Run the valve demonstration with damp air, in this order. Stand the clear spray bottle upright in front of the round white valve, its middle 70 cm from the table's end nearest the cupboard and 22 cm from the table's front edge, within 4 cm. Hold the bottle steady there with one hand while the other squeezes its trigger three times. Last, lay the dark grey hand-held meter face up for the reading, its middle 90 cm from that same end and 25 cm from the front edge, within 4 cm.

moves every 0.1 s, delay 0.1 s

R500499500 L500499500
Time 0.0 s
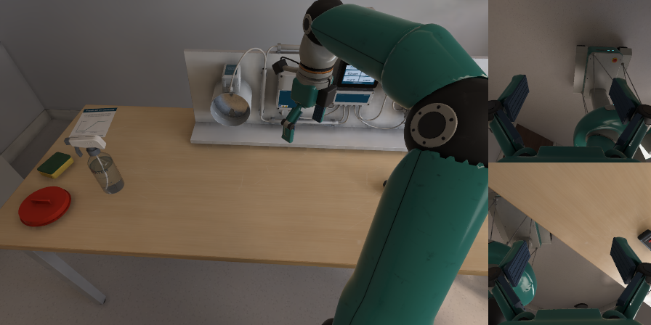C546 R535596370500600500574500568096e554538301 L364604265500600500574500568096e415547214

R493502500502498499500
R481507502506496498500
R468513503510494498500
R457518504513491499500
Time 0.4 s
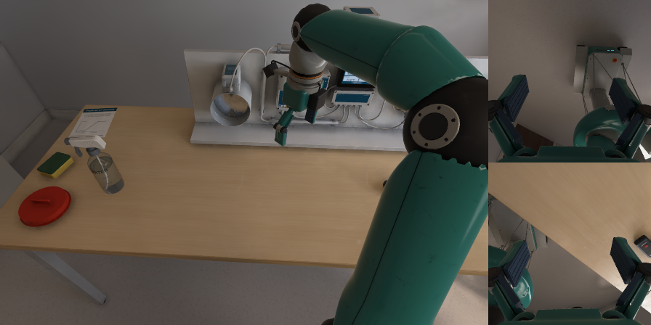C546 R529598371502600506571494570096e553538300 L364604265500600500574500568096e415547214

R452521506514490500500
R451521506514490502500
R450521506514490504500
R450520505514490505500 L501498499
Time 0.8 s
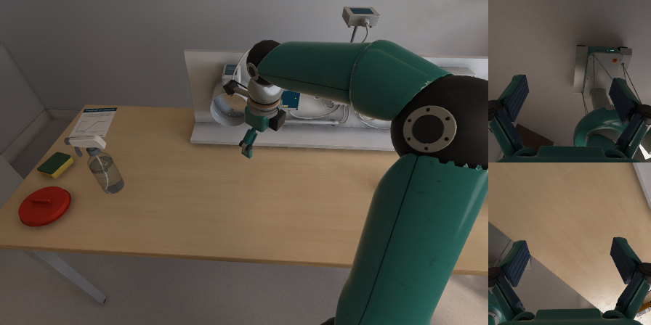C546 R508608373499596526560480577096e549537300 L364604265500600500574500568096e415547214

R450520505513490507500
R449521505511491510500
R449521506509491511500
R449520506508491512500
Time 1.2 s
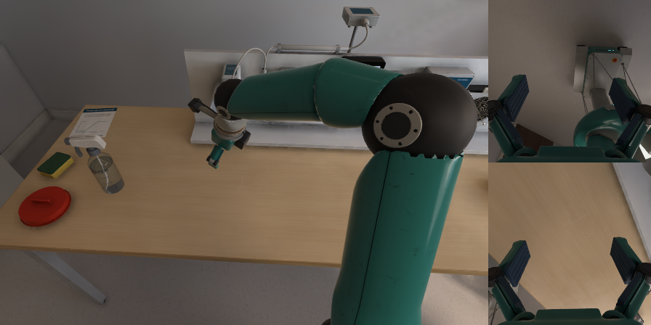C546 R485617375484590541552472581096e543538303 L364604265500600500574500568096e415547214

R449520505507491514500
R450520505505491515500
R450520506504492516500
R449519506502492517500
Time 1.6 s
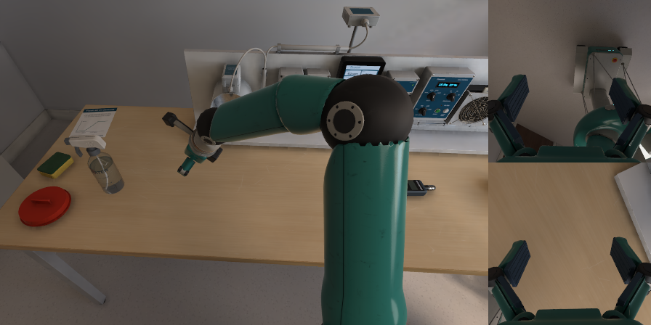C546 R460628378458579545546475585096e532544313 L364604265500600500574500568096e415547214

R449519505501491518500
R451518507501492518500
R452518507500493518500
R453517507500493518500
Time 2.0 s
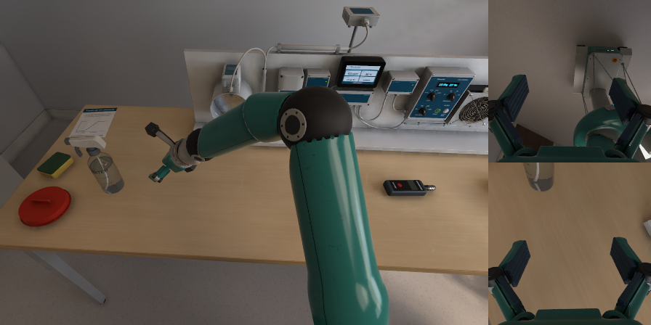C546 R440636380437567539541485590096e524551320 L364604265500600500574500568096e415547214

R454516508501493518500
R456514508501493519500
R458513509501493519500
R459512509501493518500
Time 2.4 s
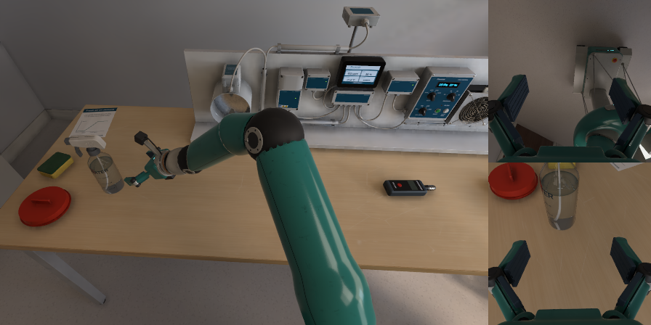C546 R420643382418547531533495594096e513566330 L364604265500600500574500568096e416547214

R465510508502494516500
R473507507502495514500
R484503505502497509500
R495501503
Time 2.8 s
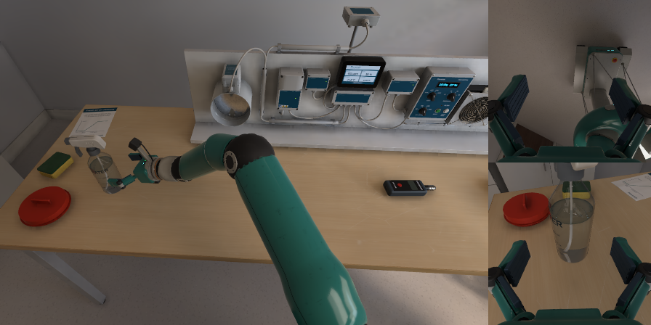C546 R406647384407528524525500597096e504584335 L364604265500600500574500568096e416547214

hold
hold
hold
hold
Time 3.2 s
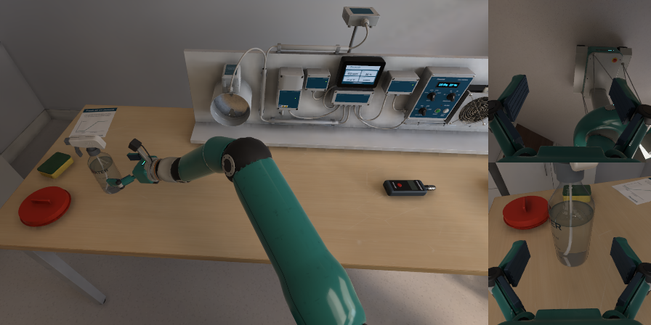C546 R405648385406526524525500597096e502587336 L364604265500600500574500568096e415547214

hold
R501497500
hold
hold
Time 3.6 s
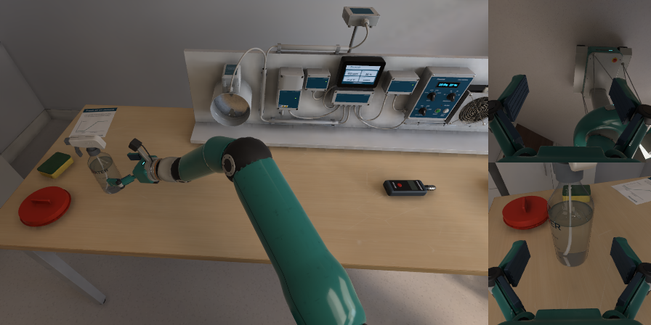C546 R405647385407526524525500597096e503586336 L364604265500600500574500568096e415547214

R499499500
R494500501
R486501503
R477503506
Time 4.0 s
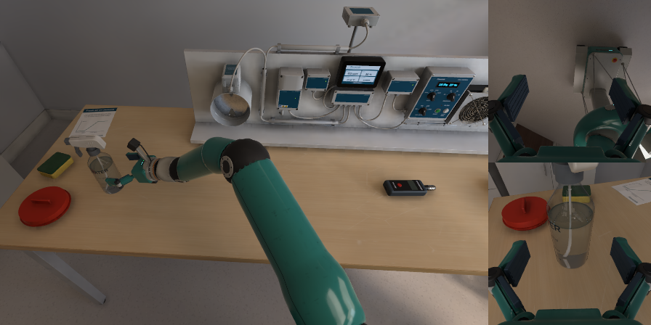C546 R403648386407526524525500597096e502587336 L364604265500600500574500568096e415547214

R471504509499501501500
R471503508
R475501507
R482499505
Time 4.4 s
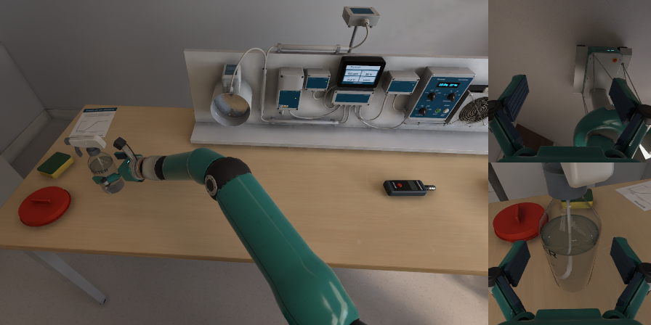C546 R391650389406526524525501597096e494598334 L364604265500600500574500568096e416547214

R490499503
R496498502
R499498500
hold
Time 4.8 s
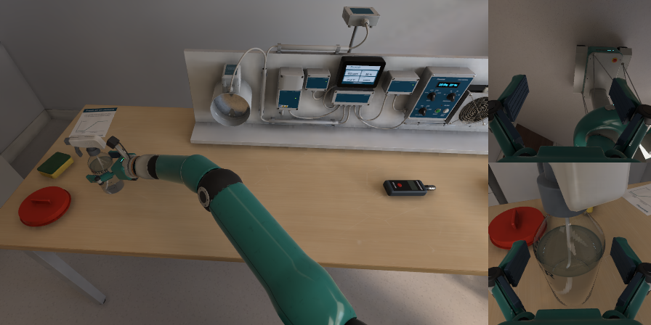C546 R387650390407526524525501597096e490604332 L364604265500600500574500568096e416547214

R500498499500500500462
R500498500
hold
hold
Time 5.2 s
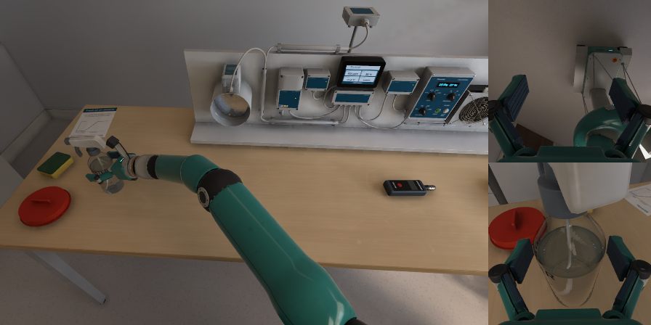C546 R387650390407526524525501597083e489605332 L364604265500600500574500568096e415547214

hold
hold
R501498499
R501494499
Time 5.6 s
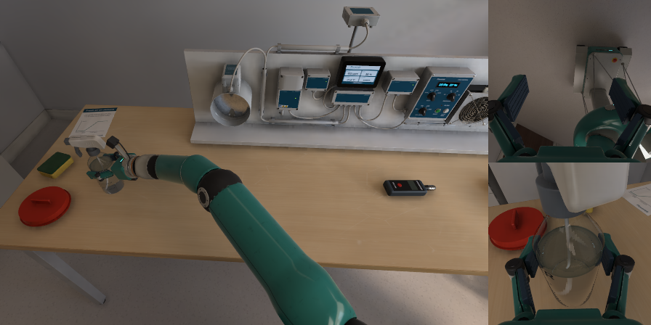C546 R387650390407526524525501597068e489605332 L364604265500600500574500568096e416547214

R502489499
R503484499
R503484499
R502488499
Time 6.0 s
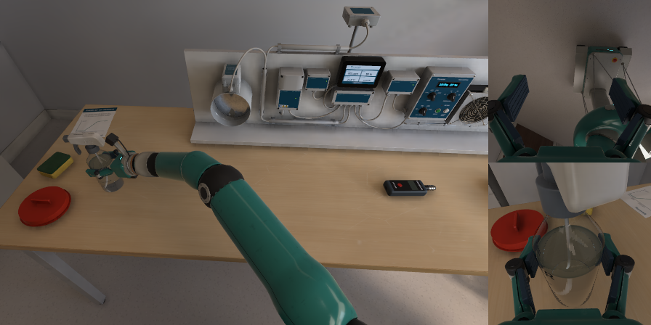C546 R388647390407526524526501597068e490602332 L364604264500600500574500568096e416547214

hold
hold
hold
hold
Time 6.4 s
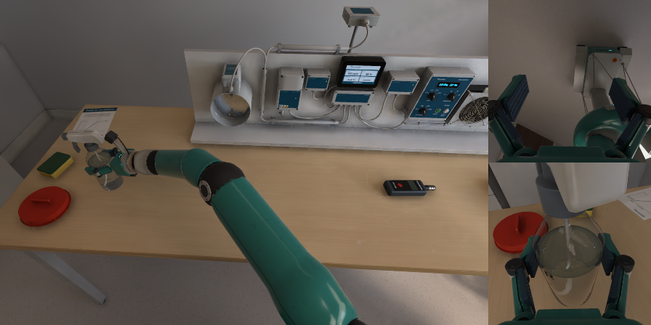C546 R388645390407526524525501597068e491600332 L364604264500600500574500568096e416547214

hold
R501496499
hold
hold
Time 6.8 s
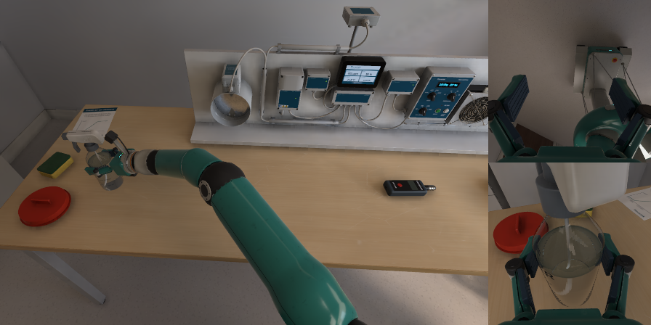C546 R388645390407526524525501597068e491600332 L364604264500600500574500568096e416547214

hold
R503497499501501500500
R507496499501503500500
R511495498500506500500
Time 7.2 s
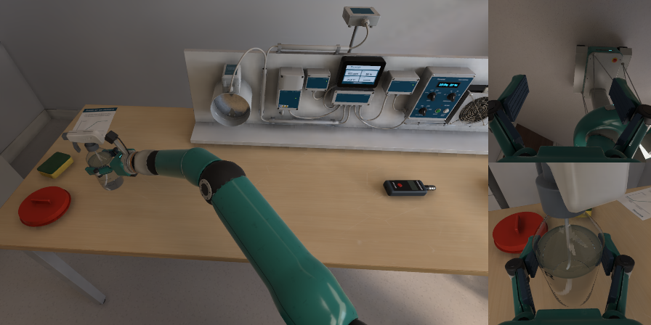C546 R389645390407526526527500596068e491599332 L364604264500600500574500568096e416547214

R514495498500508500500
R516495497501509500500
R518495497501510500500
R520495497500512500500
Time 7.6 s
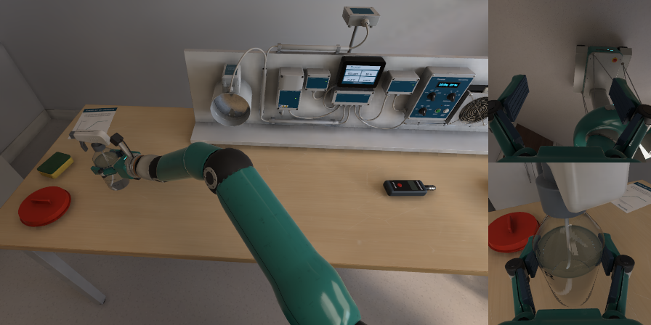C546 R395644389411526537539500592068e494590332 L364604264500600500574500568096e416547214

R522496498500513500500
R525496498500514500500
R528496497500516500500
R530496497500518501500
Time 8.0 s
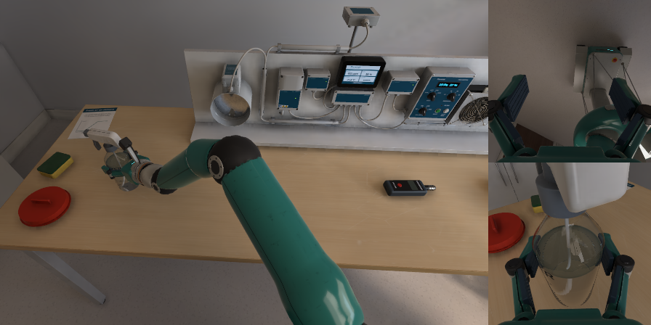C546 R405644389420526555556500583068e497581330 L364604264500600500574500568096e416547214

R532497497500519501500
R532497497500519500500
R532497497500519500500
R533496497501520500500
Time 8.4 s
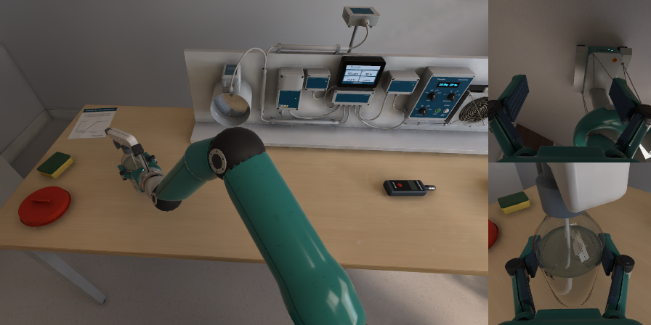C546 R419643387439526574577500564068e498574327 L364604264500600500574500568096e415547214

R533497496501520500500
R532497496500519501500
R532497496500519501500
R532497496501519501500
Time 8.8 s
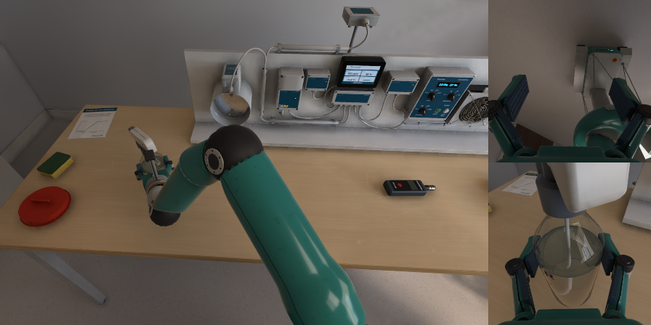C546 R433643386462526589592499539068e497570324 L364604264500600500574500568096e416547214

R532497496501520501500
R531498496501520501500
R532498496501519500500
R532498495500519500500
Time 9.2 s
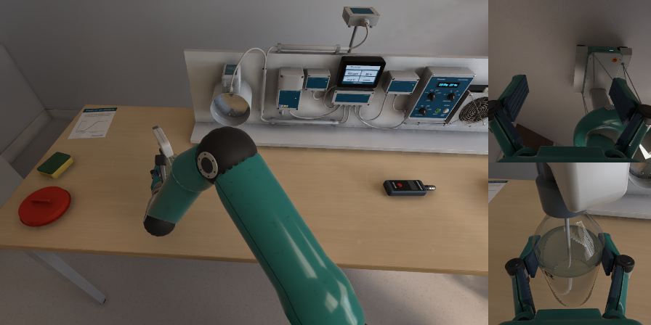C546 R448644385490526596599499511068e495570322 L364604265500600500574500568096e416547214

R532498495500519501500
R532498495501519501500
R532499496501519501500
R532500496501520501500
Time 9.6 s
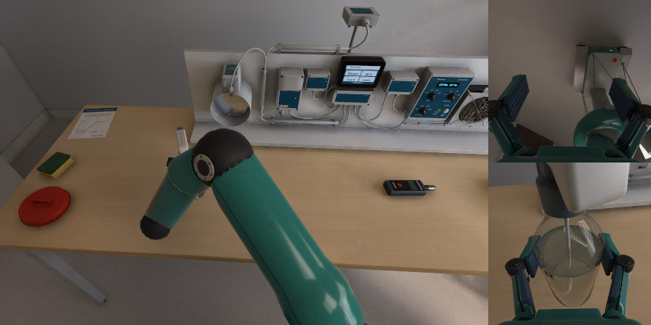C546 R462644383517526595598498483068e494570321 L364604264500600500574500568096e416547214

R531500495501519501500
R528503495501517500500
R524505496501514500500
R515508498501509501500
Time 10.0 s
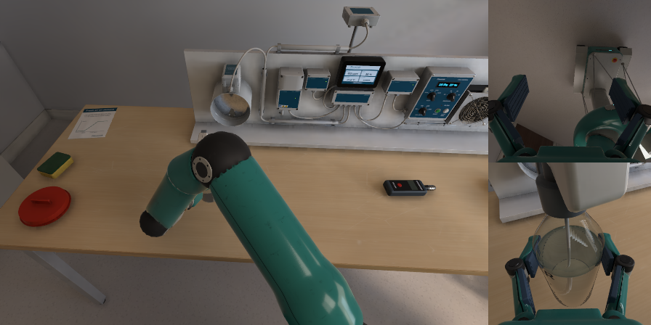C546 R475646381542526587590498457068e493572322 L364604265500600500574500568096e415547214

R507509499501504501500
R502507499
R500503499500500500500
R500500499
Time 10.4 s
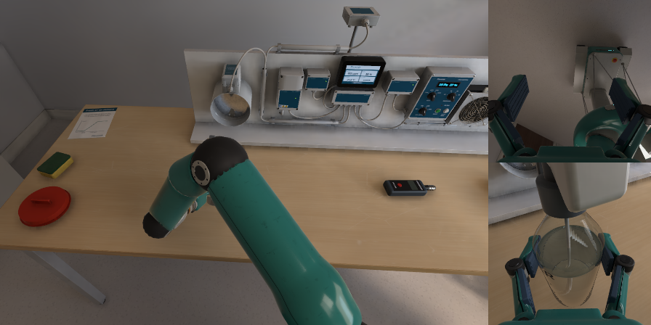C546 R478650381547525585588500452068e492576323 L364604264500600500574500568096e416547214

hold
hold
R500498499500500500500
hold
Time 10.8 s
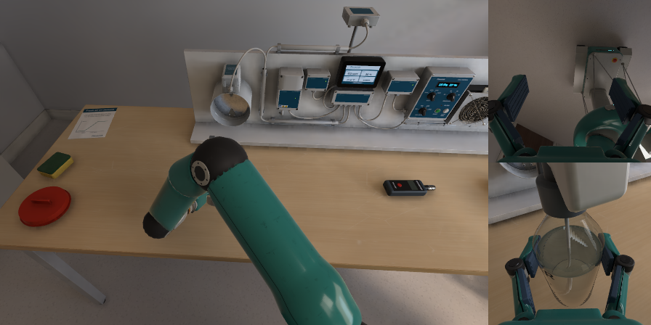C546 R478650381547525585588500452068e491576324 L364604265500600500574500568096e415547214

hold
hold
R500499500500500500528
hold
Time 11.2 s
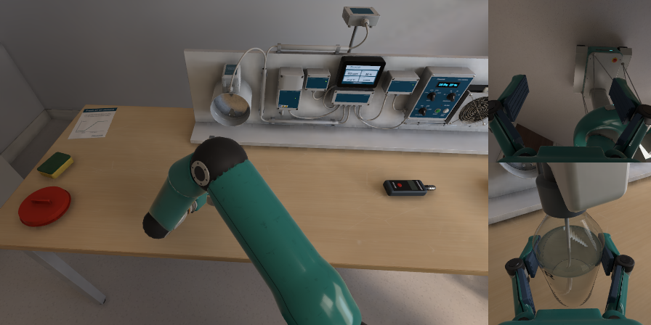C546 R478650381547525585588500452068e491576324 L364604265500600500574500568096e415547214

hold
hold
R501498499
hold
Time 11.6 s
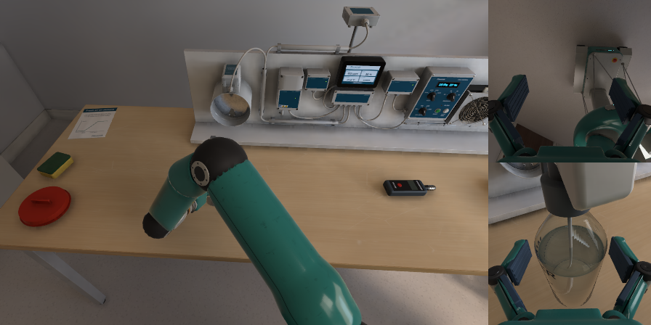C546 R478650381547525585588500452095e491576324 L364604265500600500574500568096e415547214

R500499499500499500500 L503500502500501501500
R498500497500496500500 L508503507501504502500
R497500494499491500500 L515505513503508503500
R497499490499486500500 L523509521505512506500
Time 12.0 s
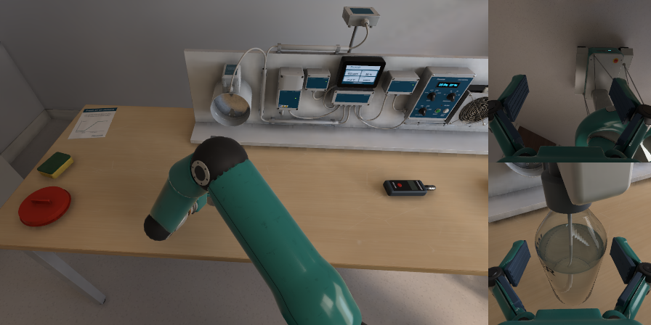C546 R477651380543525587590500456096e492576323 L366605267498600501577501564096e417546214

R497498487500483501500 L530512527506515507500
R498499486500482501500 L532512529507515507500
R499499486500482500500 L531513530507515507500
R501499486500482500500 L532513530508515507500
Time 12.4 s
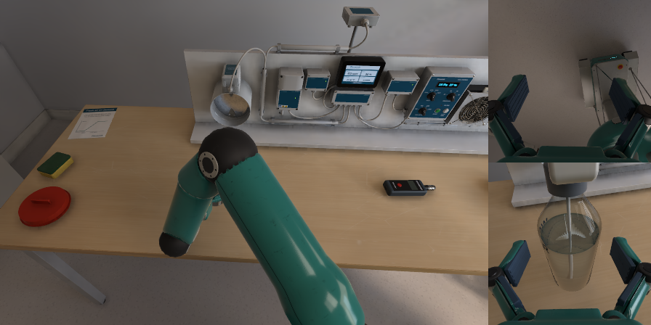C546 R476651374519526595598500480096e495571323 L378611279489599511588504547096e422542213

R503498486500482500500 L533513530510516507500
R505498487501482500500 L533513530511515506500
R507496487501482500500 L533513531511515505500
R509495489501482500500 L533513532511515504500
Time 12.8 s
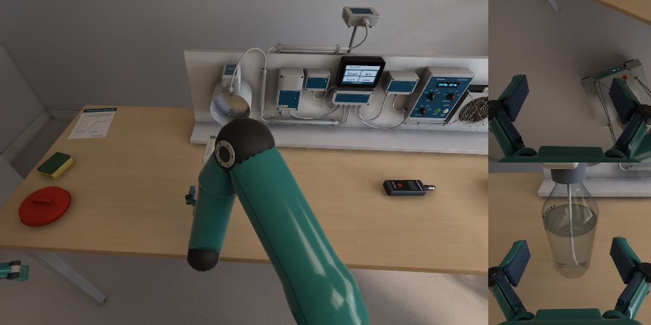C546 R477650368493526596600500508096e501568325 L392618293484595528596509526096e427539213

R510494492502482500500 L534513533511515504500
R510493496503482501500 L535514533512514503500
R510492500502482501500 L536514534513514502500
R509492504502481501500 L536514534513514501500
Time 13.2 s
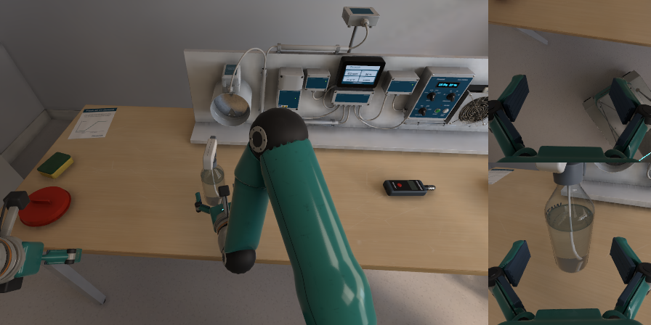C546 R482648365467523591594500534096e515567331 L407624307487588546599512506096e429539218

R509492506503481501500 L536514535514514500500
R509492506503481502500 L537514536515513500500
R508491507502481502500 L537515536515513499500
R508491508502481501500 L538514536515513498500
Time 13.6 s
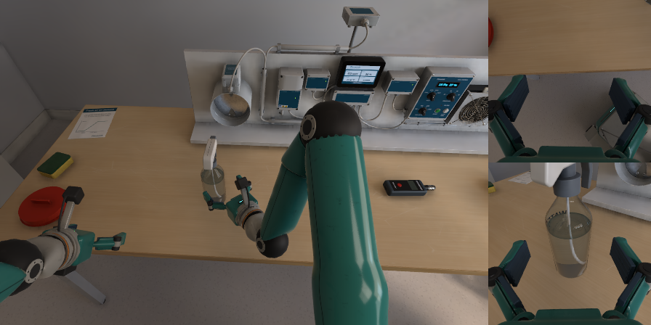C546 R485645368442519579581500559096e536566334 L423631323497576565598514488096e430542227

R507492509502481501500 L537514535515512497500
R507492509502481502500 L535513534515511496500
R507492509502481502500 L533512533515510494500
R506492509502481502500 L531510531514511491500
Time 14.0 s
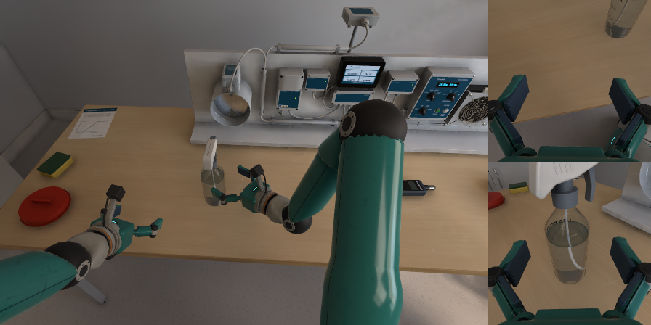C546 R488642371422515561561500579096e551563331 L439637339513560579596514474096e430550240

R505493510501481502500 L529509529512511490500
R504493510501482501500 L526509527511512489500
R504492509501482502500 L525508525511512489500
R503492509501481502500 L524507524510512489500
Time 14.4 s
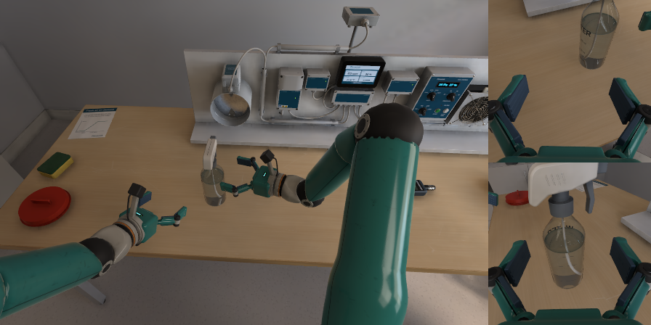C546 R490639376408512537537500593096e557564331 L452642351535542584591505459096e429561253

R503492509501482502500 L523506524509513490500
R503494508500485502500 L521506524509514491500
R501495506500489502500 L518505521509513492500
L514504515507510494500
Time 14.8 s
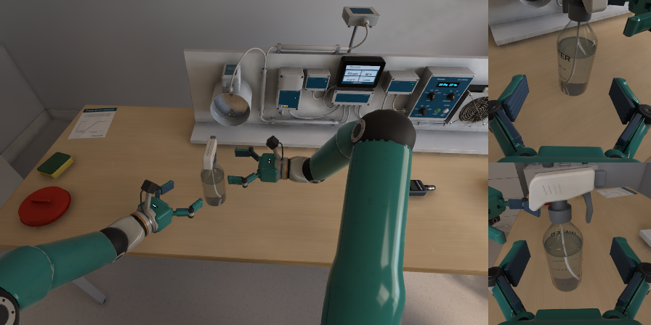C546 R492637380401510513513500599096e558570334 L462645362556524579581500442096e429577264

R500497500 L508502509505506497500
R501498499500500500500 L503500504
hold
hold
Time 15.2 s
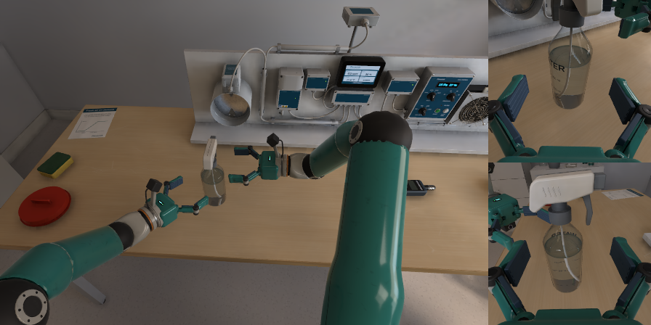C546 R492636380401509510510500599096e558571335 L466646365563517575577500436096e430586269

hold
hold
hold
L500497500
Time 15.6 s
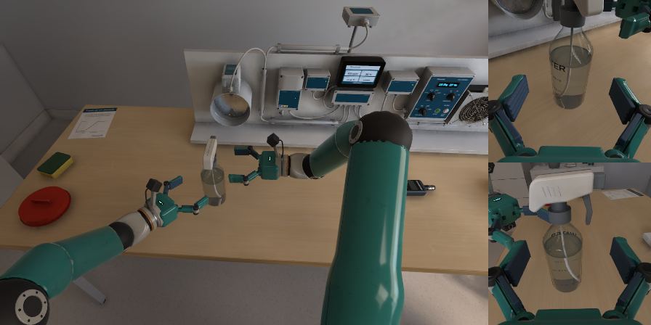C546 R492636380401509511511500599096e558571335 L465646365563517576577500436096e430586269

R500499499
hold
R500499500
hold
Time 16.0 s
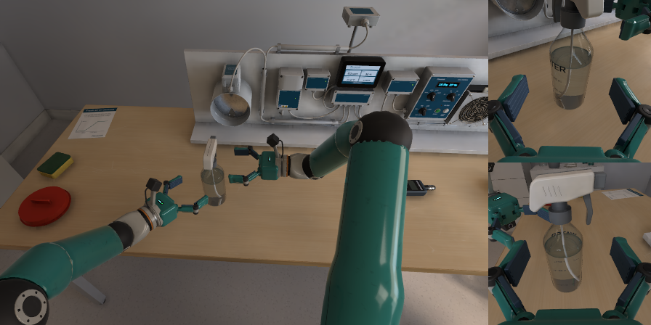C546 R491636380401509511511500599096e558571335 L465646365563517576577500436096e430586269

R500499500501500500492 L501498500
R495497500 L505499504
R488495501500499500500 L511501510
R482495502 L517504517500500499500
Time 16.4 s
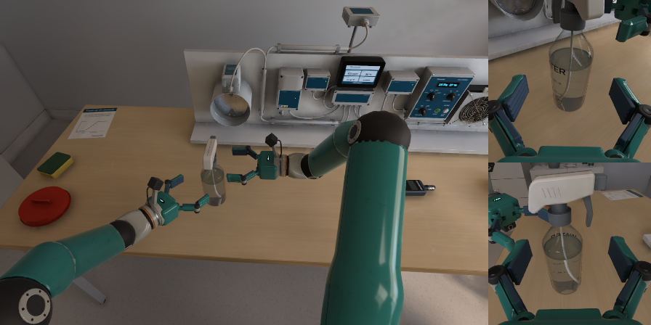C546 R490636381401509510510499599089e557571335 L467646367563517576577500436096e431586269

R478497503 L521505521
R478499502 L520503520
R480499502 L516501517
R484499501 L510500511
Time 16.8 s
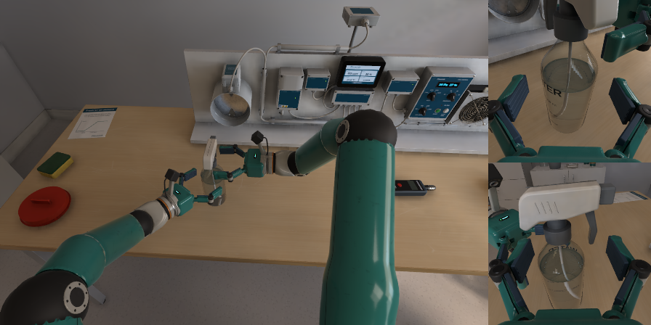C546 R480635382401509509510500600088e553571336 L475648375564517575577500436096e438593274

R488500501 L505499505
R493499500
L501498500
hold
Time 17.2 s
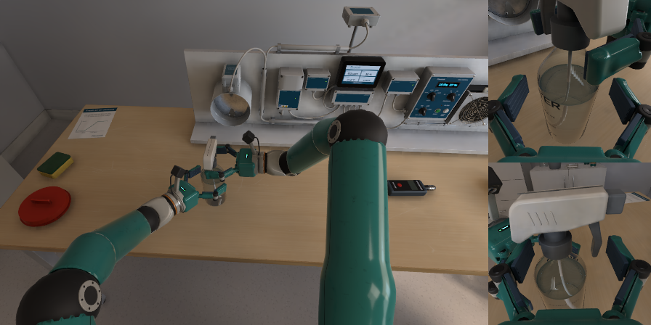C546 R476636382401509510510500600088e549572337 L477648378563517576577500436096e441595276

L500499500499500500462
R500499500
hold
hold
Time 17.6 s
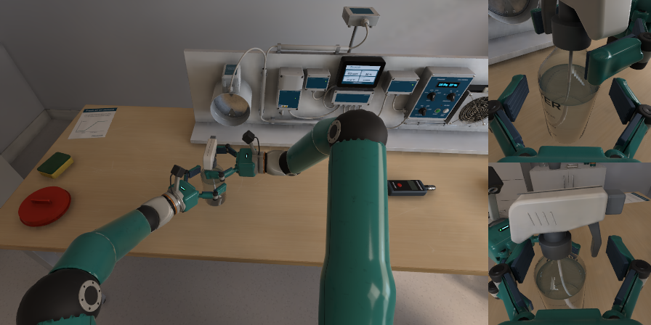C546 R476636382401509510510500600088e549572337 L477648378563517575577499436095e441595276

hold
hold
hold
hold
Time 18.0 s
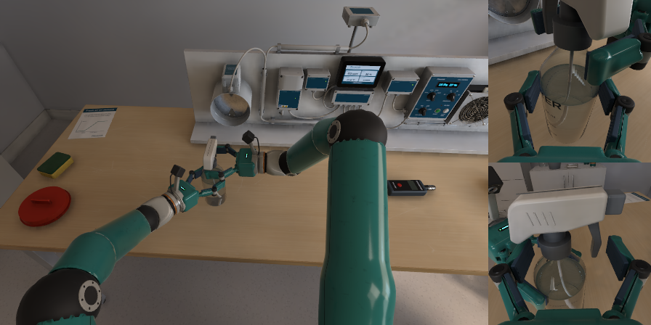C546 R476636382401509510510500600088e549572337 L477648378563517575577499436068e441595276

hold
hold
hold
hold
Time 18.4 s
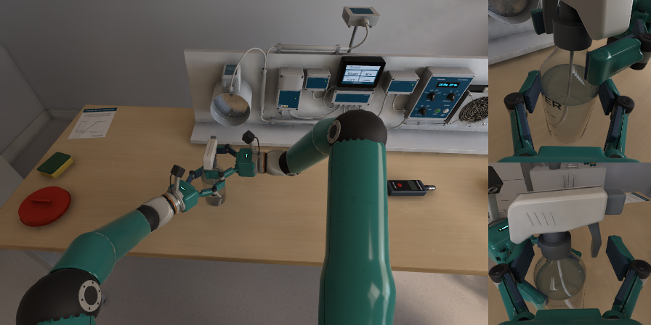C546 R476636382401509510510500600088e549572337 L477648378563517575577499436068e441595276

L501499499
L502499499
hold
hold
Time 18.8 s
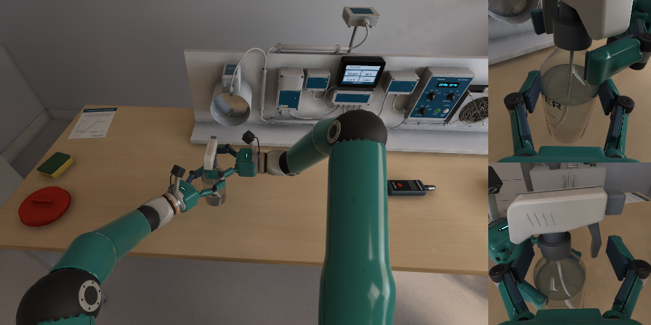C546 R476636382401509510510500600088e549572337 L477648378563518576577499436068e441595276

L501499499
R501499499500500500486
R501497499
R501496498
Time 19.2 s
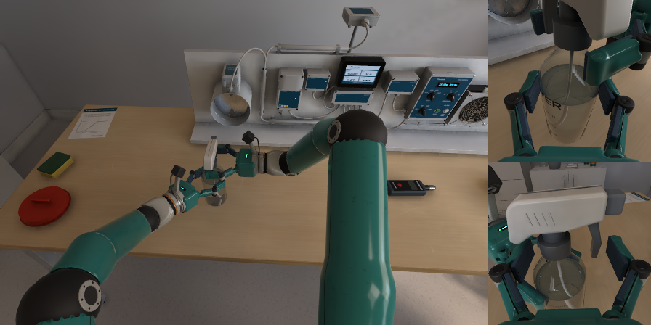C546 R476636382401509510510500600086e549572337 L477648378563517576577499436068e441595276

R500495498
R500496498
R501497498
hold
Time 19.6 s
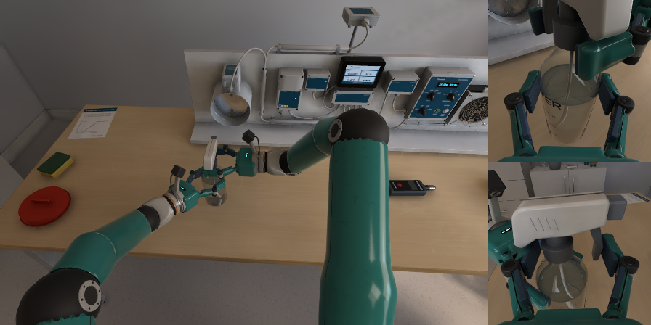C546 R476635382401509510510500600074e549571337 L477648378563517576577499436068e441595276

hold
R500498500500500500469
hold
hold
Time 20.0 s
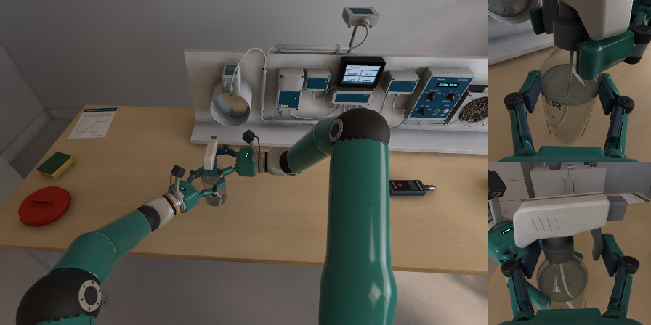C546 R476634381401509510510500600074e550571336 L477648378563517576577499436068e441595276

hold
hold
hold
hold
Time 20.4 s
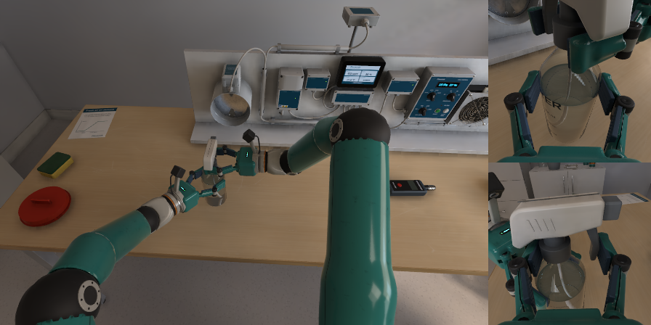C546 R476634382401509510510500599060e550571337 L477648378563517576577499436068e441595276

hold
R500499501501500500521
hold
hold
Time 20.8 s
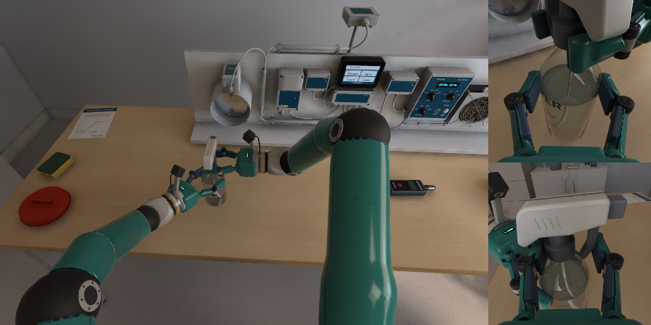C546 R476634381401509509509501600052e550571337 L477648378563518576577499436068e441595276

hold
hold
hold
R501498500500500500469
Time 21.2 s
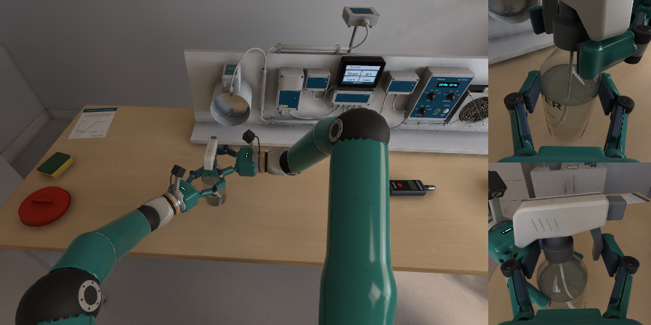C546 R476634381401509510510500600074e550571337 L477648378563518575577499436068e441595276

hold
hold
R500499499
R500499499
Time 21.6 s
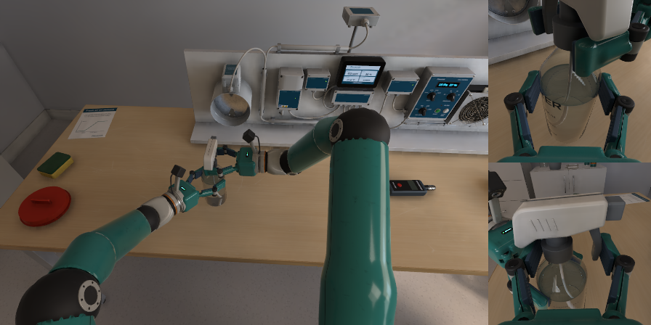C546 R476634382401509510510500600064e550571337 L477648378563518575577499436068e441595276

hold
R500499501501500500518
hold
hold
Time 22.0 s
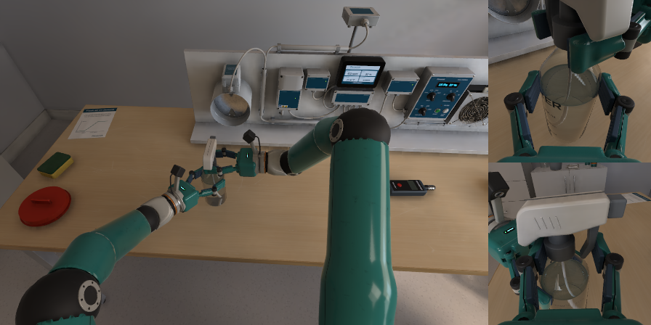C546 R476634381401509509509501600053e550571337 L477648378563518576577499436068e441595276

hold
hold
hold
R500498499500500500469
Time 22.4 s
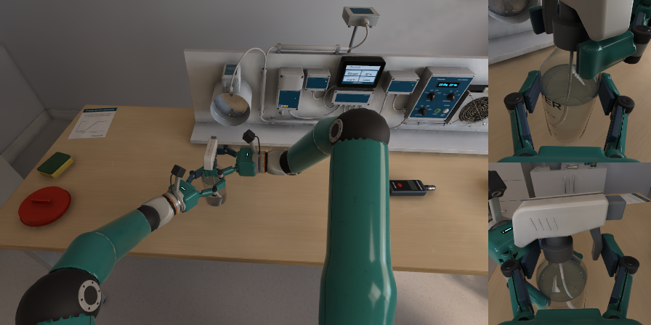C546 R476634382401509509510500600074e550571337 L477648378563518575577499436068e441595276

hold
hold
hold
L501499500500500500500
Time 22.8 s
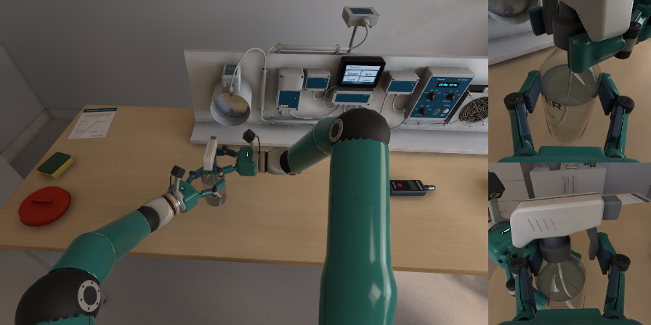C546 R476634382401509510510500600059e550571337 L477648378563517576577499436068e440595276

hold
R500499502501500500527
hold
hold
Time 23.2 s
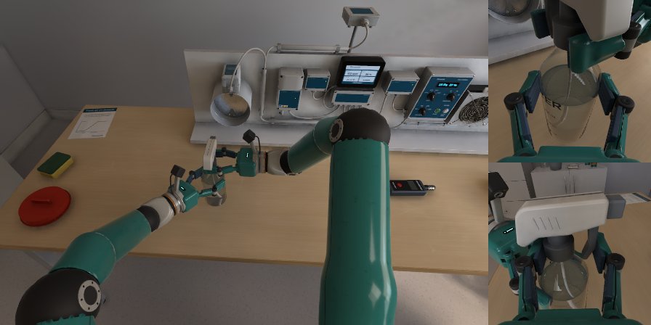C546 R476634382401509510510500600060e550571337 L477648378563518576577499436068e441595276

hold
hold
hold
hold
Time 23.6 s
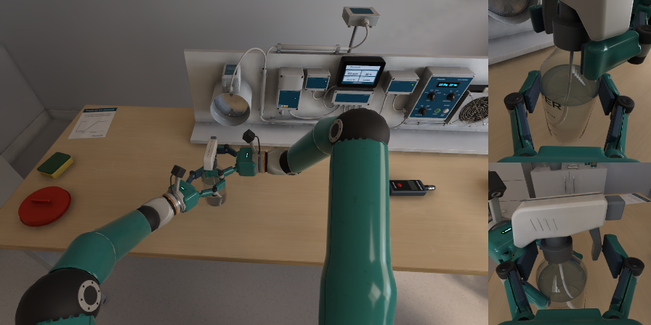C546 R476634382401509509509500600080e550571337 L477648378563518576577499436068e441595276

hold
R508499499
R517499498500500500516 L501499500500500500528
R528498497501501500500
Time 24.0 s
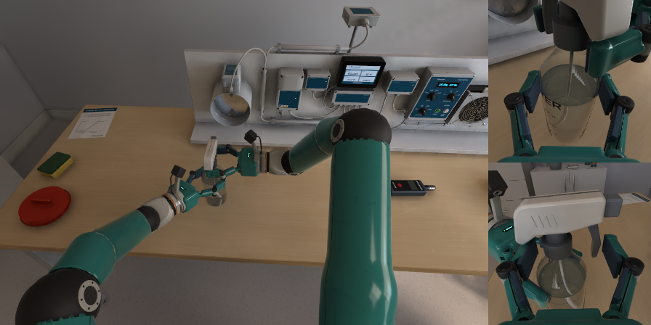C546 R478634381401509509509500600080e550571336 L477648378563518576577499436068e441595276

R534498496501502499500 L501499500
R535499497502505496500 L500498500501500499500
R533499499504508494500
R530500501505510491500
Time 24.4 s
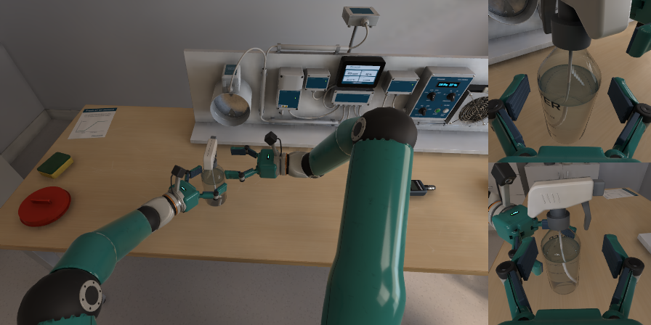C546 R492634380402513516515497599080e557568333 L477648378563517575577499436096e441595276

R529500502506512489500 L499498499
R528500502507512487500 L496498495
R528500502507511487500 L491497489
R528500502507511486500 L485495482
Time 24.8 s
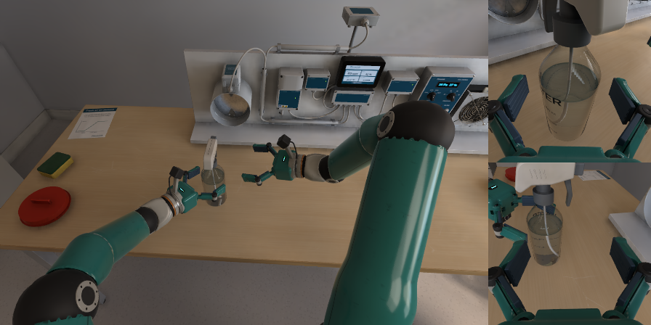C546 R505635382410526534531483594096e563559325 L476648376563517576577499436096e440595276

R529500502507510485500 L481494477
R529500502506509485500 L478490473
R529501502506509485500 L476486471
R530501502506509484500 L476482471
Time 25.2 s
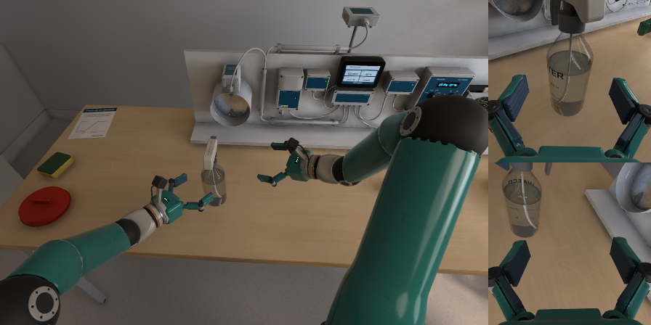C546 R518636383423540550538466586096e565552317 L467645366563517576577499436096e432587270

R530500502505508483500 L477482473
R531500502504507483500 L483486479
R532501502504507483500 L490491487
R532501502503507483500 L496495495
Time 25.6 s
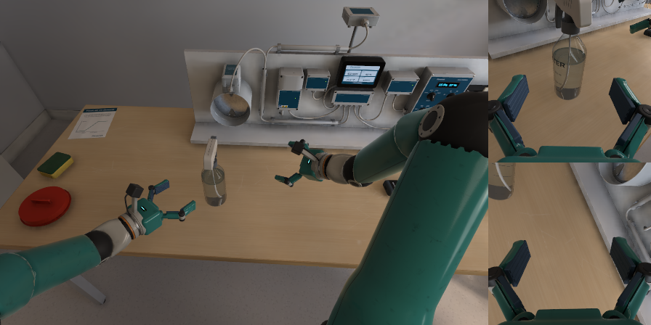C546 R531636384442553562537450578096e565546309 L458639356563517576577499436096e425577262

R532500502502506482500
R534501502501505482500
R535501502500505482500
R536501502499505482500
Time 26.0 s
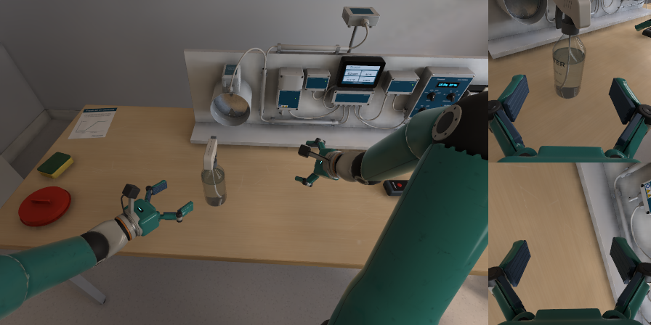C546 R546637385463563568528438573096e565543304 L458638355563517576577499436096e424576261

R536501502498505482500
R537502502497504482500
R539502501496504482500
R540501501494504482500
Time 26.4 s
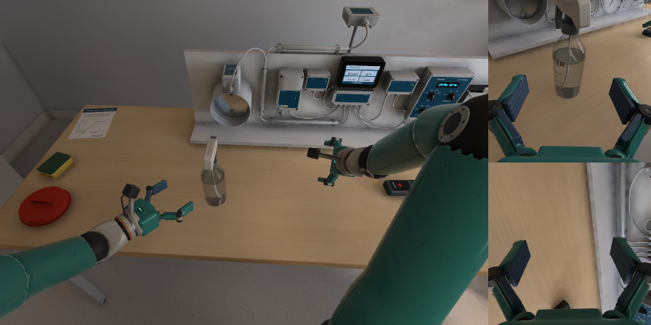C546 R562639386485573567515435574096e565541301 L458638355563517576577499436096e424576261

R540502501493503483500
R538502502493503484500
R535502502493504486500
R535501502492503487500
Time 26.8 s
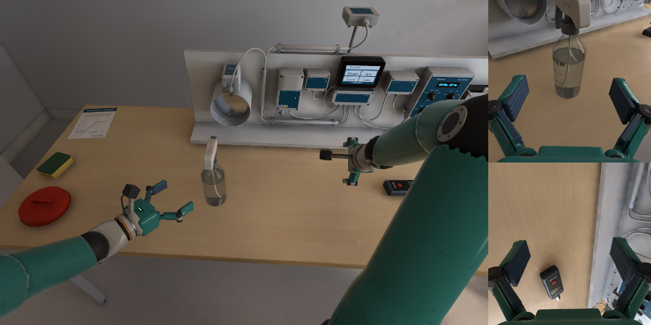C546 R579641387508580560503440580096e565542302 L458638355563517576577499436096e424576261

R539501501490503486500
R542503501488504486500
R545505502488504487500
R547506502486504488500
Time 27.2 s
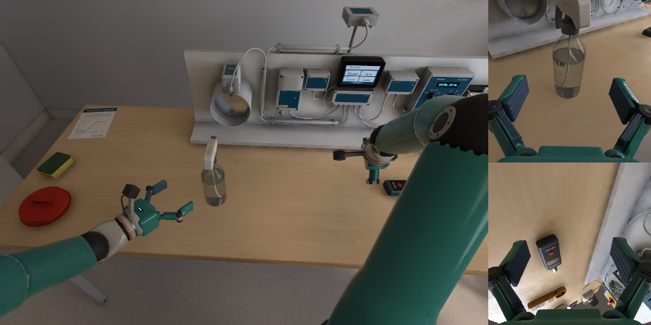C546 R596643388527584546496453588096e567545307 L458638355563517576577499436096e424576261

R548508501484504490500
R549510501484504493500
R551513501484503496500
R550518501484502499500
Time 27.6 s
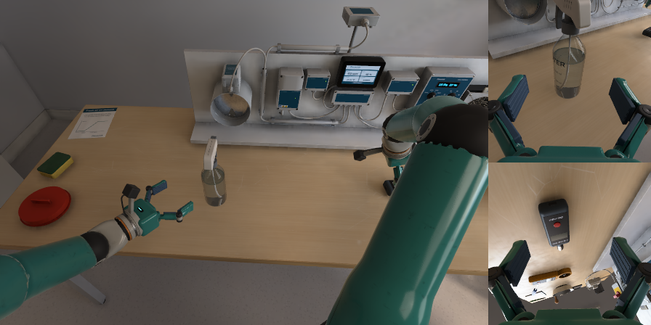C546 R617647388540588524497475597096e572555316 L458638355563517576577499436096e424576261

R545524501484501502500
R535526501487500504500
R522523500491499504500
R512515499495499503500
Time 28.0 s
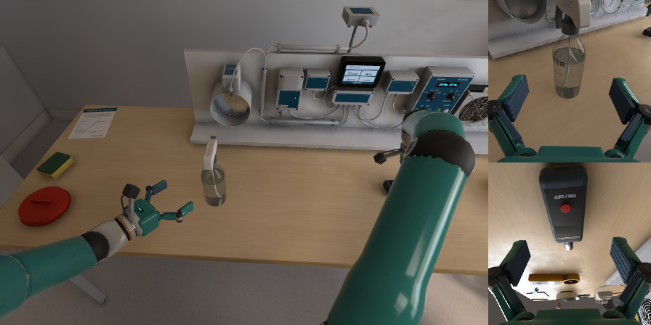C546 R634658389536593504498497600096e580575327 L458638355563517576577499436096e424576261

R505506500
R502500500500500500500
hold
hold
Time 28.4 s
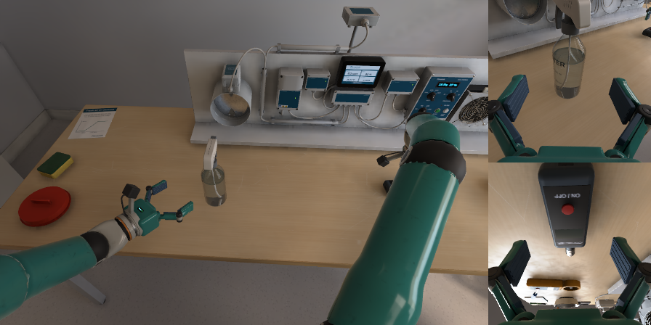C546 R636661389534594501497500600096e583582329 L458638355563517576577499436096e424576261

R501505500
R502512499
R502517499
R501519499
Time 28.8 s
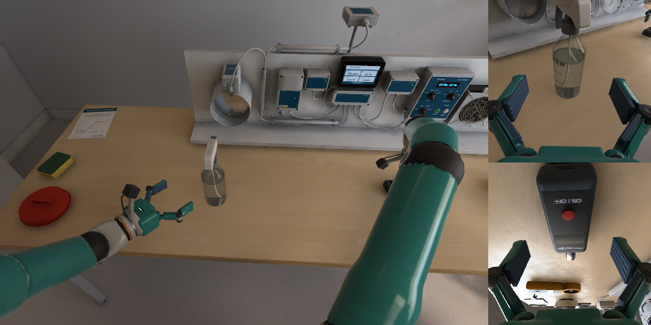C546 R636664389534594501497500600096e583583330 L458638355563517576577499436096e424576261

R501514500
R501508500
R500502500
R500500499
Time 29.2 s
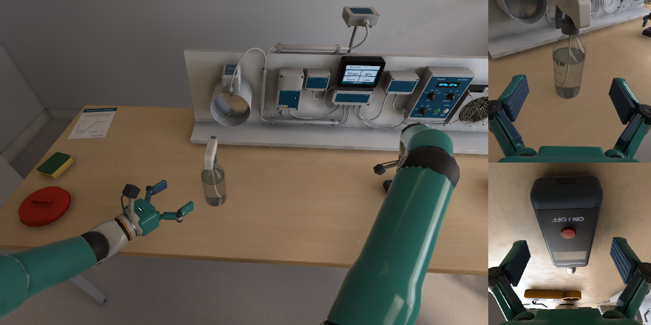C546 R637670389534594501497500600096e584587331 L458638355563517576577499436096e424576261

hold
R500499500500500500460
R500499500500500500460
R500499500500500500460
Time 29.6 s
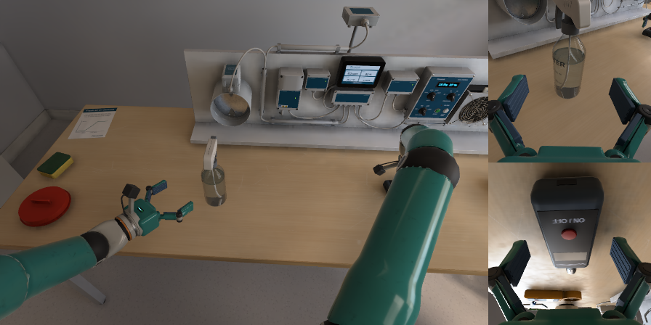C546 R637670389534594501497500600096e584587331 L458638355563517576577499436096e424576261

hold
R500499500500500500460
R500499499500500500465
hold
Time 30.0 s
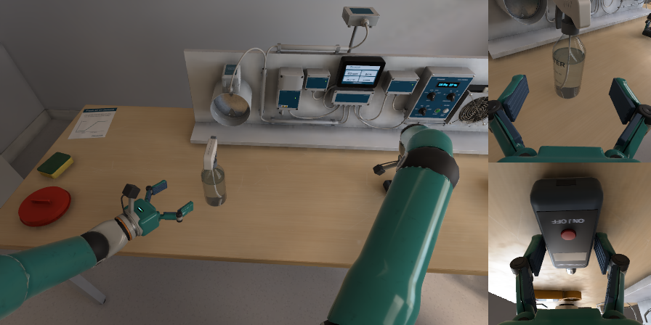C546 R637670389534594501497500600055e584587331 L458638355563517576577499436096e424576261

hold
R500497500
R499491500
R498484500
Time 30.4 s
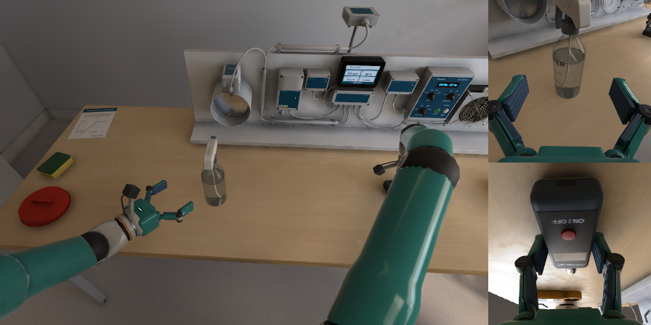C546 R636670389534594501497500600054e584587331 L458638355563517576577499436096e424576261

R497481500
R497482500
R498488500
hold
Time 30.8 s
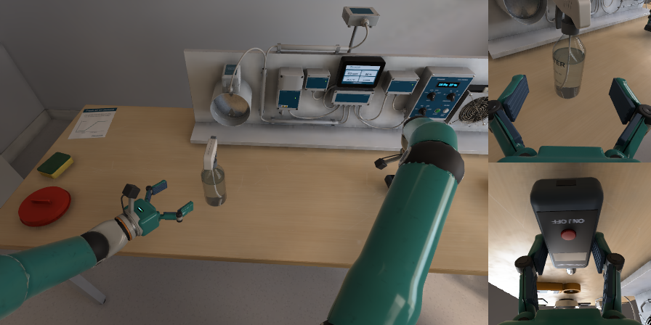C546 R635663389534594501497500600054e582582330 L458638355563517576577499436096e424576261

hold
hold
hold
hold
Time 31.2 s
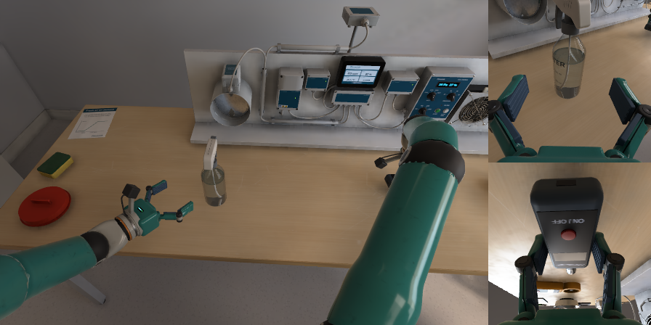C546 R635663389534594501497500600054e582582330 L458638355563517576577499436096e424576261

hold
hold
hold
hold
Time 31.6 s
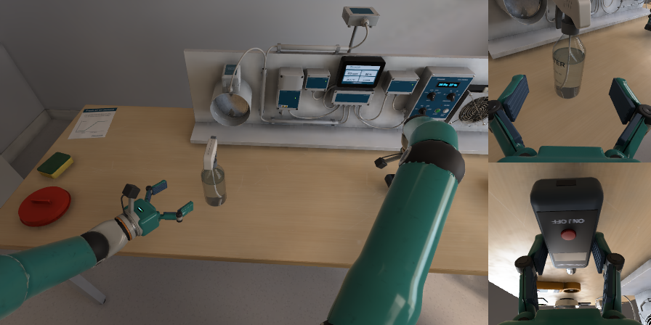C546 R635663389534594501497500600054e582582330 L458638355563517576577499436096e424576261

hold
hold
hold
hold
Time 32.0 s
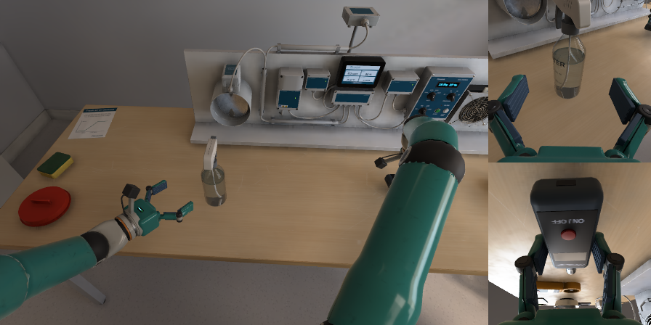C546 R635663389534594501497500600054e582582330 L458638355563517576577499436096e424576261

hold
hold
hold
hold
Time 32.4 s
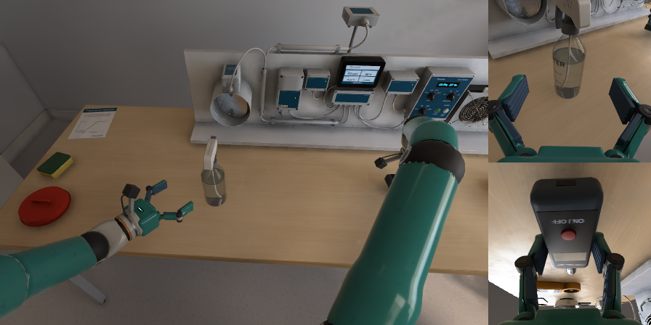C546 R635663389534594501497500600054e582582330 L458638355563517576577499436096e424576261

hold
hold
hold
hold
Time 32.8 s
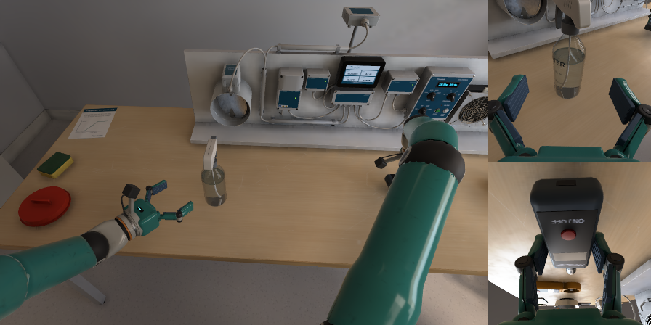C546 R635663389534594501497500600054e582582330 L458638355563517576577499436096e424576261

hold
hold
R492498499
R481497500
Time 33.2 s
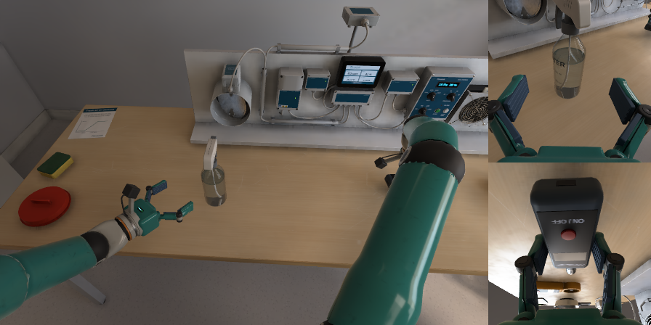C546 R635663389534594501497500600054e582582330 L458638355563517576577499436096e424576261

R466495501
R455495501
R448496500
R446497500
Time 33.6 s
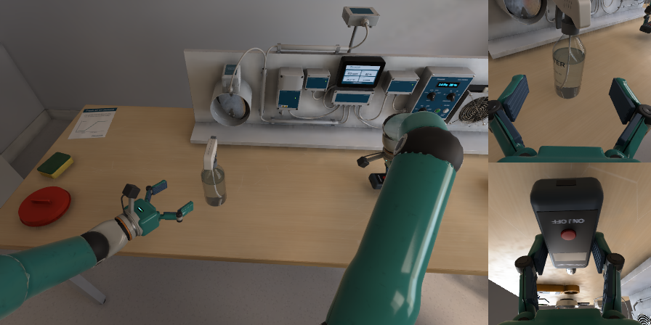C546 R619662389535594501497500600054e577574329 L458638355563517576577499436096e424576261

R446498500
R446499501
R446499501
R446499500
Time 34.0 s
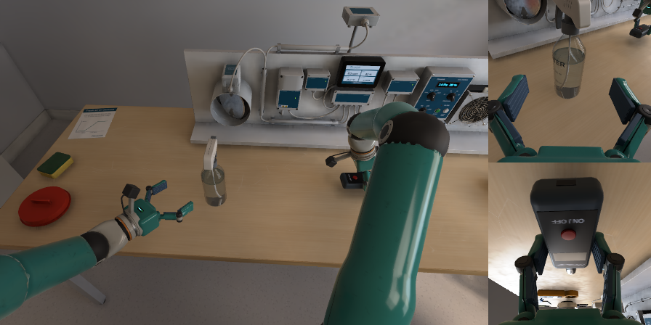C546 R594662389535594501497500600054e567567329 L458638355563517576577499436096e424576261

R446499500
R446499500
R446500501
R446501500
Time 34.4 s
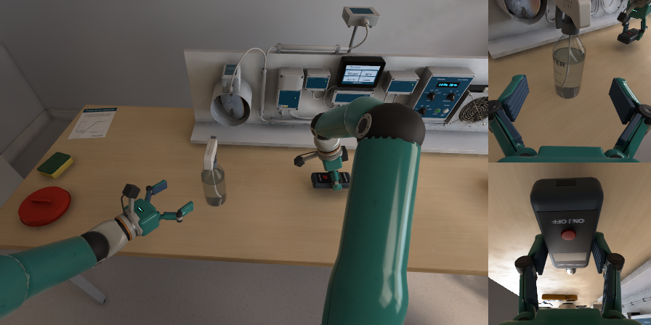C546 R570662389535594501497500600054e558564330 L458638355563517576577499436096e424576261

R446501500
R447501500
R447502501
R449503501
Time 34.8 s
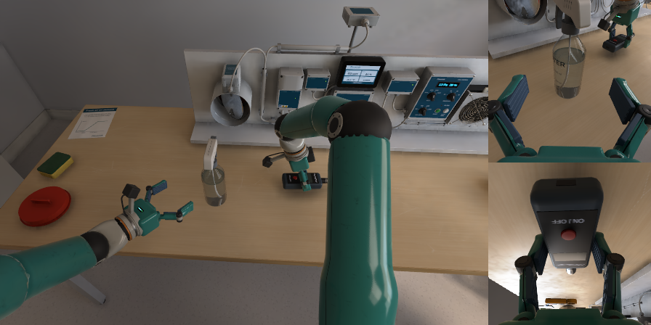C546 R547663389535594501497500600054e547565333 L458638355563517576577499436096e424576261

R457507500
R468510500
R483512500
R494512500
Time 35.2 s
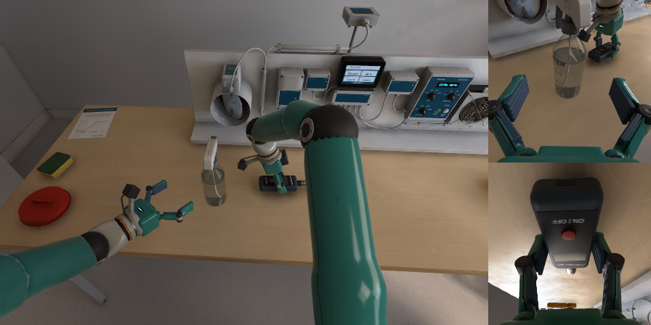C546 R530667389535594501497500600054e536569336 L458638355563517576577499436096e424576261

R499509499
R500504500
hold
hold
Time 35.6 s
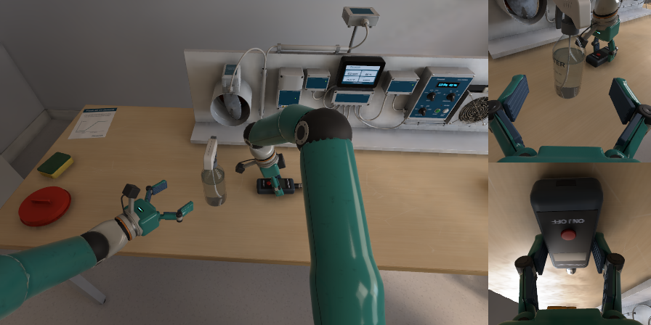C546 R529670389534594501497500600054e535572338 L458638355563517576577499436096e424576261

hold
hold
hold
hold
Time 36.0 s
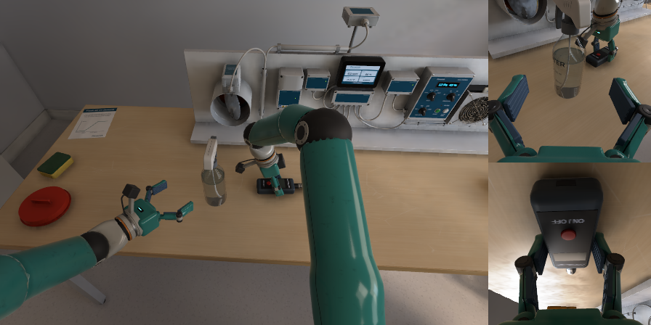C546 R529670389534594501497500600054e535572338 L458638355563517576577499436096e424576261

hold
hold
hold
hold
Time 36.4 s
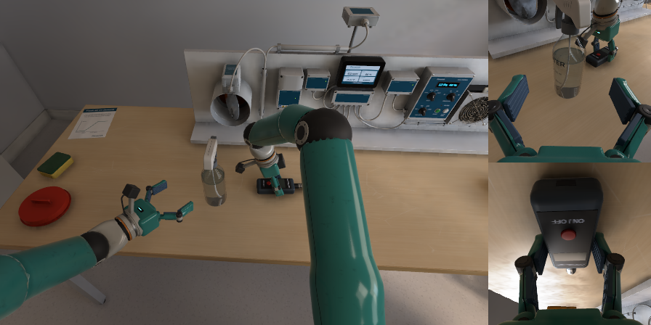C546 R529670389534594501497500600054e535572338 L458638355563517576577499436096e424576261

hold
R500499500
hold
hold
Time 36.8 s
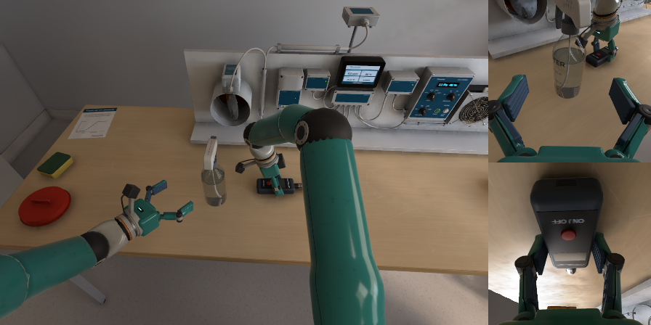C546 R529670389534594501497500600054e535572338 L458638355563517576577499436096e424576261

hold
hold
hold
hold
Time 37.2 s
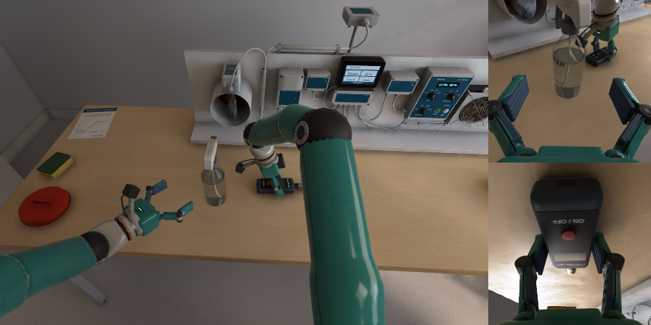C546 R529670389534594501497500600054e535572338 L458638355563517576577499436096e424576261

hold
R500499500500500500531
hold
hold
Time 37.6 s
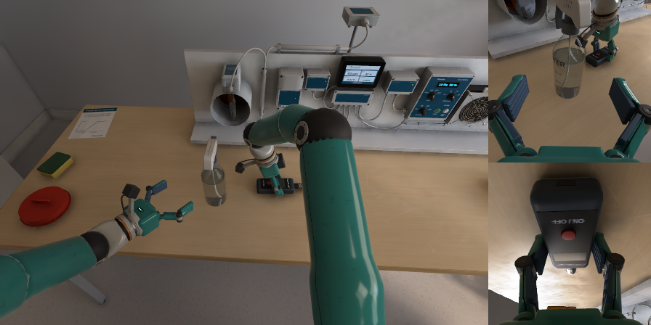C546 R529670389534594501497500600054e535572338 L458638355563517576577499436096e424576261

hold
R501498499
hold
R500497499
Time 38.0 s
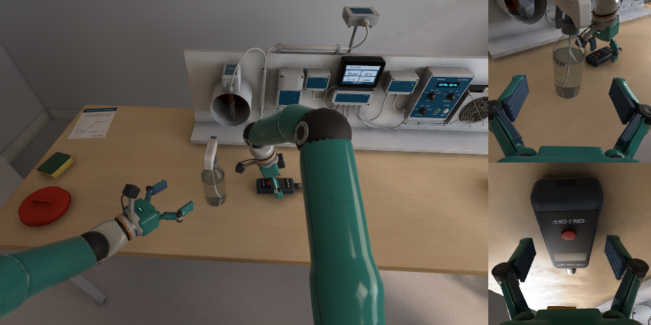C546 R529670389534594501497500600085e535572338 L458638355563517576577499436096e424576261

R500492499
R500484499
R499472497
R498461494
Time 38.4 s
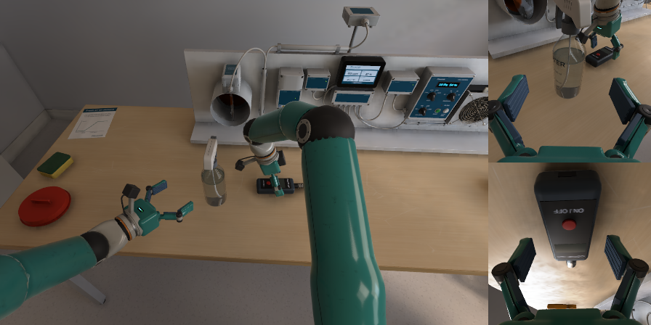C546 R529666389534594501497500600085e535570337 L458638355563517576577499436096e424576261

R498455488
R499456484
R499465485500501500500
R500477489
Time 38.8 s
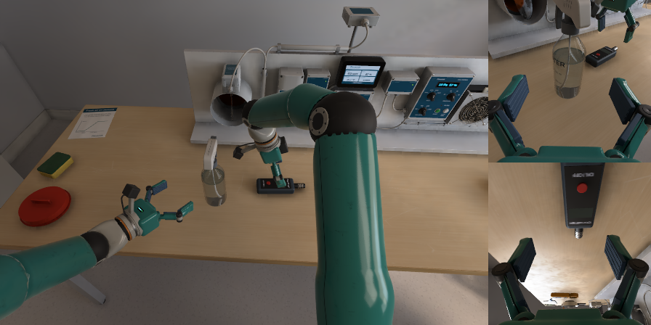C546 R528648384534594501497500600085e537558329 L458638355563517575577499436096e424576261

R500489494500500500500
hold
hold
hold
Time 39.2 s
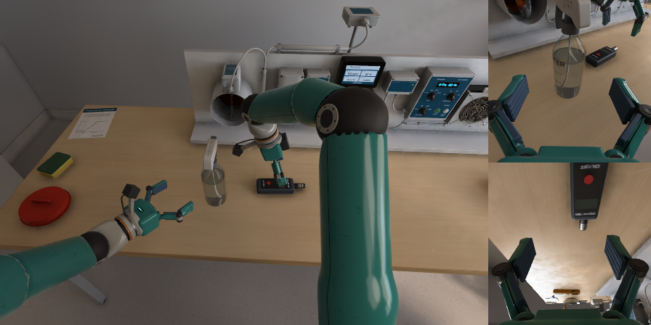C546 R527644382534594502498499600085e538554325 L458638355563517576577499436096e424576261

hold
hold
hold
hold
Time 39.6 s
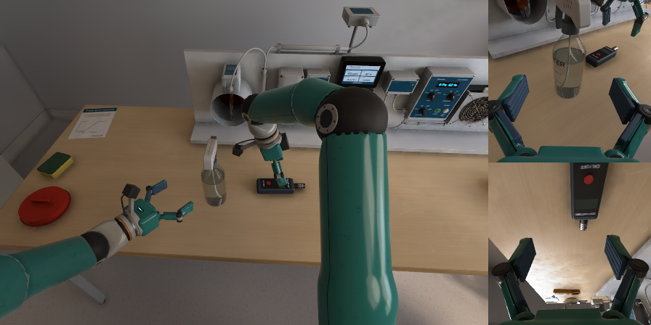C546 R528644382534594501498499600085e538554325 L458638355563517576577499436096e424576261

hold
hold
hold
hold
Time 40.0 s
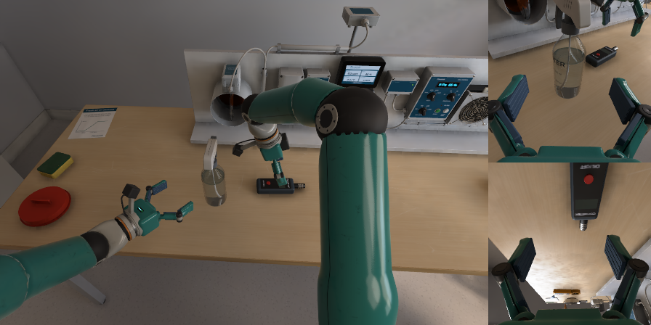C546 R528644382534594501498499600085e538555325 L458638355563517576577499436096e424576261

hold
hold
hold
hold
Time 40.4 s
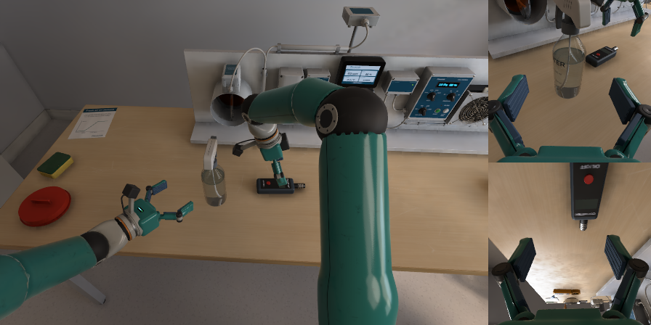C546 R528644382534594501498499600085e538555325 L458638355563517576577499436096e424576261

hold
hold
hold
hold
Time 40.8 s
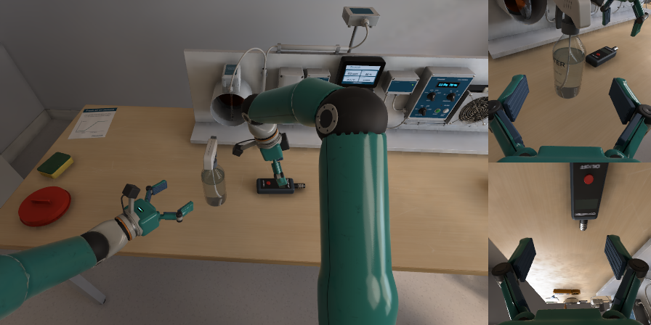C546 R528644382534594501498499600085e538555325 L458638355563517576577499436096e424576261

done
